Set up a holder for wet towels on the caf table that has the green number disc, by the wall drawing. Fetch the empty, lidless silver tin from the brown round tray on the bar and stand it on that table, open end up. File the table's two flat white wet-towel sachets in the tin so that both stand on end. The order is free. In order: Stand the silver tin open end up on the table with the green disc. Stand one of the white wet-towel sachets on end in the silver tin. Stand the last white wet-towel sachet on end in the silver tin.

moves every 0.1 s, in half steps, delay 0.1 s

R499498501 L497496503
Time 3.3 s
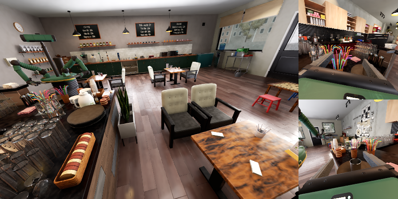C527 R055605632597507475477485404110e000523653 L183588639451507413414514549110e169525720

R499494501 L483496498503502497500
R497486503 L463494490507504496500
R496480502 L436492481513506495500
R496478502 L413490473518508492500
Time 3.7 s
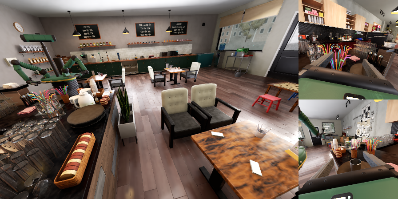C527 R056603632597507475477485404110e000521654 L176588637450512415416514552110e165520718

R497474503 L400490470522510491500
R497468503 L398490468522510491500
R499464501 L397494470522510491500
R499462501 L397504470522512491500
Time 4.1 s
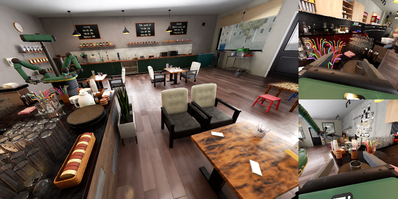C527 R055597632597507475477485404110e000515659 L155587629445529421420510559110e151507712

R499460501 L400518470521510489500
R499458501 L403530470519510491500
R499456501 L407544474518508492500
R499456501 L414558475515508492500
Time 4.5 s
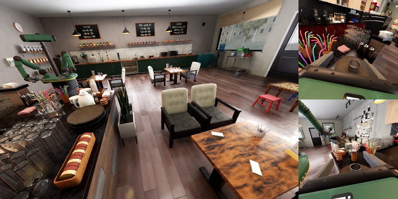C527 R055589632597507475477485404110e000508667 L134594622442544431425506566110e141502705

R500458503 L424570479511506494500
R500462503 L434578480510504495500
R500466500 L440584482510504495500e547538462
R500468500 L440586482510504495500e551548457
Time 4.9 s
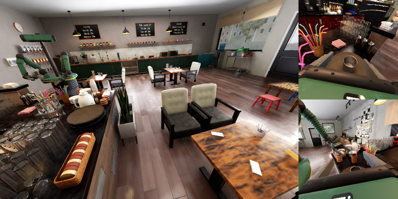C527 R055581632597508475477485404110e000502674 L119611617441551437428503569110e148508697

R499472501 L443582482510502495500
R499476501 L446578485510502495500
R499480501 L454566488507502496500
R499482501 L466548490504502496500
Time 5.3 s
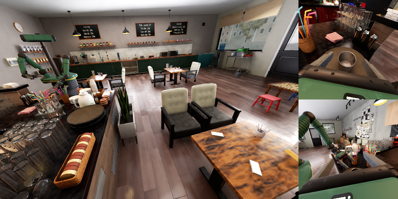C527 R056577632597507475477485404110e000499679 L108628614441556442430500571110e157519687

R497488503 L479528497
L492510500501500499500
R497496503
hold
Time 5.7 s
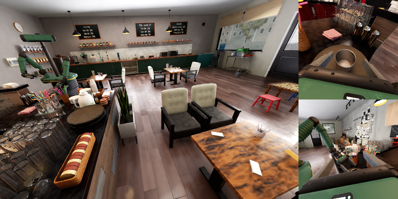C527 R055575632597507475477485404110e000499680 L105632613441557443430500572110e159523684

hold
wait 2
L499492501
hold
hold
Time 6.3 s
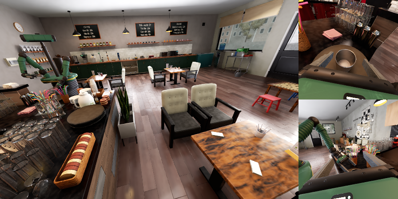C527 R055575632597507475477485404110e000499680 L105631613441558443430500572110e158522684

hold
L498514493
L499534483
L494554478
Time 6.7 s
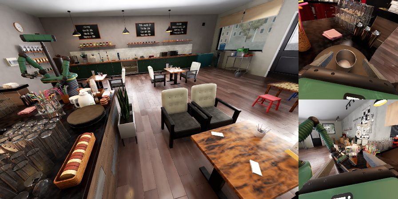C527 R055575632597507475477485404110e000499680 L105634612441557443430500572110e160526682

L485564478
L479562481
L480552484
L483538486
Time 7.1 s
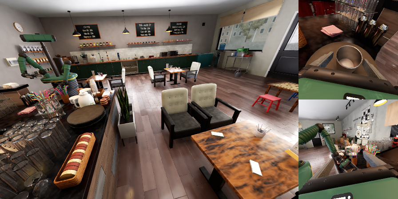C527 R055575632597507475477485404110e000499680 L102647607441557443430500572110e164540674

L483528486
L485524486
L484520488
L490510493
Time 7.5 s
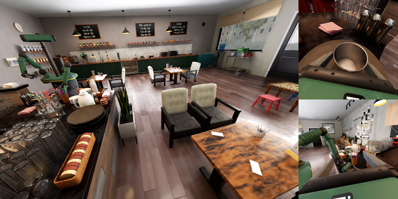C527 R055575632597507475477485404110e000499680 L099654603441557443430500572110e163546669

hold
hold
hold
L500498503500500500496
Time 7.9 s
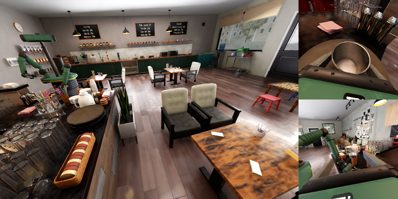C527 R055575632597507475477485404110e000499680 L098655603441557443430500572110e163547668

hold
L500496500500500500496
hold
L499496501500500500496
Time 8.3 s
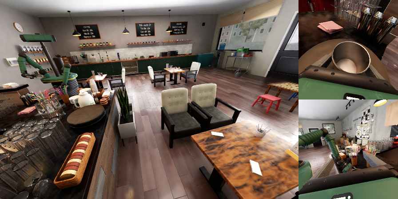C527 R055575632597507475477485404110e000499680 L098655603441557443430500572102e163547668

hold
L499498501500500500496
hold
L499498501500500500496
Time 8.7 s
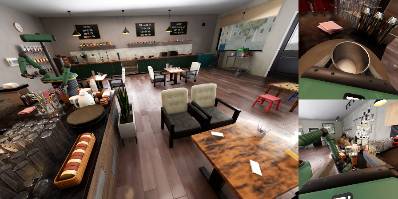C527 R055575632597507475477485404110e000499680 L098655603441558443430500572094e163547668

hold
L499496501500500500496
hold
L499482501499500499496
L500460503499498499500
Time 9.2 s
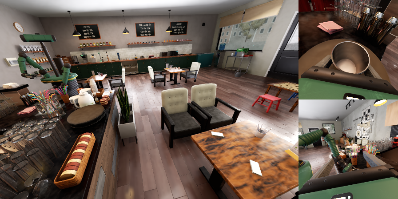C527 R055575632597507475477485404110e000499680 L098655603441558443430500572092e163546668

L500432503500498500500
L500406503500498500500
L503390503499498501500
L503386503499496501500e474412558
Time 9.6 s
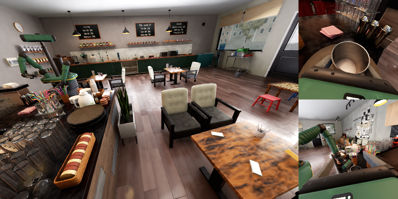C527 R055575632597507476477485404110e000499680 L099639603443558442429500570092e159529676

L501386501
L501384501499496501500
L507384501499494501500
L514384502500490500500
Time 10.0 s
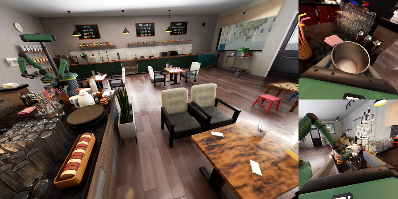C527 R055575632597507476477485404110e000499680 L100615603445558440426500568092e147510689

L523386505500486500500
L533388506499480501500
L545394504499474501500
L557402506499470501500
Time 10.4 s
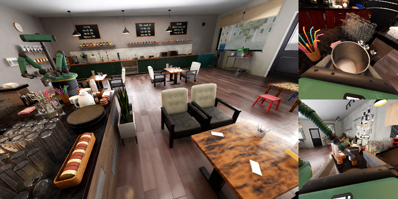C527 R055575632597507476477485404110e000499680 L106592604453558433418500558092e122495703

L565414506499466501500
L567428507499464501500
L561444508499468501500
L548460507499476501500
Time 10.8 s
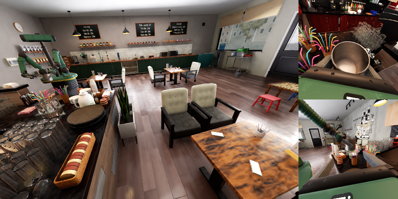C527 R055575632597507476477485404110e000499680 L119576605471558424407500536092e100493710

L530476503499484501500
L514488502
hold
hold
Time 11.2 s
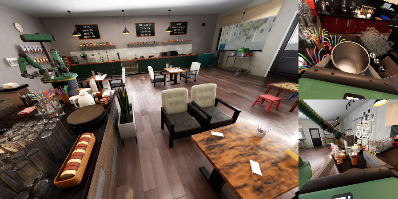C527 R055575632597507475477485404110e000499680 L125572606478557421404499527092e096493711

hold
hold
hold
L500498503
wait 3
B500501500
B500503500
B499506500
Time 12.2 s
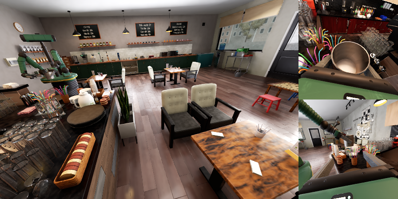C527 R055575632597507475477485404110e000499680 L125572606478557421404500527092e097493711

B499510500
L504498504500500500500 B498514500
B498518500
L507498504 B497521500
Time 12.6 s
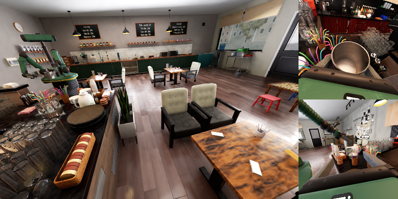C527 R060575633597507475477485404110e000499681 L129572607478558421404500527092e103493712

B497524500
B497527500
B497530500
B496533499
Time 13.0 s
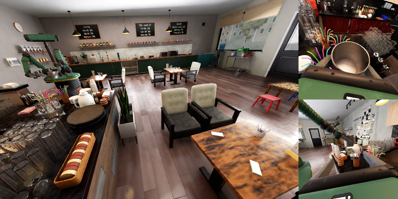C527 R071575635597507476477485404110e011499684 L141572609478558421404500527092e114493714

B496537499
B495540500
B495543500
B495545500
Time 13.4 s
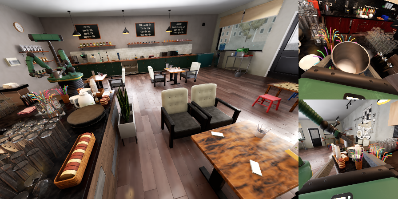C527 R087575638597507475477485404110e028499687 L157572612478558421404500527092e131493717

B495548500
B494551500
B494553499
B493555499
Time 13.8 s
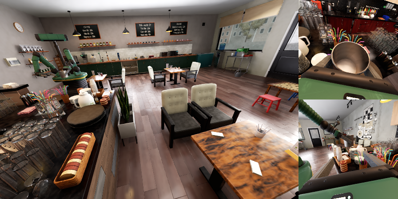C527 R109575642597507475477485404110e049499691 L178572616478558421404500527092e153493722

B493558500
B493561500
B493562500
B492564500
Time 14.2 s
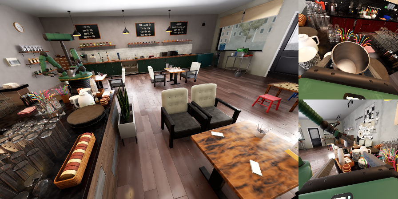C527 R134575647597507475476485404110e076499696 L204572621478558421404500527092e179493727

B492566500
B492568499
B492569499
B492570500
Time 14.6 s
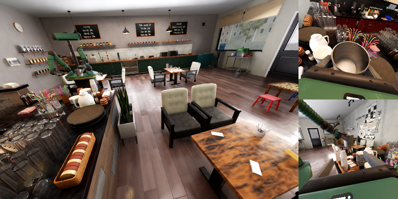C527 R163575653597507475476485404110e105499702 L233572627478558421404500527092e209493732

B492571500
B492572499
B492573499
B491574500
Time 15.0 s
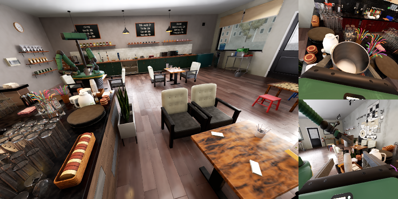C527 R194575659597507475476485404110e136499708 L264572632477558421404500527092e240493738

B491575500
B491575500
B492575499
B492575499
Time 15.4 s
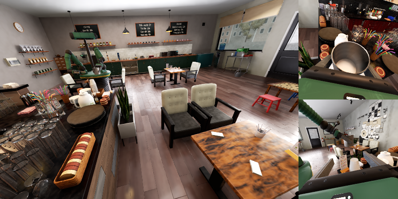C527 R227575665597507475476485404110e169499714 L297572639477558421404500527092e273493744

B491574500
B491574500
B491574500
B491574499
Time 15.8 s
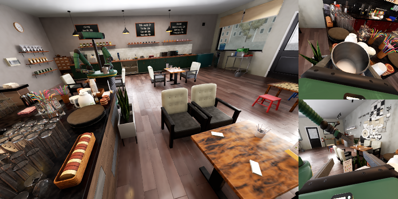C527 R260575671596507475476485404110e202499721 L329572645477558421404500528092e305493750

B492573499
B492572500
B492570500
B492569500
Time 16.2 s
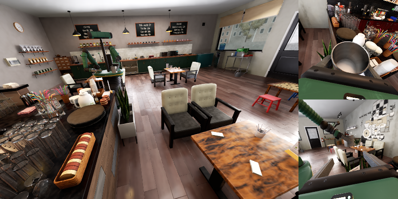C527 R292575677596507475476485404110e233499726 L361572650477558422404500528092e337493756

B492568500
B492566499
B492564499
B493563500
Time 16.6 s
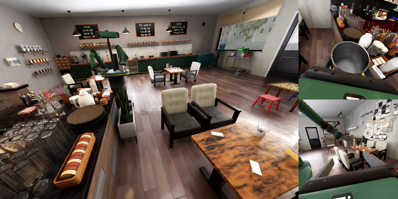C527 R321575683596507474476485404110e262499732 L390572656477558422404500528092e366493762

B493561500
B493559500
B493557500
B494554499
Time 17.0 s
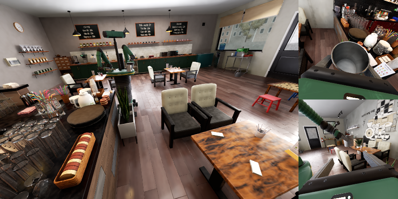C527 R348575687596507474476485404110e288499737 L417572661477558422404499528092e392493766

B494551499
B494549500
B495547500
B495544500
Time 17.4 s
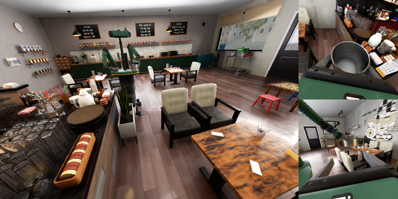C527 R370575692596507474476485404110e310499741 L439572665477558422404499528092e414493770

B495541500
B496537500
B496534500
B496531500
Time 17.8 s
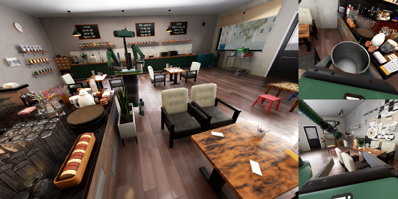C527 R388575695596507474476485404110e327499744 L457572668477557422404499528092e430493773

B497529499
B498525499
B497522500
B497518500
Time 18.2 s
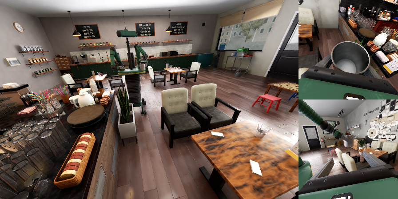C527 R399575697596507474475485404110e338499746 L468572670477558422404499528092e442493775

B498515500
B499511500
B499508500
B500505500
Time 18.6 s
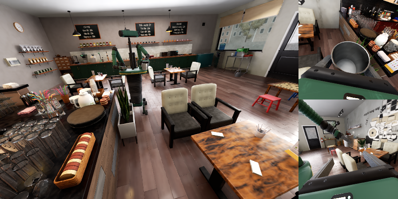C527 R405575698596507474475485404110e343499747 L474572671477557422404499528092e447493776

hold
B500502500
B498506500
B498510499
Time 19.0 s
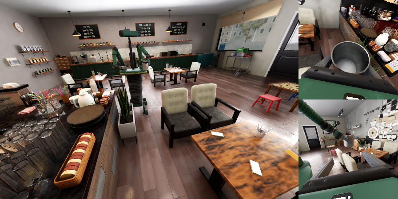C527 R406575698596507474475485404110e345499747 L475572671477558422404500528092e449493777

B498514499
B497518499
B496522499
B495525499
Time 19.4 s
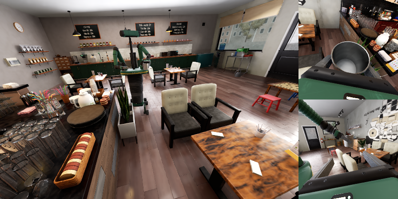C527 R412575700596507474475485404110e352499749 L481572672477558422404500528092e456493778

B495528498
B494531498
B493534498
B493538498
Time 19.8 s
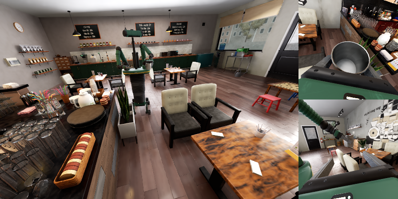C527 R424575703596507473475485404110e365499753 L493572675476558422404500529092e470493781

B493541497
B492544497
B491547497
B491550497
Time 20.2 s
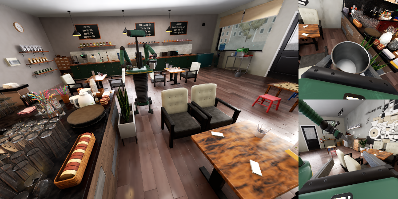C527 R442575707596507473474485405110e384499758 L511572679476558422405500530092e489493786

B491553497
B490555497
B489558497
B489560497
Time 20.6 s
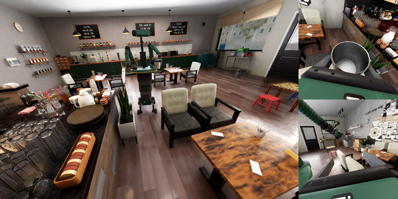C527 R465575713596507472473485405110e408499764 L533572684475558422405500531092e512493791

B489562496
B489564496
B488566496
B487567496
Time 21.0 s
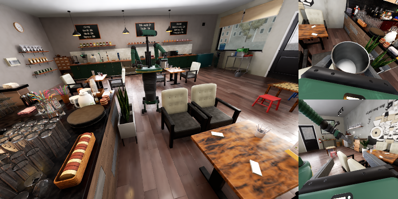C527 R491575719595507471472485405110e435499771 L559572689474558423405500532092e540493796

B487569496
B487570496
B487571496
B487572496
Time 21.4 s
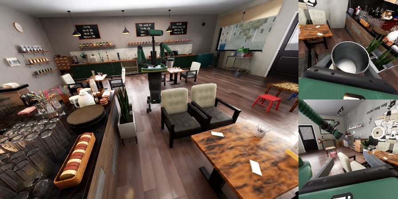C527 R520575725595507469471485406110e465499778 L588572695473558423406500533092e571493802

B487573495
B487574495
B487574496
B487574496
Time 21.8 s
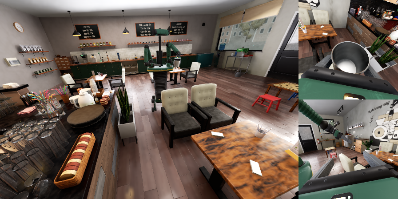C527 R552575732595507468469485406110e497499785 L619572700472558423406500534092e603493808

B487574496
B487574495
B487573495
B486572496
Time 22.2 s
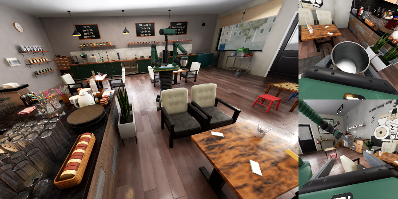C527 R583575737594507467468485406110e529499792 L650572705471558424407500536092e635493813

B486572496
B487571496
B488570496
B488569496
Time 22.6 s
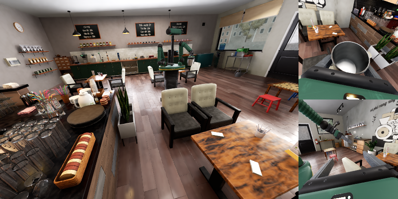C527 R614575743594507466467485407110e560499798 L680572710470558424407500537092e666493817

B488568496
B488566496
B488564496
B489562496
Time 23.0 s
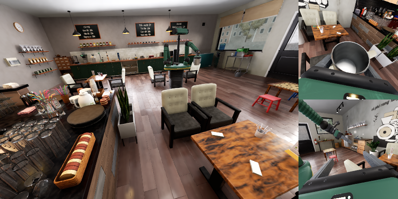C527 R643575747593507464466485407110e589499803 L709572713469558424407499538092e696493821

B489559496
B489557497
B490555497
B491553497
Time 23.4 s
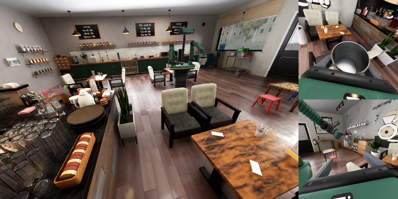C527 R668575751593507463465485408110e615499807 L734572716468558425408499539092e721493824

B491550497
B491547497
B492544497
B493541498
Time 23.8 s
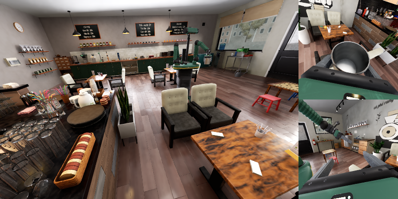C527 R689575754592507463464485408110e636499811 L755572719467558425408499540092e742493827

B493538498
B493534498
B494531498
B495528498
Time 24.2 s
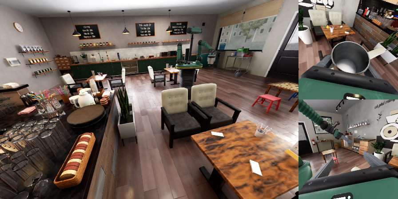C527 R705575756592507462463485408110e651499813 L770573720467558425408499540092e758493829

B496525498
B496521499
B497517499
B498513499
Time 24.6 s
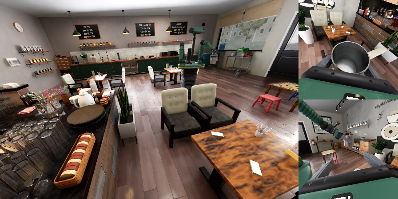C527 R715575757592507462463485408110e660499814 L780573721466558425409499541092e767493829

B498510500
B499506500
B500503500
hold
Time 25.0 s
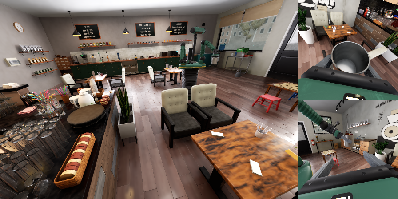C527 R719575758592507461463485408110e663499815 L784572722466557425409499541092e770493830

hold
hold
hold
hold
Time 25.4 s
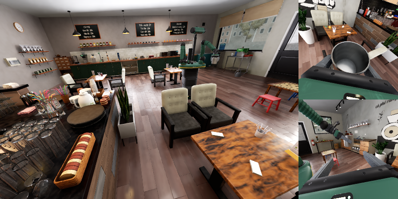C527 R718575758592507461463485408110e664499815 L783572722466558425409500541092e771493830

hold
hold
B500504497
B500508494
B500513491
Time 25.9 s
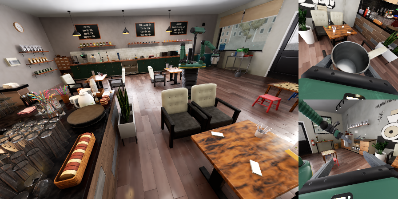C527 R718575758592507461462485409110e665499815 L783572721466558426409500541092e772493829

B500517488
B500522485
B500526482
B500530479
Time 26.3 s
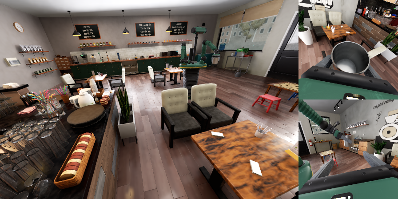C527 R723575758590507457459485410110e673499817 L786572719463558427411500545092e781493826

B500534476
B501538473
B501542470
B501546468
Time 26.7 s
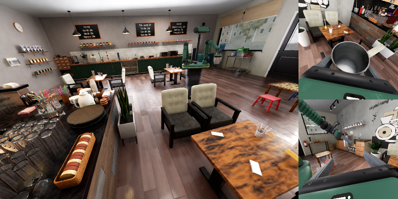C527 R731575757587507450452485414110e687499821 L791572714458558430414500552092e795493821

B501549466
B501552463
B501555461
B502558459
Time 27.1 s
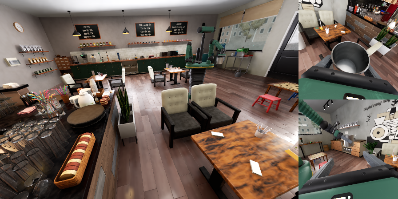C527 R743575755581507441443485419110e706499823 L798572705450558435421500561092e814493812

B502561457
B502564455
B502566453
B502568452
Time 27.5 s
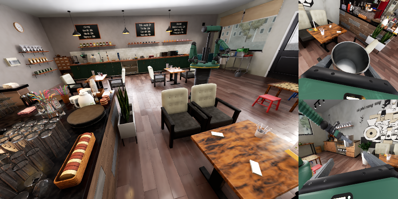C527 R757575751572507431432485428110e730499824 L805572694442558442429500571092e835493797

B502569451
B502571450
B503572449
B503573449
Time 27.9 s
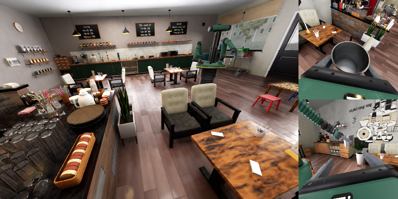C527 R773575745561507421422485439110e757499820 L811572681434558452441500581092e857493778

B503574448
B502574447
B503574447
B503574448
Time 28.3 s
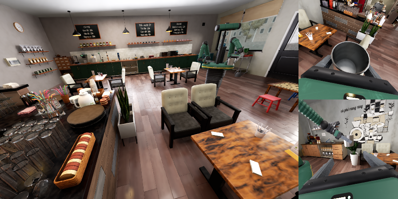C527 R788575735547507412413485452110e784499812 L815572666427558463455500589092e876493754

B503574448
B502573449
B502572449
B503571450
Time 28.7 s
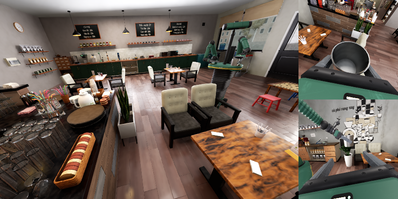C527 R801575723533507406407485467110e809499800 L817572650422558475470500595092e890493728

B503570451
B502568452
B502565454
B502563456
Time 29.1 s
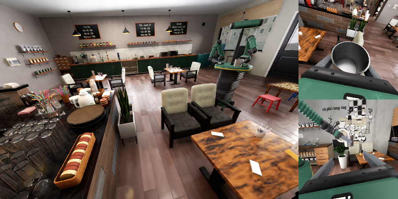C527 R811575709518507402403485481110e831499785 L816572635419558487484500599092e900493702

B502561457
B502558458
B501555461
B501552463
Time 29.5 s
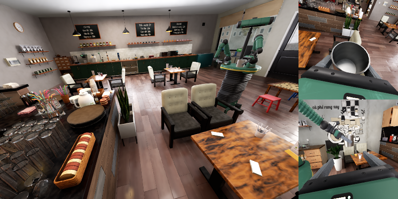C527 R818575697505507400401485494110e847499770 L814572623418558498497499600092e906493679

B501549466
B501546468
B501542470
B501538473
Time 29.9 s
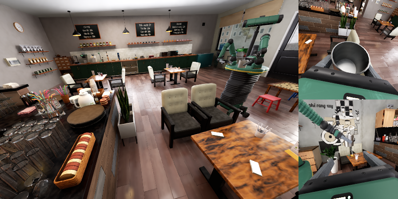C527 R823575686495507400401485504110e859499756 L811572613419558507508499600092e908493660

B500533476
B500529479
B500526482
B500522485
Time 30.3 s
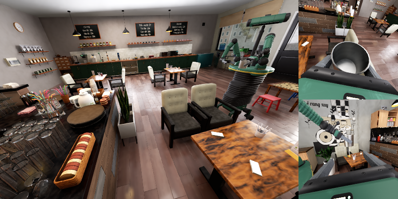C527 R825575679488507401402485511110e865499747 L808572607419558512515499599092e908493648

B500517488
B500512491
B500508495
B500504498
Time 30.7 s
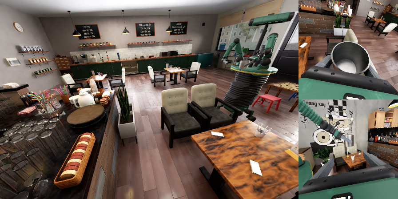C527 R826575675484507402402485515110e868499743 L806573604420558515518499598092e908493642

B498502497
B494505491
B489511484
B484516477
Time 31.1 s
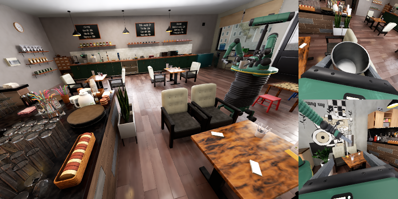C527 R827576677482507402402486517110e873499742 L806572606420558517520500598092e910493640

B480521470
B476526463
B472530457
B468534451
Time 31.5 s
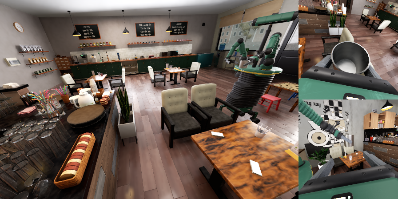C527 R838575677473507404405485526110e891499737 L810572609422558524530500595092e917493632

B464538445
B461541440
B459544436
B457548433
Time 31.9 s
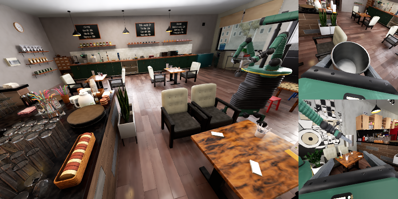C527 R857575677456507410411485542110e920499726 L817572614427558537546500589092e926493618

B456550430
B454551428
B453552426
B452553425
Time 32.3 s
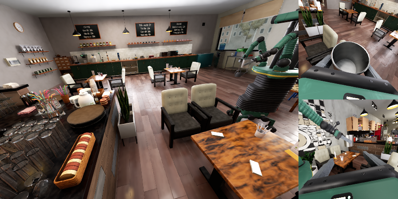C527 R879575671438507422422485561110e952499705 L826572618437558552564500577092e934493598

B453554425
B453553426
B454552427
B455550429
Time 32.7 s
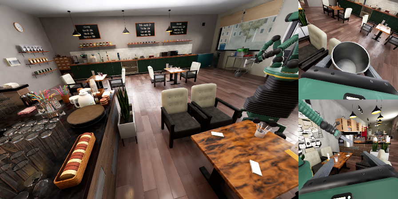C527 R900575660422507438438485577110e979499676 L837572620451558565580500560092e938493576

B456548432
B458546435
B461543439
B464539443
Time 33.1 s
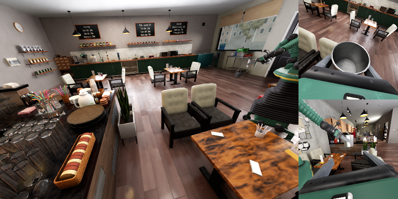C527 R917575646411507455455485588110e997499647 L848572620465558574590500543092e937493557

B467535449
B470532455
B474527461
B479522467
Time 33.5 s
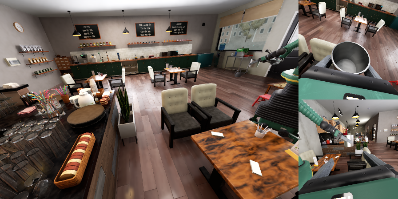C527 R927575633405507470469485594110e999499624 L854572618477558578596500528092e934493544

B483518474
B487513481
B492508488
hold
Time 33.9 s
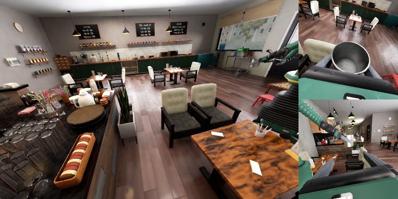C527 R931575626403507477476485596110e999499614 L857572617483557580598499521092e932493538

hold
hold
B500502499
B499508498
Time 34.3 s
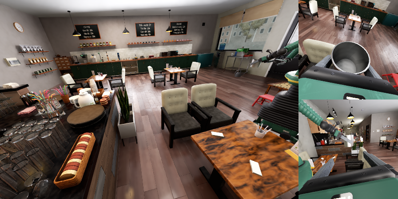C527 R932575627403507477476485596110e999499613 L858572618483558580598500521092e932493538

B499516498
B499524497
B499532495
B498539494
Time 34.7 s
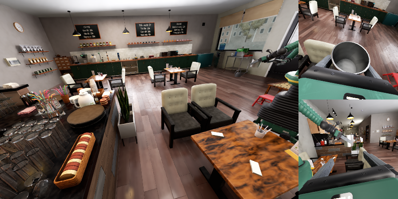C527 R927575623403507478477485596110e999499607 L853572615483558580598500520092e923493533

B498545493
B498551492
B498556492
B498560491
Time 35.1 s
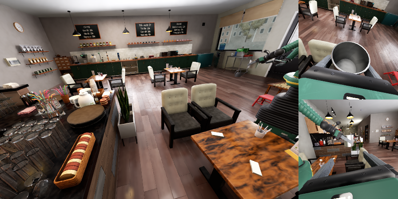C527 R911575612402507480479485597110e985499594 L837572605485558580598500518092e904493521

B498564490
B497567490
B497569490
B498570490
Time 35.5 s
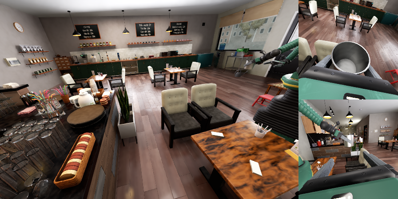C527 R889575598402507483482485597110e962499577 L814572593488558581599500515092e880493507

B498570489
B497569489
B497567490
B498564491
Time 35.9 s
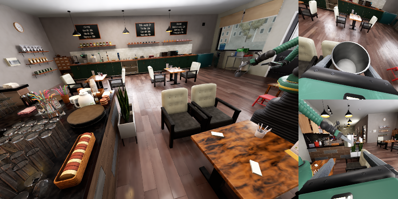C527 R865575584401507486485485598110e938499561 L790572581491558581599500512092e854493494

B498560491
B498555491
B498550492
B498544494
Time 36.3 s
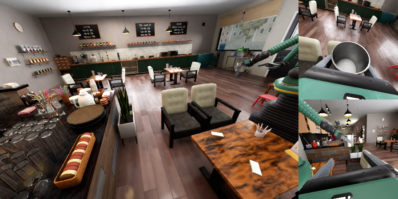C527 R844575572401507489488485598110e918499548 L769573572493558582600499509092e832493483

B498537495
B499530495
B499523496
B499515498
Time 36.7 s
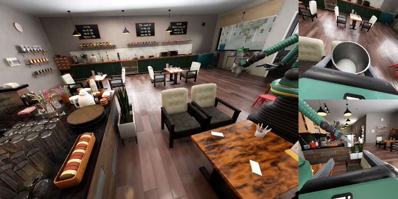C527 R831575565401507490489485598110e907499541 L757572566494557582600499507092e820493477

hold
hold
hold
hold
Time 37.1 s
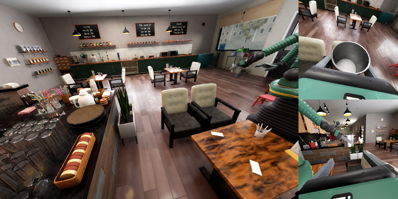C527 R830575564401507491490485598110e906499541 L756572566495558582600499507092e819493477

hold
hold
hold
hold
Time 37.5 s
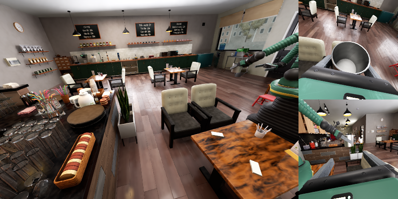C527 R830575565401507491490485598110e905499540 L756572566494558582600500507092e818493477

hold
hold
R501500499 L501498499
R500508497e500512500 L500508497e500512500
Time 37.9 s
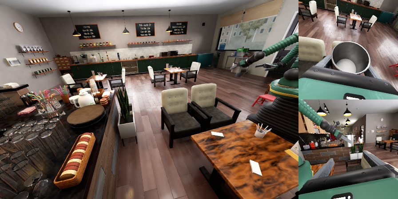C527 R830575565401507491490485598110e905499541 L756572566494558582600500507092e818493477

R500524497e499526499 L500524497e500528500
R501538499e500540500 L501538499e499540499
R501548499e503548508 L501548499e493542499
R501550499e503548511 L501550499e493542499
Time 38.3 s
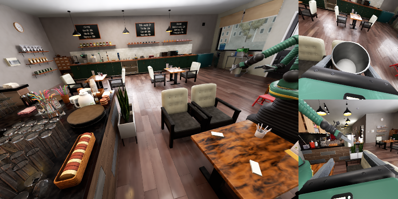C527 R830582564401507491490485598110e906507542 L756579566494558582600500507092e817500476

R501546499e502546507 L501546499e494542500
R501540499e500542500 L501538499e500542500
R500538497e499542499 L501536496e500542500
R500538497e499540499 L501536496e500542500
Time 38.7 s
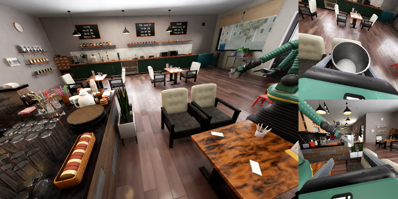C527 R830592565401507491490485598110e906516543 L756589566494558582600500507092e817509476

R501538499e500542500 L501538499e500542500
R501538499e500542497 L501538499e500542500
R501532499e498538490 L501530499e507544501
R500518497e497526483 L501516499e511536502
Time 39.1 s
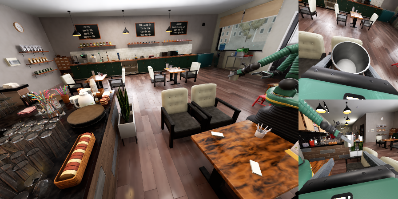C527 R830601565401507491490485598110e906525542 L756598566494558582600500507092e817518476

hold
hold
L500498497
hold
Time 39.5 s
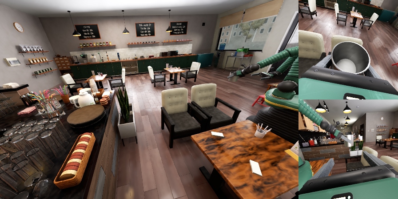C527 R830603564401507491490485598110e905526540 L756599566494558582600500507092e818521477

R501498499
L495498487500498500500
L480500468500492500500
L465500446500488500500e505500488
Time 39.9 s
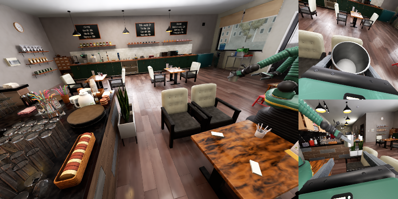C527 R830603565401507491490485598110e905526540 L755600564493558581600500508092e819521477

L453502427500484500500e504498484
L444504413500480500500e504500490
L437504406500476500500
L437504403500476500500
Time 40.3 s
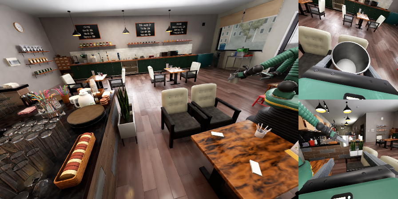C527 R830603564401507490490485598110e905526540 L744601548483557580598499521092e820521474

L437504403499476501500
L437504403497476500500
L436504402499476499500
L436504402500476500500
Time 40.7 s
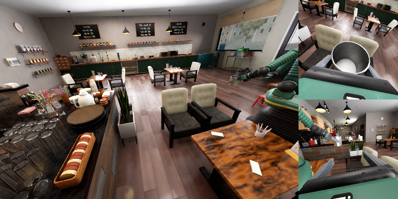C527 R830603565401507490490485598110e905526540 L731602528469558576593500538092e817520473

L437504403500476500500
L438502402499476501500
L438502402499476501500
L437502400500476500500
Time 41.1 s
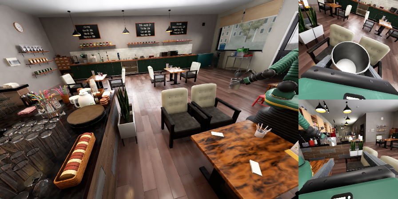C527 R830603565401507491490485598110e905526540 L718603507457557570585500553092e810520470

L437504400500476500500
L438504402499476501500
L440504403499476501500
L440502403500476500500
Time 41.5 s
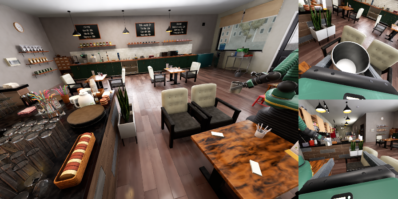C527 R830603564401507491490485598110e905526540 L704605487446558561575500567092e800521465

L440502403500476500500
L440502403499476501500
L440502400499474501500e463512466
L441502402499474501500
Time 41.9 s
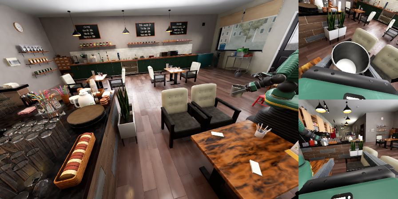C527 R830603564401507491490485598110e905526540 L691606466436558551562500578092e791523459

L441502402500476500500
L441506404500476500500
L441516404500474503500
L444526407500474503500
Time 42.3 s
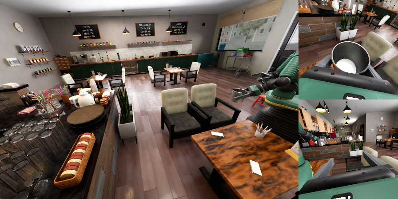C527 R830603564401507491490485598110e905526540 L678608445429558539548499588092e782527452

L447540410499476501500
L453554418499476501500
L458568428499476501500
L464580439499478501500
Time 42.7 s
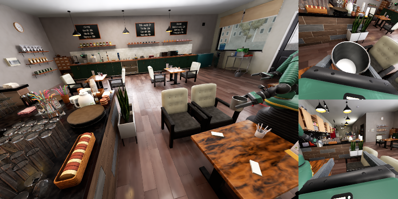C527 R830603564401507491490485598110e905526540 L667619427423558526532500595092e771535444

L471588452499480501500
L479596461501482501500
L483600471501484501500
L486602476499486501500
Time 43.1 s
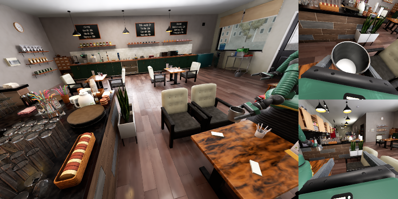C527 R830603564401507491490485598110e905526540 L661639416420558516519499598092e762547436

L488602478499486501500
L488604478500486500500
L488604478500486500500
L488602478500486500500e467582477
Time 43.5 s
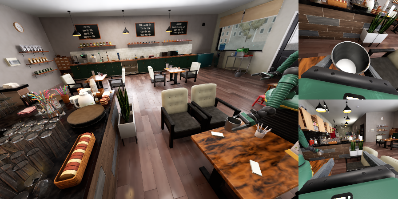C527 R830603564401507491490485598110e905526540 L658662411419558508509500600092e753563431

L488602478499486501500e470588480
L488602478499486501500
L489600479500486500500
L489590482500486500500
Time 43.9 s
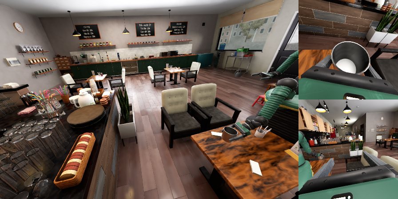C527 R830603564401507491490485598110e905526540 L655685405418558500500500600092e747582428

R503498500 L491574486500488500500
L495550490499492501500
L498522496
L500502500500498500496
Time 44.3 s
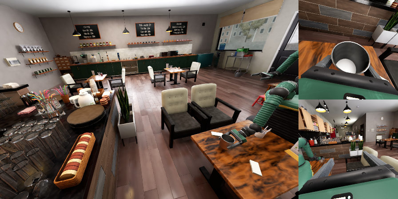C527 R830603564401507491490485598110e906526541 L653700402419558494493500600090e744594428

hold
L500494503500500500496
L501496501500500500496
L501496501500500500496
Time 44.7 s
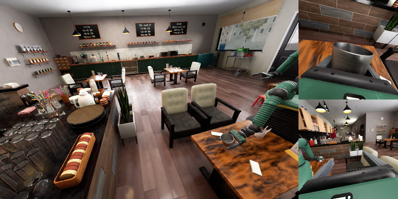C527 R830603564401507491490485598110e906526541 L653700402419558493492500600086e744594429

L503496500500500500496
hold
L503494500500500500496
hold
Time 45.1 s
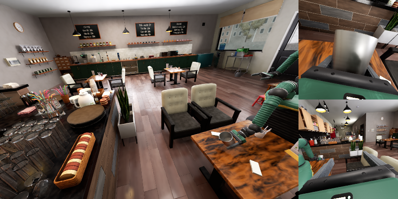C527 R830603564401507491490485598110e906526541 L653700402419558493492500600084e744594429

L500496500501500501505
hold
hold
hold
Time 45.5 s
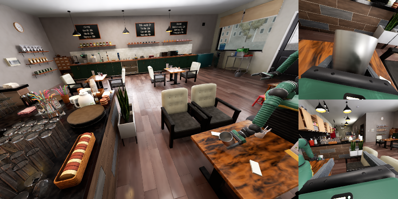C527 R830603564401507491490485598110e906526541 L653700402419558494492500600084e744594428

L494506500497500509500
L483520501498500517500
L473532500497500527500
L469536498498500531500
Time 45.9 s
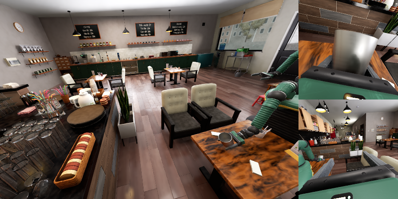C527 R830603564401507491490485598110e906526541 L649704402413549493493500600084e744604428

L474534498498500528500
L484528499498500523500
L493524499
L499520499500498506500
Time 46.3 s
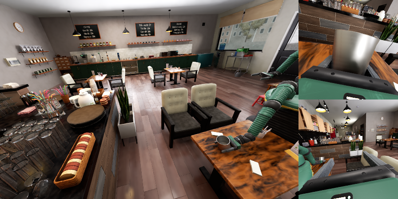C527 R830603564401507491490485598110e905526540 L645712402406535493493500600084e749624430

L500510500
L503502500
hold
hold
hold
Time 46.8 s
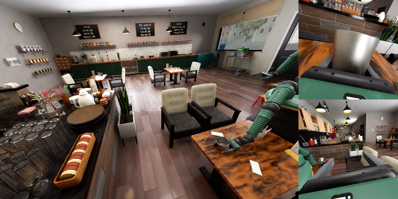C527 R830603564401507491490485598110e906526541 L645714402406534492492500600084e750628431

hold
L501494501
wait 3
L503496500499500501526
hold
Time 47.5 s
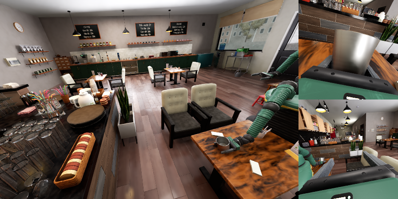C527 R830603564401507491490485598110e906526541 L645713402406534492492500600084e749628431

hold
hold
hold
hold
L507496501
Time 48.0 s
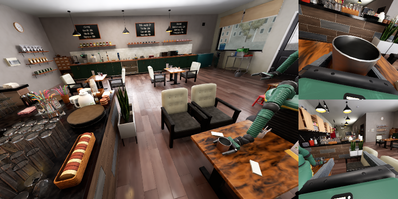C527 R830603564401507491490485598110e906526541 L645714402406533492492500600110e750628431

L516494501
L521492501
L523492502501500499500
L523486502501500496500
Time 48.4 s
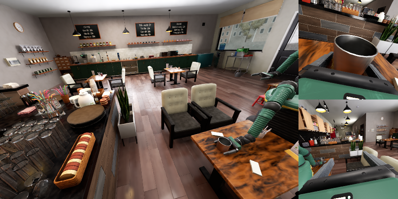C527 R830603564401507491490485598110e906526541 L649713402406534492492500600110e749624429

L520476502501502490500
L517468502501502484500
L514462502502500480500
L510468501502500483500
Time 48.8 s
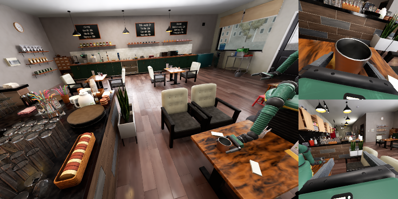C527 R830603564401507491490485598110e906526541 L652708403410543493492500600110e746609427

L506482500501500490500
hold
hold
hold
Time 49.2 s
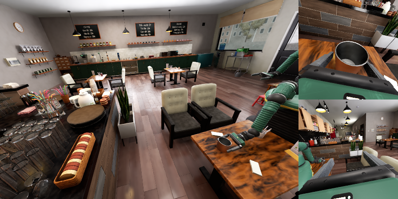C527 R830603564401507491490485598110e905526541 L653706403412547493492500600110e745605427

L507472501
L514446502
L521420501
L528408505
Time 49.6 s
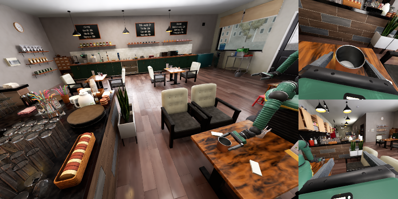C527 R830603564401507491490485598110e906526541 L656697403412547493492500600110e746594426

L539408520500506497500
L551422539498512493500
L565454563500520489500
L572484581499526486500
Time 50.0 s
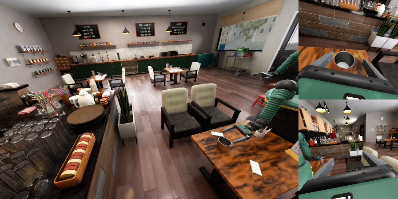C527 R830603564401507491490485598110e906526541 L666681411414551499499501600110e749574428

L574502588498530485500
L574514588499530483500
L570534584501528484500
L559554574499524486500
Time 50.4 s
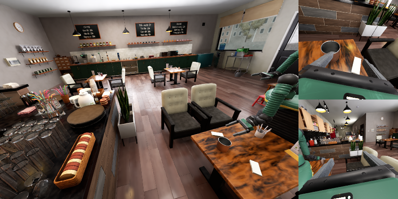C527 R830603564401507491490485598110e905526541 L681685429422561515519501598110e750568431

L533574555500518492500
L507580537500510494500
L492568520
L488546510
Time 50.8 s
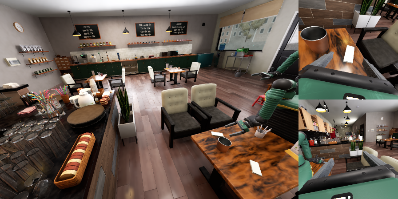C527 R830603564401507491490485598110e905526540 L684701438426564521528500596110e745580432

L492522503
L500504500500500500500
L501496499
hold
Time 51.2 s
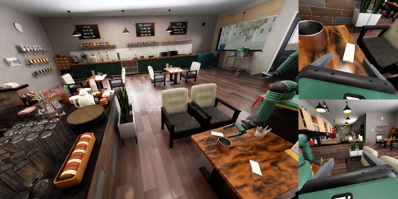C527 R830603564401507491490485598110e905526541 L683704438426564521528500596110e744583432

L500498500500500500496
L495512506
L488524510500500500496
L486530509
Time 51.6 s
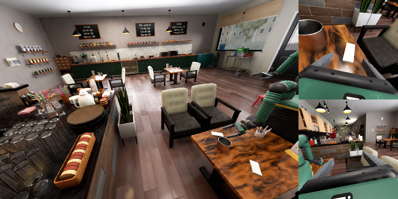C527 R830603564401507491490485598110e906526541 L681707439427565521528500596102e743586433

L489528506500502500496
L493526504
L496522504500500500496
L499512501
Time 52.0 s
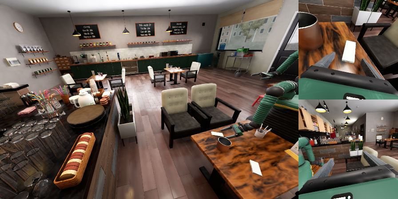C527 R830603564401507491490485598110e905526540 L679714440427565522529500596094e742593433

L500502500499500501496
L503496500
L503496500500500500496
hold
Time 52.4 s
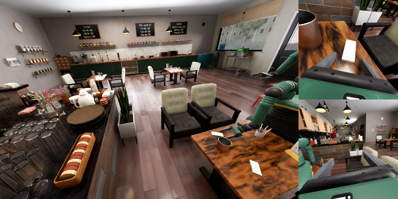C527 R830603564401507491490485598110e905526541 L679714440427564522529500596086e742593433

L501496499500500500496
hold
L503496500500500500496
hold
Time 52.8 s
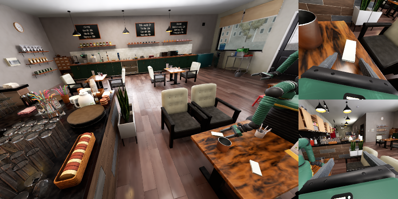C527 R830603564401507491490485598110e905526541 L679714440427565522529500596078e742593433

L500496500500500500496
hold
L503496500501500501496
L503496500
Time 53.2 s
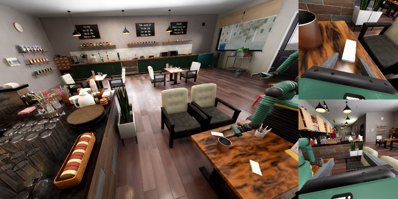C527 R830603564401507491490485598110e905526541 L679714440427564522529500596070e742593433

L503498500500500500497
hold
L500496500500500500497
hold
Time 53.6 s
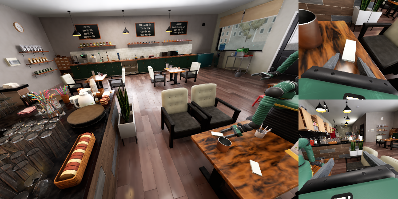C527 R830603564401507491490485598110e905526541 L679714440427564522529500596064e742593433

L501496499500500500497
hold
L503496500500500500497
hold
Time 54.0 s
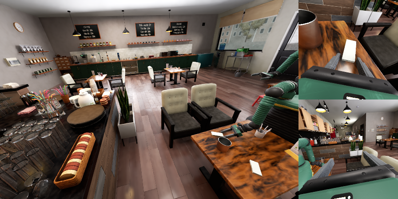C527 R830603564401507491490485598110e905526541 L679714440427565522529500596058e742593433

L500496500500500500497
hold
L501496501500500500497
hold
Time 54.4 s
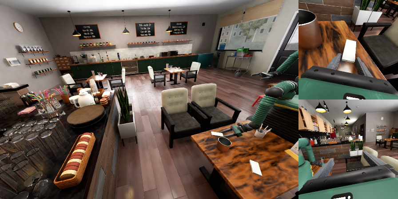C527 R830603564401507491490485598110e905526541 L679714440427565522529500596052e742593433

L501496499499500501497
hold
L503498500500500500497
hold
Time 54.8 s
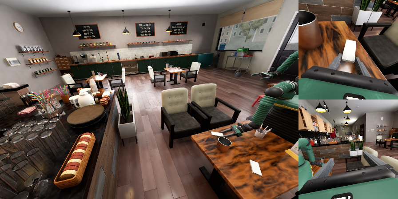C527 R830603564401507491490485598110e905526541 L679714440427564522529500596047e741593433

hold
L501490499499502499497
L500474497491508497500
L497452494484516496500
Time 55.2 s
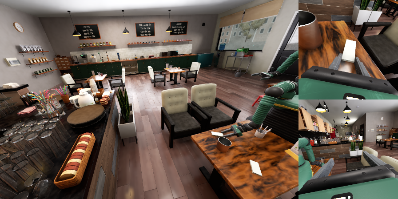C527 R830603564401507491490485598110e905526541 L679712440428566522531503595047e741591434

L496432493477522495500
L497422492473528491500
L497418489470530491500
L495420487468532490500
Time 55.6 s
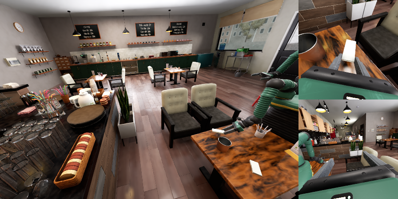C527 R830603564401507491490485598110e906526541 L678697438436574521549518585047e742573440

L492426485468532490500
L491432481468530490500
L488440478469530493500
L486446474469532493500
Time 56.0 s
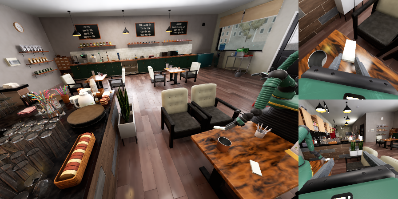C527 R830603564401507491490485598110e905526541 L676684434446582517568532566047e746560447

L485452469468532490500
L482458470468530490500
L480464468468530490500
L480464468468530490500
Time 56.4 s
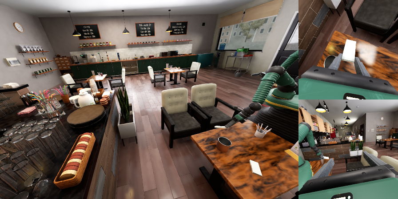C527 R830603564401507491490485598110e905526541 L672675428455589508583539540047e746557454

L482466467469532493500
L480466465469532493500
L482464464468530490500
L480466465468530490500
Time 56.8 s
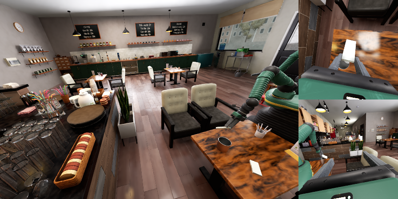C527 R830603564401507491490485598110e905526540 L667668420462592497592538510047e744559461

L480468465469530493500
L480472465469530493500
L480478465467530491500
L480484465467530491500
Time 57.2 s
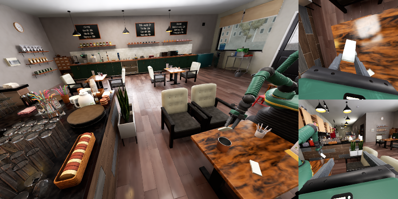C527 R830603564401507491490485598110e906526541 L663663413466593484593531481047e741562465

L480490468469530493500
L480494468469530493500
L482500467468532490500
L480502468470530491500
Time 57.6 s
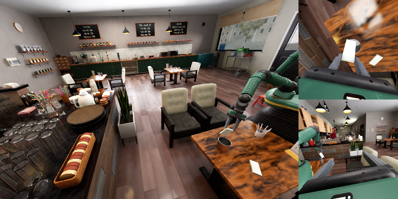C527 R830603564401507491490485598110e906526541 L658662406467590470587517454047e739568467

L481502471471528493500
L483500474473526494500
L489498479479520497500
L494496486486512498500
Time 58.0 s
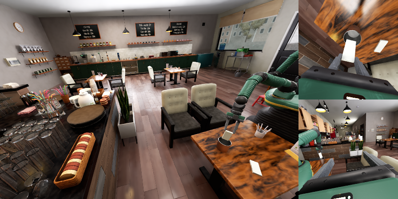C527 R830603564401507491490485598110e906526541 L654663401465585460577502436047e737572468

L498498493
hold
hold
hold
L503516500
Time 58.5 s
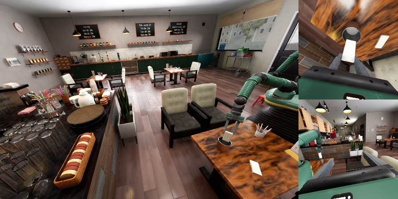C527 R830603564401507491490485598110e906526541 L654663400465584458576500435047e737573469

L501540499501502499500
L500564497
L500576497504500498500
L501574501
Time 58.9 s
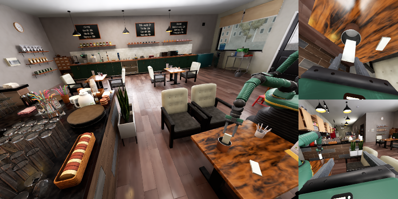C527 R830603564401507491490485598110e906526540 L653674400465585459575499434047e734582466

L503562500503500500500
L503546500
L500534500
L501528499500500500500
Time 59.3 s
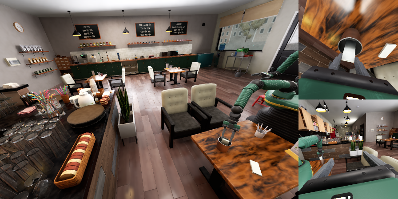C527 R830603564401507491490485598110e906526541 L653687400466585461576500435047e733590464

L503524500
L503514500
hold
hold
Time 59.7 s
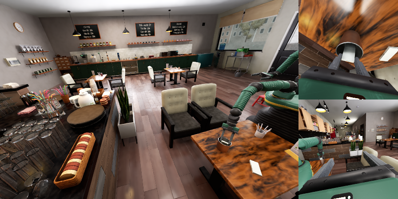C527 R830603564401507491490485598110e906526541 L653692400466585460576500435047e733593463

hold
L503498500501500499507
hold
L501498499
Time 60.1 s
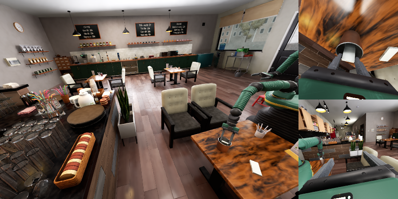C527 R830603564401507491490485598110e906526541 L653692400467586461576500435054e733593463

hold
L503492500
L503470500
L503446500497502500500
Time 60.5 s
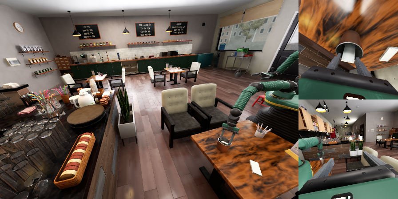C527 R830603564401507491490485598110e906526541 L653690400467586461576500435054e733592463

L508430494493512496500
L518430487487526488500
L523450481481536482500
L527476476477542478500
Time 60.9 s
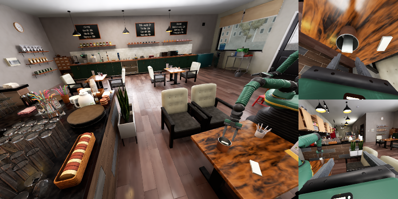C527 R830603564401507491490485598110e906526541 L656677398466584459563488423054e735580464

L530490476475546477500
L530492476475546477500
L532492480475544477500
L533492482476544475500
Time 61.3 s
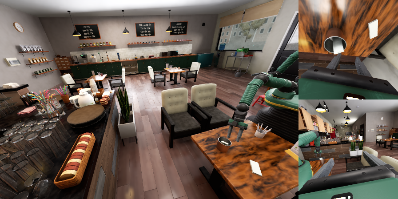C527 R830603564401507491490485598110e906526541 L662676393466582455530464412054e737574463

L538492483476544473500
L539494482478544471500
L539494484479544472500
L543494486478542471500
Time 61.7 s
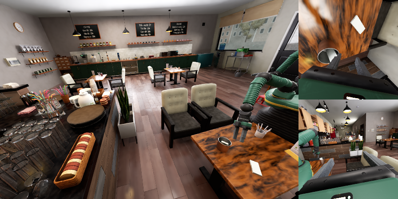C527 R830603564401507491490485598110e906526541 L670676390467582452492447415054e739569461

L543496486479542470500
L542498487479542470500
L543498486479542470500
L543500486478542468500
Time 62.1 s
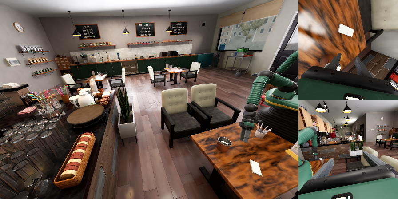C527 R830603564401507491490485598110e906526541 L679675387470581450454441433054e740566461

L543502486478542468500
L542504484478540468500
L542506484478540468500
L541506486476540470500
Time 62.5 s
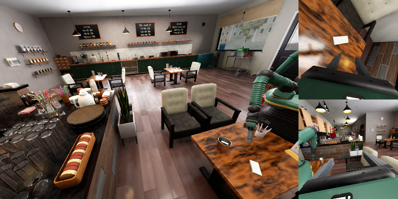C527 R830603564401507491490485598110e906526541 L687677384473579445424447462054e740566463

L536510487476542470500
L535514486475542471500
L532518486475540471500
L528522488474540473500
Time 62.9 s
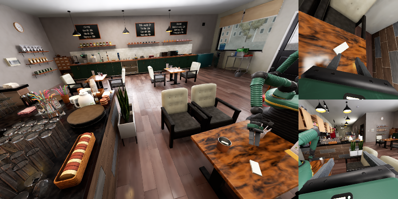C527 R830603564401507491490485598110e905526540 L695680381472575440407463497054e737573472

L524526489472542474500e484578556
L521528492472542474500e488592554
L519532491474542475500e495608561
L515540490474540475500e503624552
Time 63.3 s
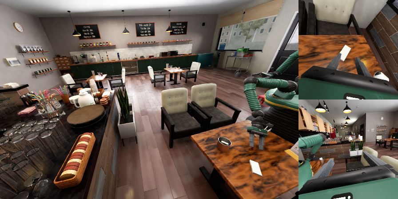C527 R830603564401507491490485598110e905526540 L699687379466569436407484532054e734592483

L508558483477534481500e510630528
L499572475483526486500
L495568476490514493500
L495552482
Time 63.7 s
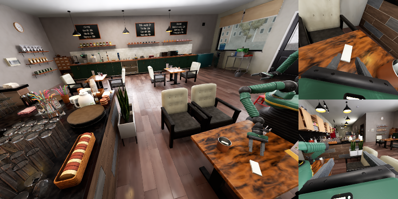C527 R830603564401507491490485598110e905526541 L699701375461564434414500551054e736616485

L498526490
hold
hold
L499508486500502500514
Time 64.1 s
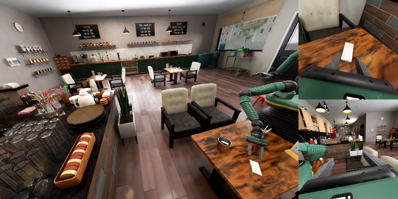C527 R830603564401507491490485598110e906526541 L699705374461564434414500551054e737620484

L496520472
L496528472
L495528482
L497526489
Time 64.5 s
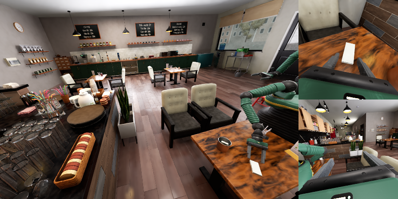C527 R830603564401507491490485598110e906526541 L697711369461564434414501552068e738625478

L498522493
L501514496
hold
hold
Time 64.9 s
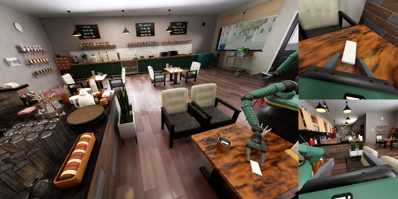C527 R830603564401507491490485598110e906526541 L697714368461564434414500552068e739628476

L501496501
L501496501500500500497
hold
L501496499501500501497
hold
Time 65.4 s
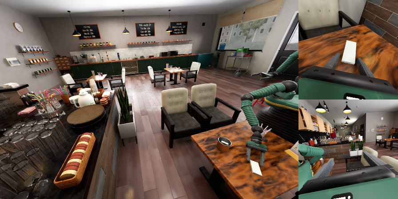C527 R830603564401507491490485598110e906526541 L697714368461564434414500552062e739627476

L503498500500500500497
hold
L501496501500500500497
L500496500
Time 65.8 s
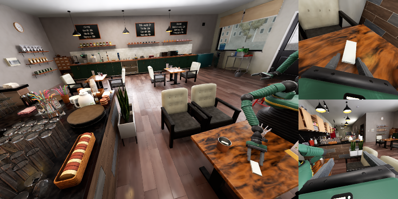C527 R830603564401507491490485598110e906526541 L697714368461564434414500552056e739627476

L501496499500500500497
hold
L501498499500500500497
hold
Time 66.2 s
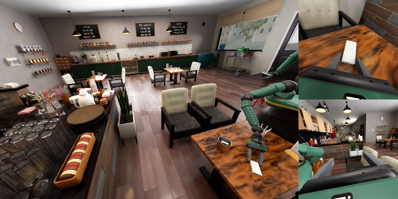C527 R830603564401507491490485598110e906526541 L697714368461564434414500552050e739627476

L503496500500500500497
L503496500
L500496500500500500497
hold
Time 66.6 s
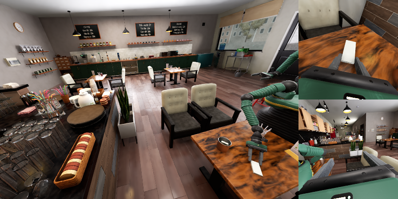C527 R830603564401507491490485598110e906526541 L697714368461564434414500552047e739627476

L501494501501498501500
L501480501504490507500
L499460501509482514500
L496440504513472521500
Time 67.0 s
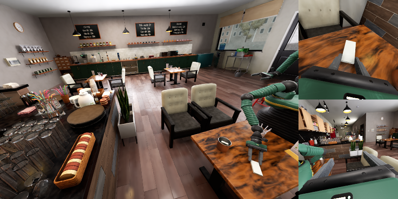C527 R830603564401507491490485598110e906526541 L697712368462564434412496547047e737622476

L495426506519464526500
L492420509521460528500
L492420509522460529500
L489422512522460529500
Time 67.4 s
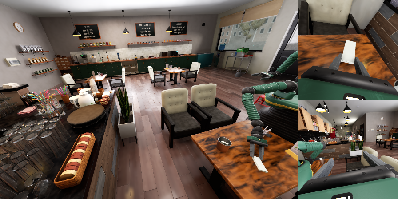C527 R830603564401507491490485598110e906526541 L695697370467566433406474522047e733599474

L486428512522458529500
L484434515522458529500
L482440516522458529500
L478448521522458529500
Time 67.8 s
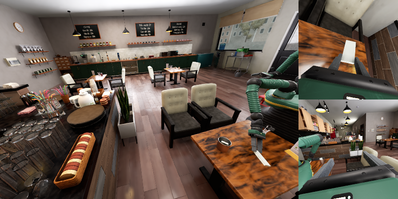C527 R830603564401507491490485598110e906526541 L692683373472570435412453487047e735579469

L475454524522460529500
L475458526521460530500
L473462526521460530500
L470464529522460529500
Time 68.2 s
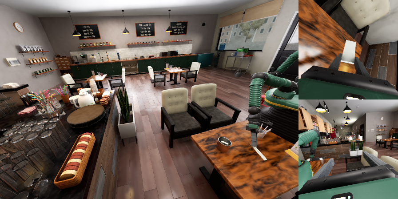C527 R830603564401507491490485598110e906526541 L686674378475575438433440455047e738570467

L471464528522458529500
L471462528522458529500
L470464529522460529500
L470464529521460530500
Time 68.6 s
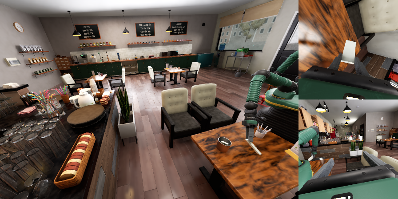C527 R830603564401507491490485598110e906526541 L679667385477579443465439429047e740565468

L471466528521460530500
L470468527521460528500
L470472527521460528500
L471480528522460529500
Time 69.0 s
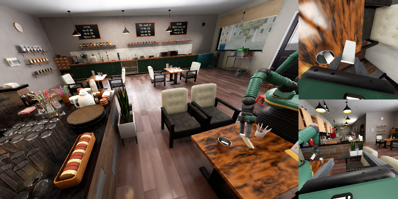C527 R830603564401507491490485598110e906526541 L673660391476582449501447415047e740564469

L471486528521460530500
L473494526521460530500e493514513
L474498525521460530500
L471500525521460530500
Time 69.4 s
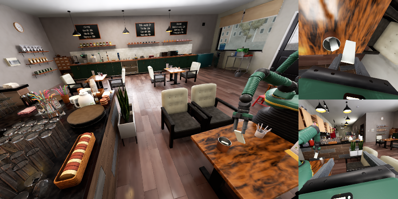C527 R830603564401507491490485598110e906526541 L666659397472584454538465414047e740565472

L473502524522460529500
L473504524521462528500
L477502522519466526500
L481500518513474521500
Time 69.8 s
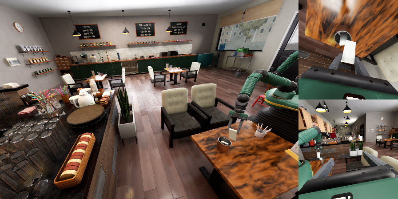C527 R830603564401507491490485598110e906526541 L660660402467585458566489426047e739568473

L488498513510480515500
L495498506506490508500
hold
hold
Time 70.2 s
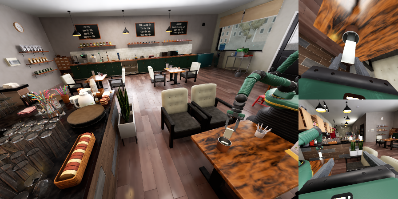C527 R830603564401507491490485598110e906526541 L657661405465584459575500434047e738569474

hold
hold
L501518499
L501544499501500499500
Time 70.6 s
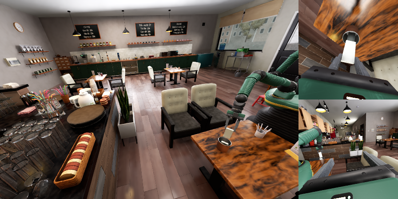C527 R830603564401507491490485598110e906526541 L657662404464584459575500434047e738570474

L503572497
L500584497503500500500
L500584497503500500500
L500572497503500500500
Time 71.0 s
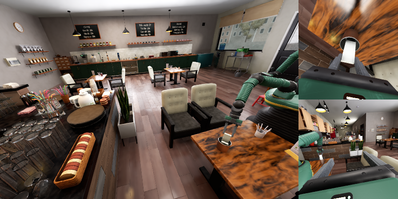C527 R830603564401507491490485598110e906526541 L657679404466585460575500434047e735581470

L503554497501500499500
L501540499
L499532499
L500526497
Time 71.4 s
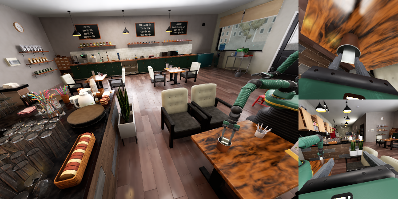C527 R830603564401507491490485598110e906526541 L656690403467586461576500435047e733589468

L500514497
hold
hold
hold
hold
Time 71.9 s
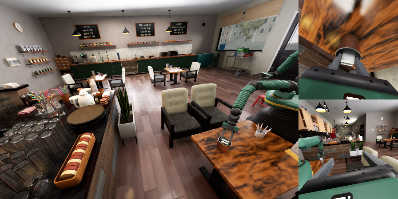C527 R830603564401507491490485598110e906526541 L656692403466586461576500434047e733591468

L503496500500500500506
hold
hold
hold
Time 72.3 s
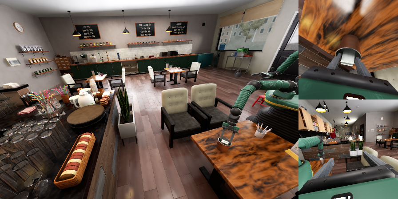C527 R830603564401507491490485598110e906526541 L656692403466586461576500434053e733591468

L501492499
L501476499
L503456500
L501440501
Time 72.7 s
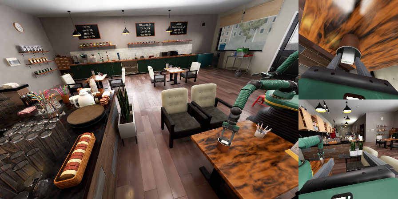C527 R830603564401507491490485598110e906526541 L656688403466586461575500434053e733587468

L500436500
L503458500
hold
hold
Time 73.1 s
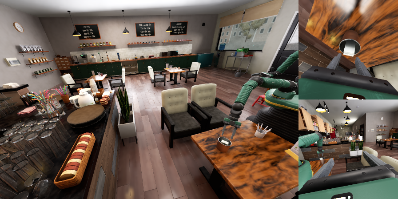C527 R830603564401507491490485598110e906526541 L656680403466586461575500434053e734582469

L501498499
hold
hold
L513478512506500497540
L524458525510500493540
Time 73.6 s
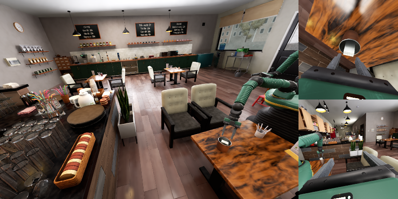C527 R830603564401507491490485598110e906526541 L656680404467586461576500434053e735580469

L534438540512500490540
L543428548516500485537
L547422549518500484500
L544424547518500484500
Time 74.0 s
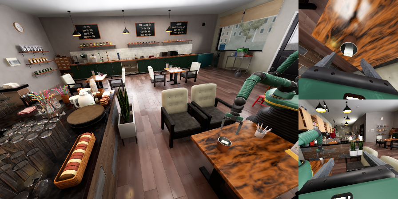C527 R830603564401507491490485598110e906526541 L663667412474592470575500434108e739566472

L537438537515500487500
L526456527510500490500
L516476515505500494500
L506490505
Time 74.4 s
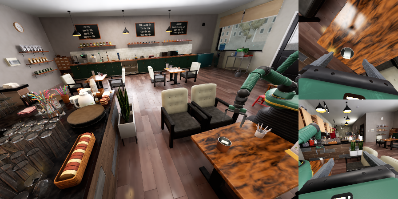C527 R830603564401507491490485598110e906526541 L670656420481596478575500434110e743559474

hold
hold
hold
hold
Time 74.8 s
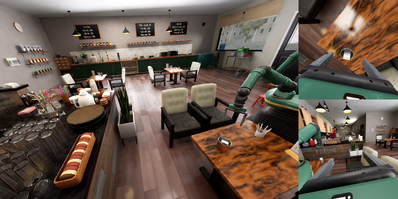C527 R830603564401507491490485598110e906526541 L670656420482596479575500434110e743559473

hold
hold
hold
hold
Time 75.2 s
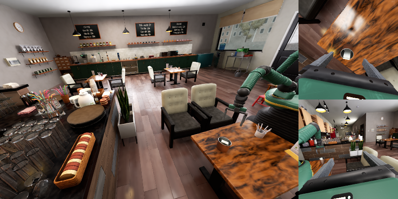C527 R830603564401507491490485598110e906526541 L670656420482596479575500434110e743559473

hold
hold
hold
hold
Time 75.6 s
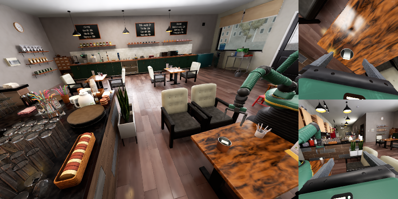C527 R830603564401507491490485598110e906526541 L670656420482596479575500434110e743559473

done
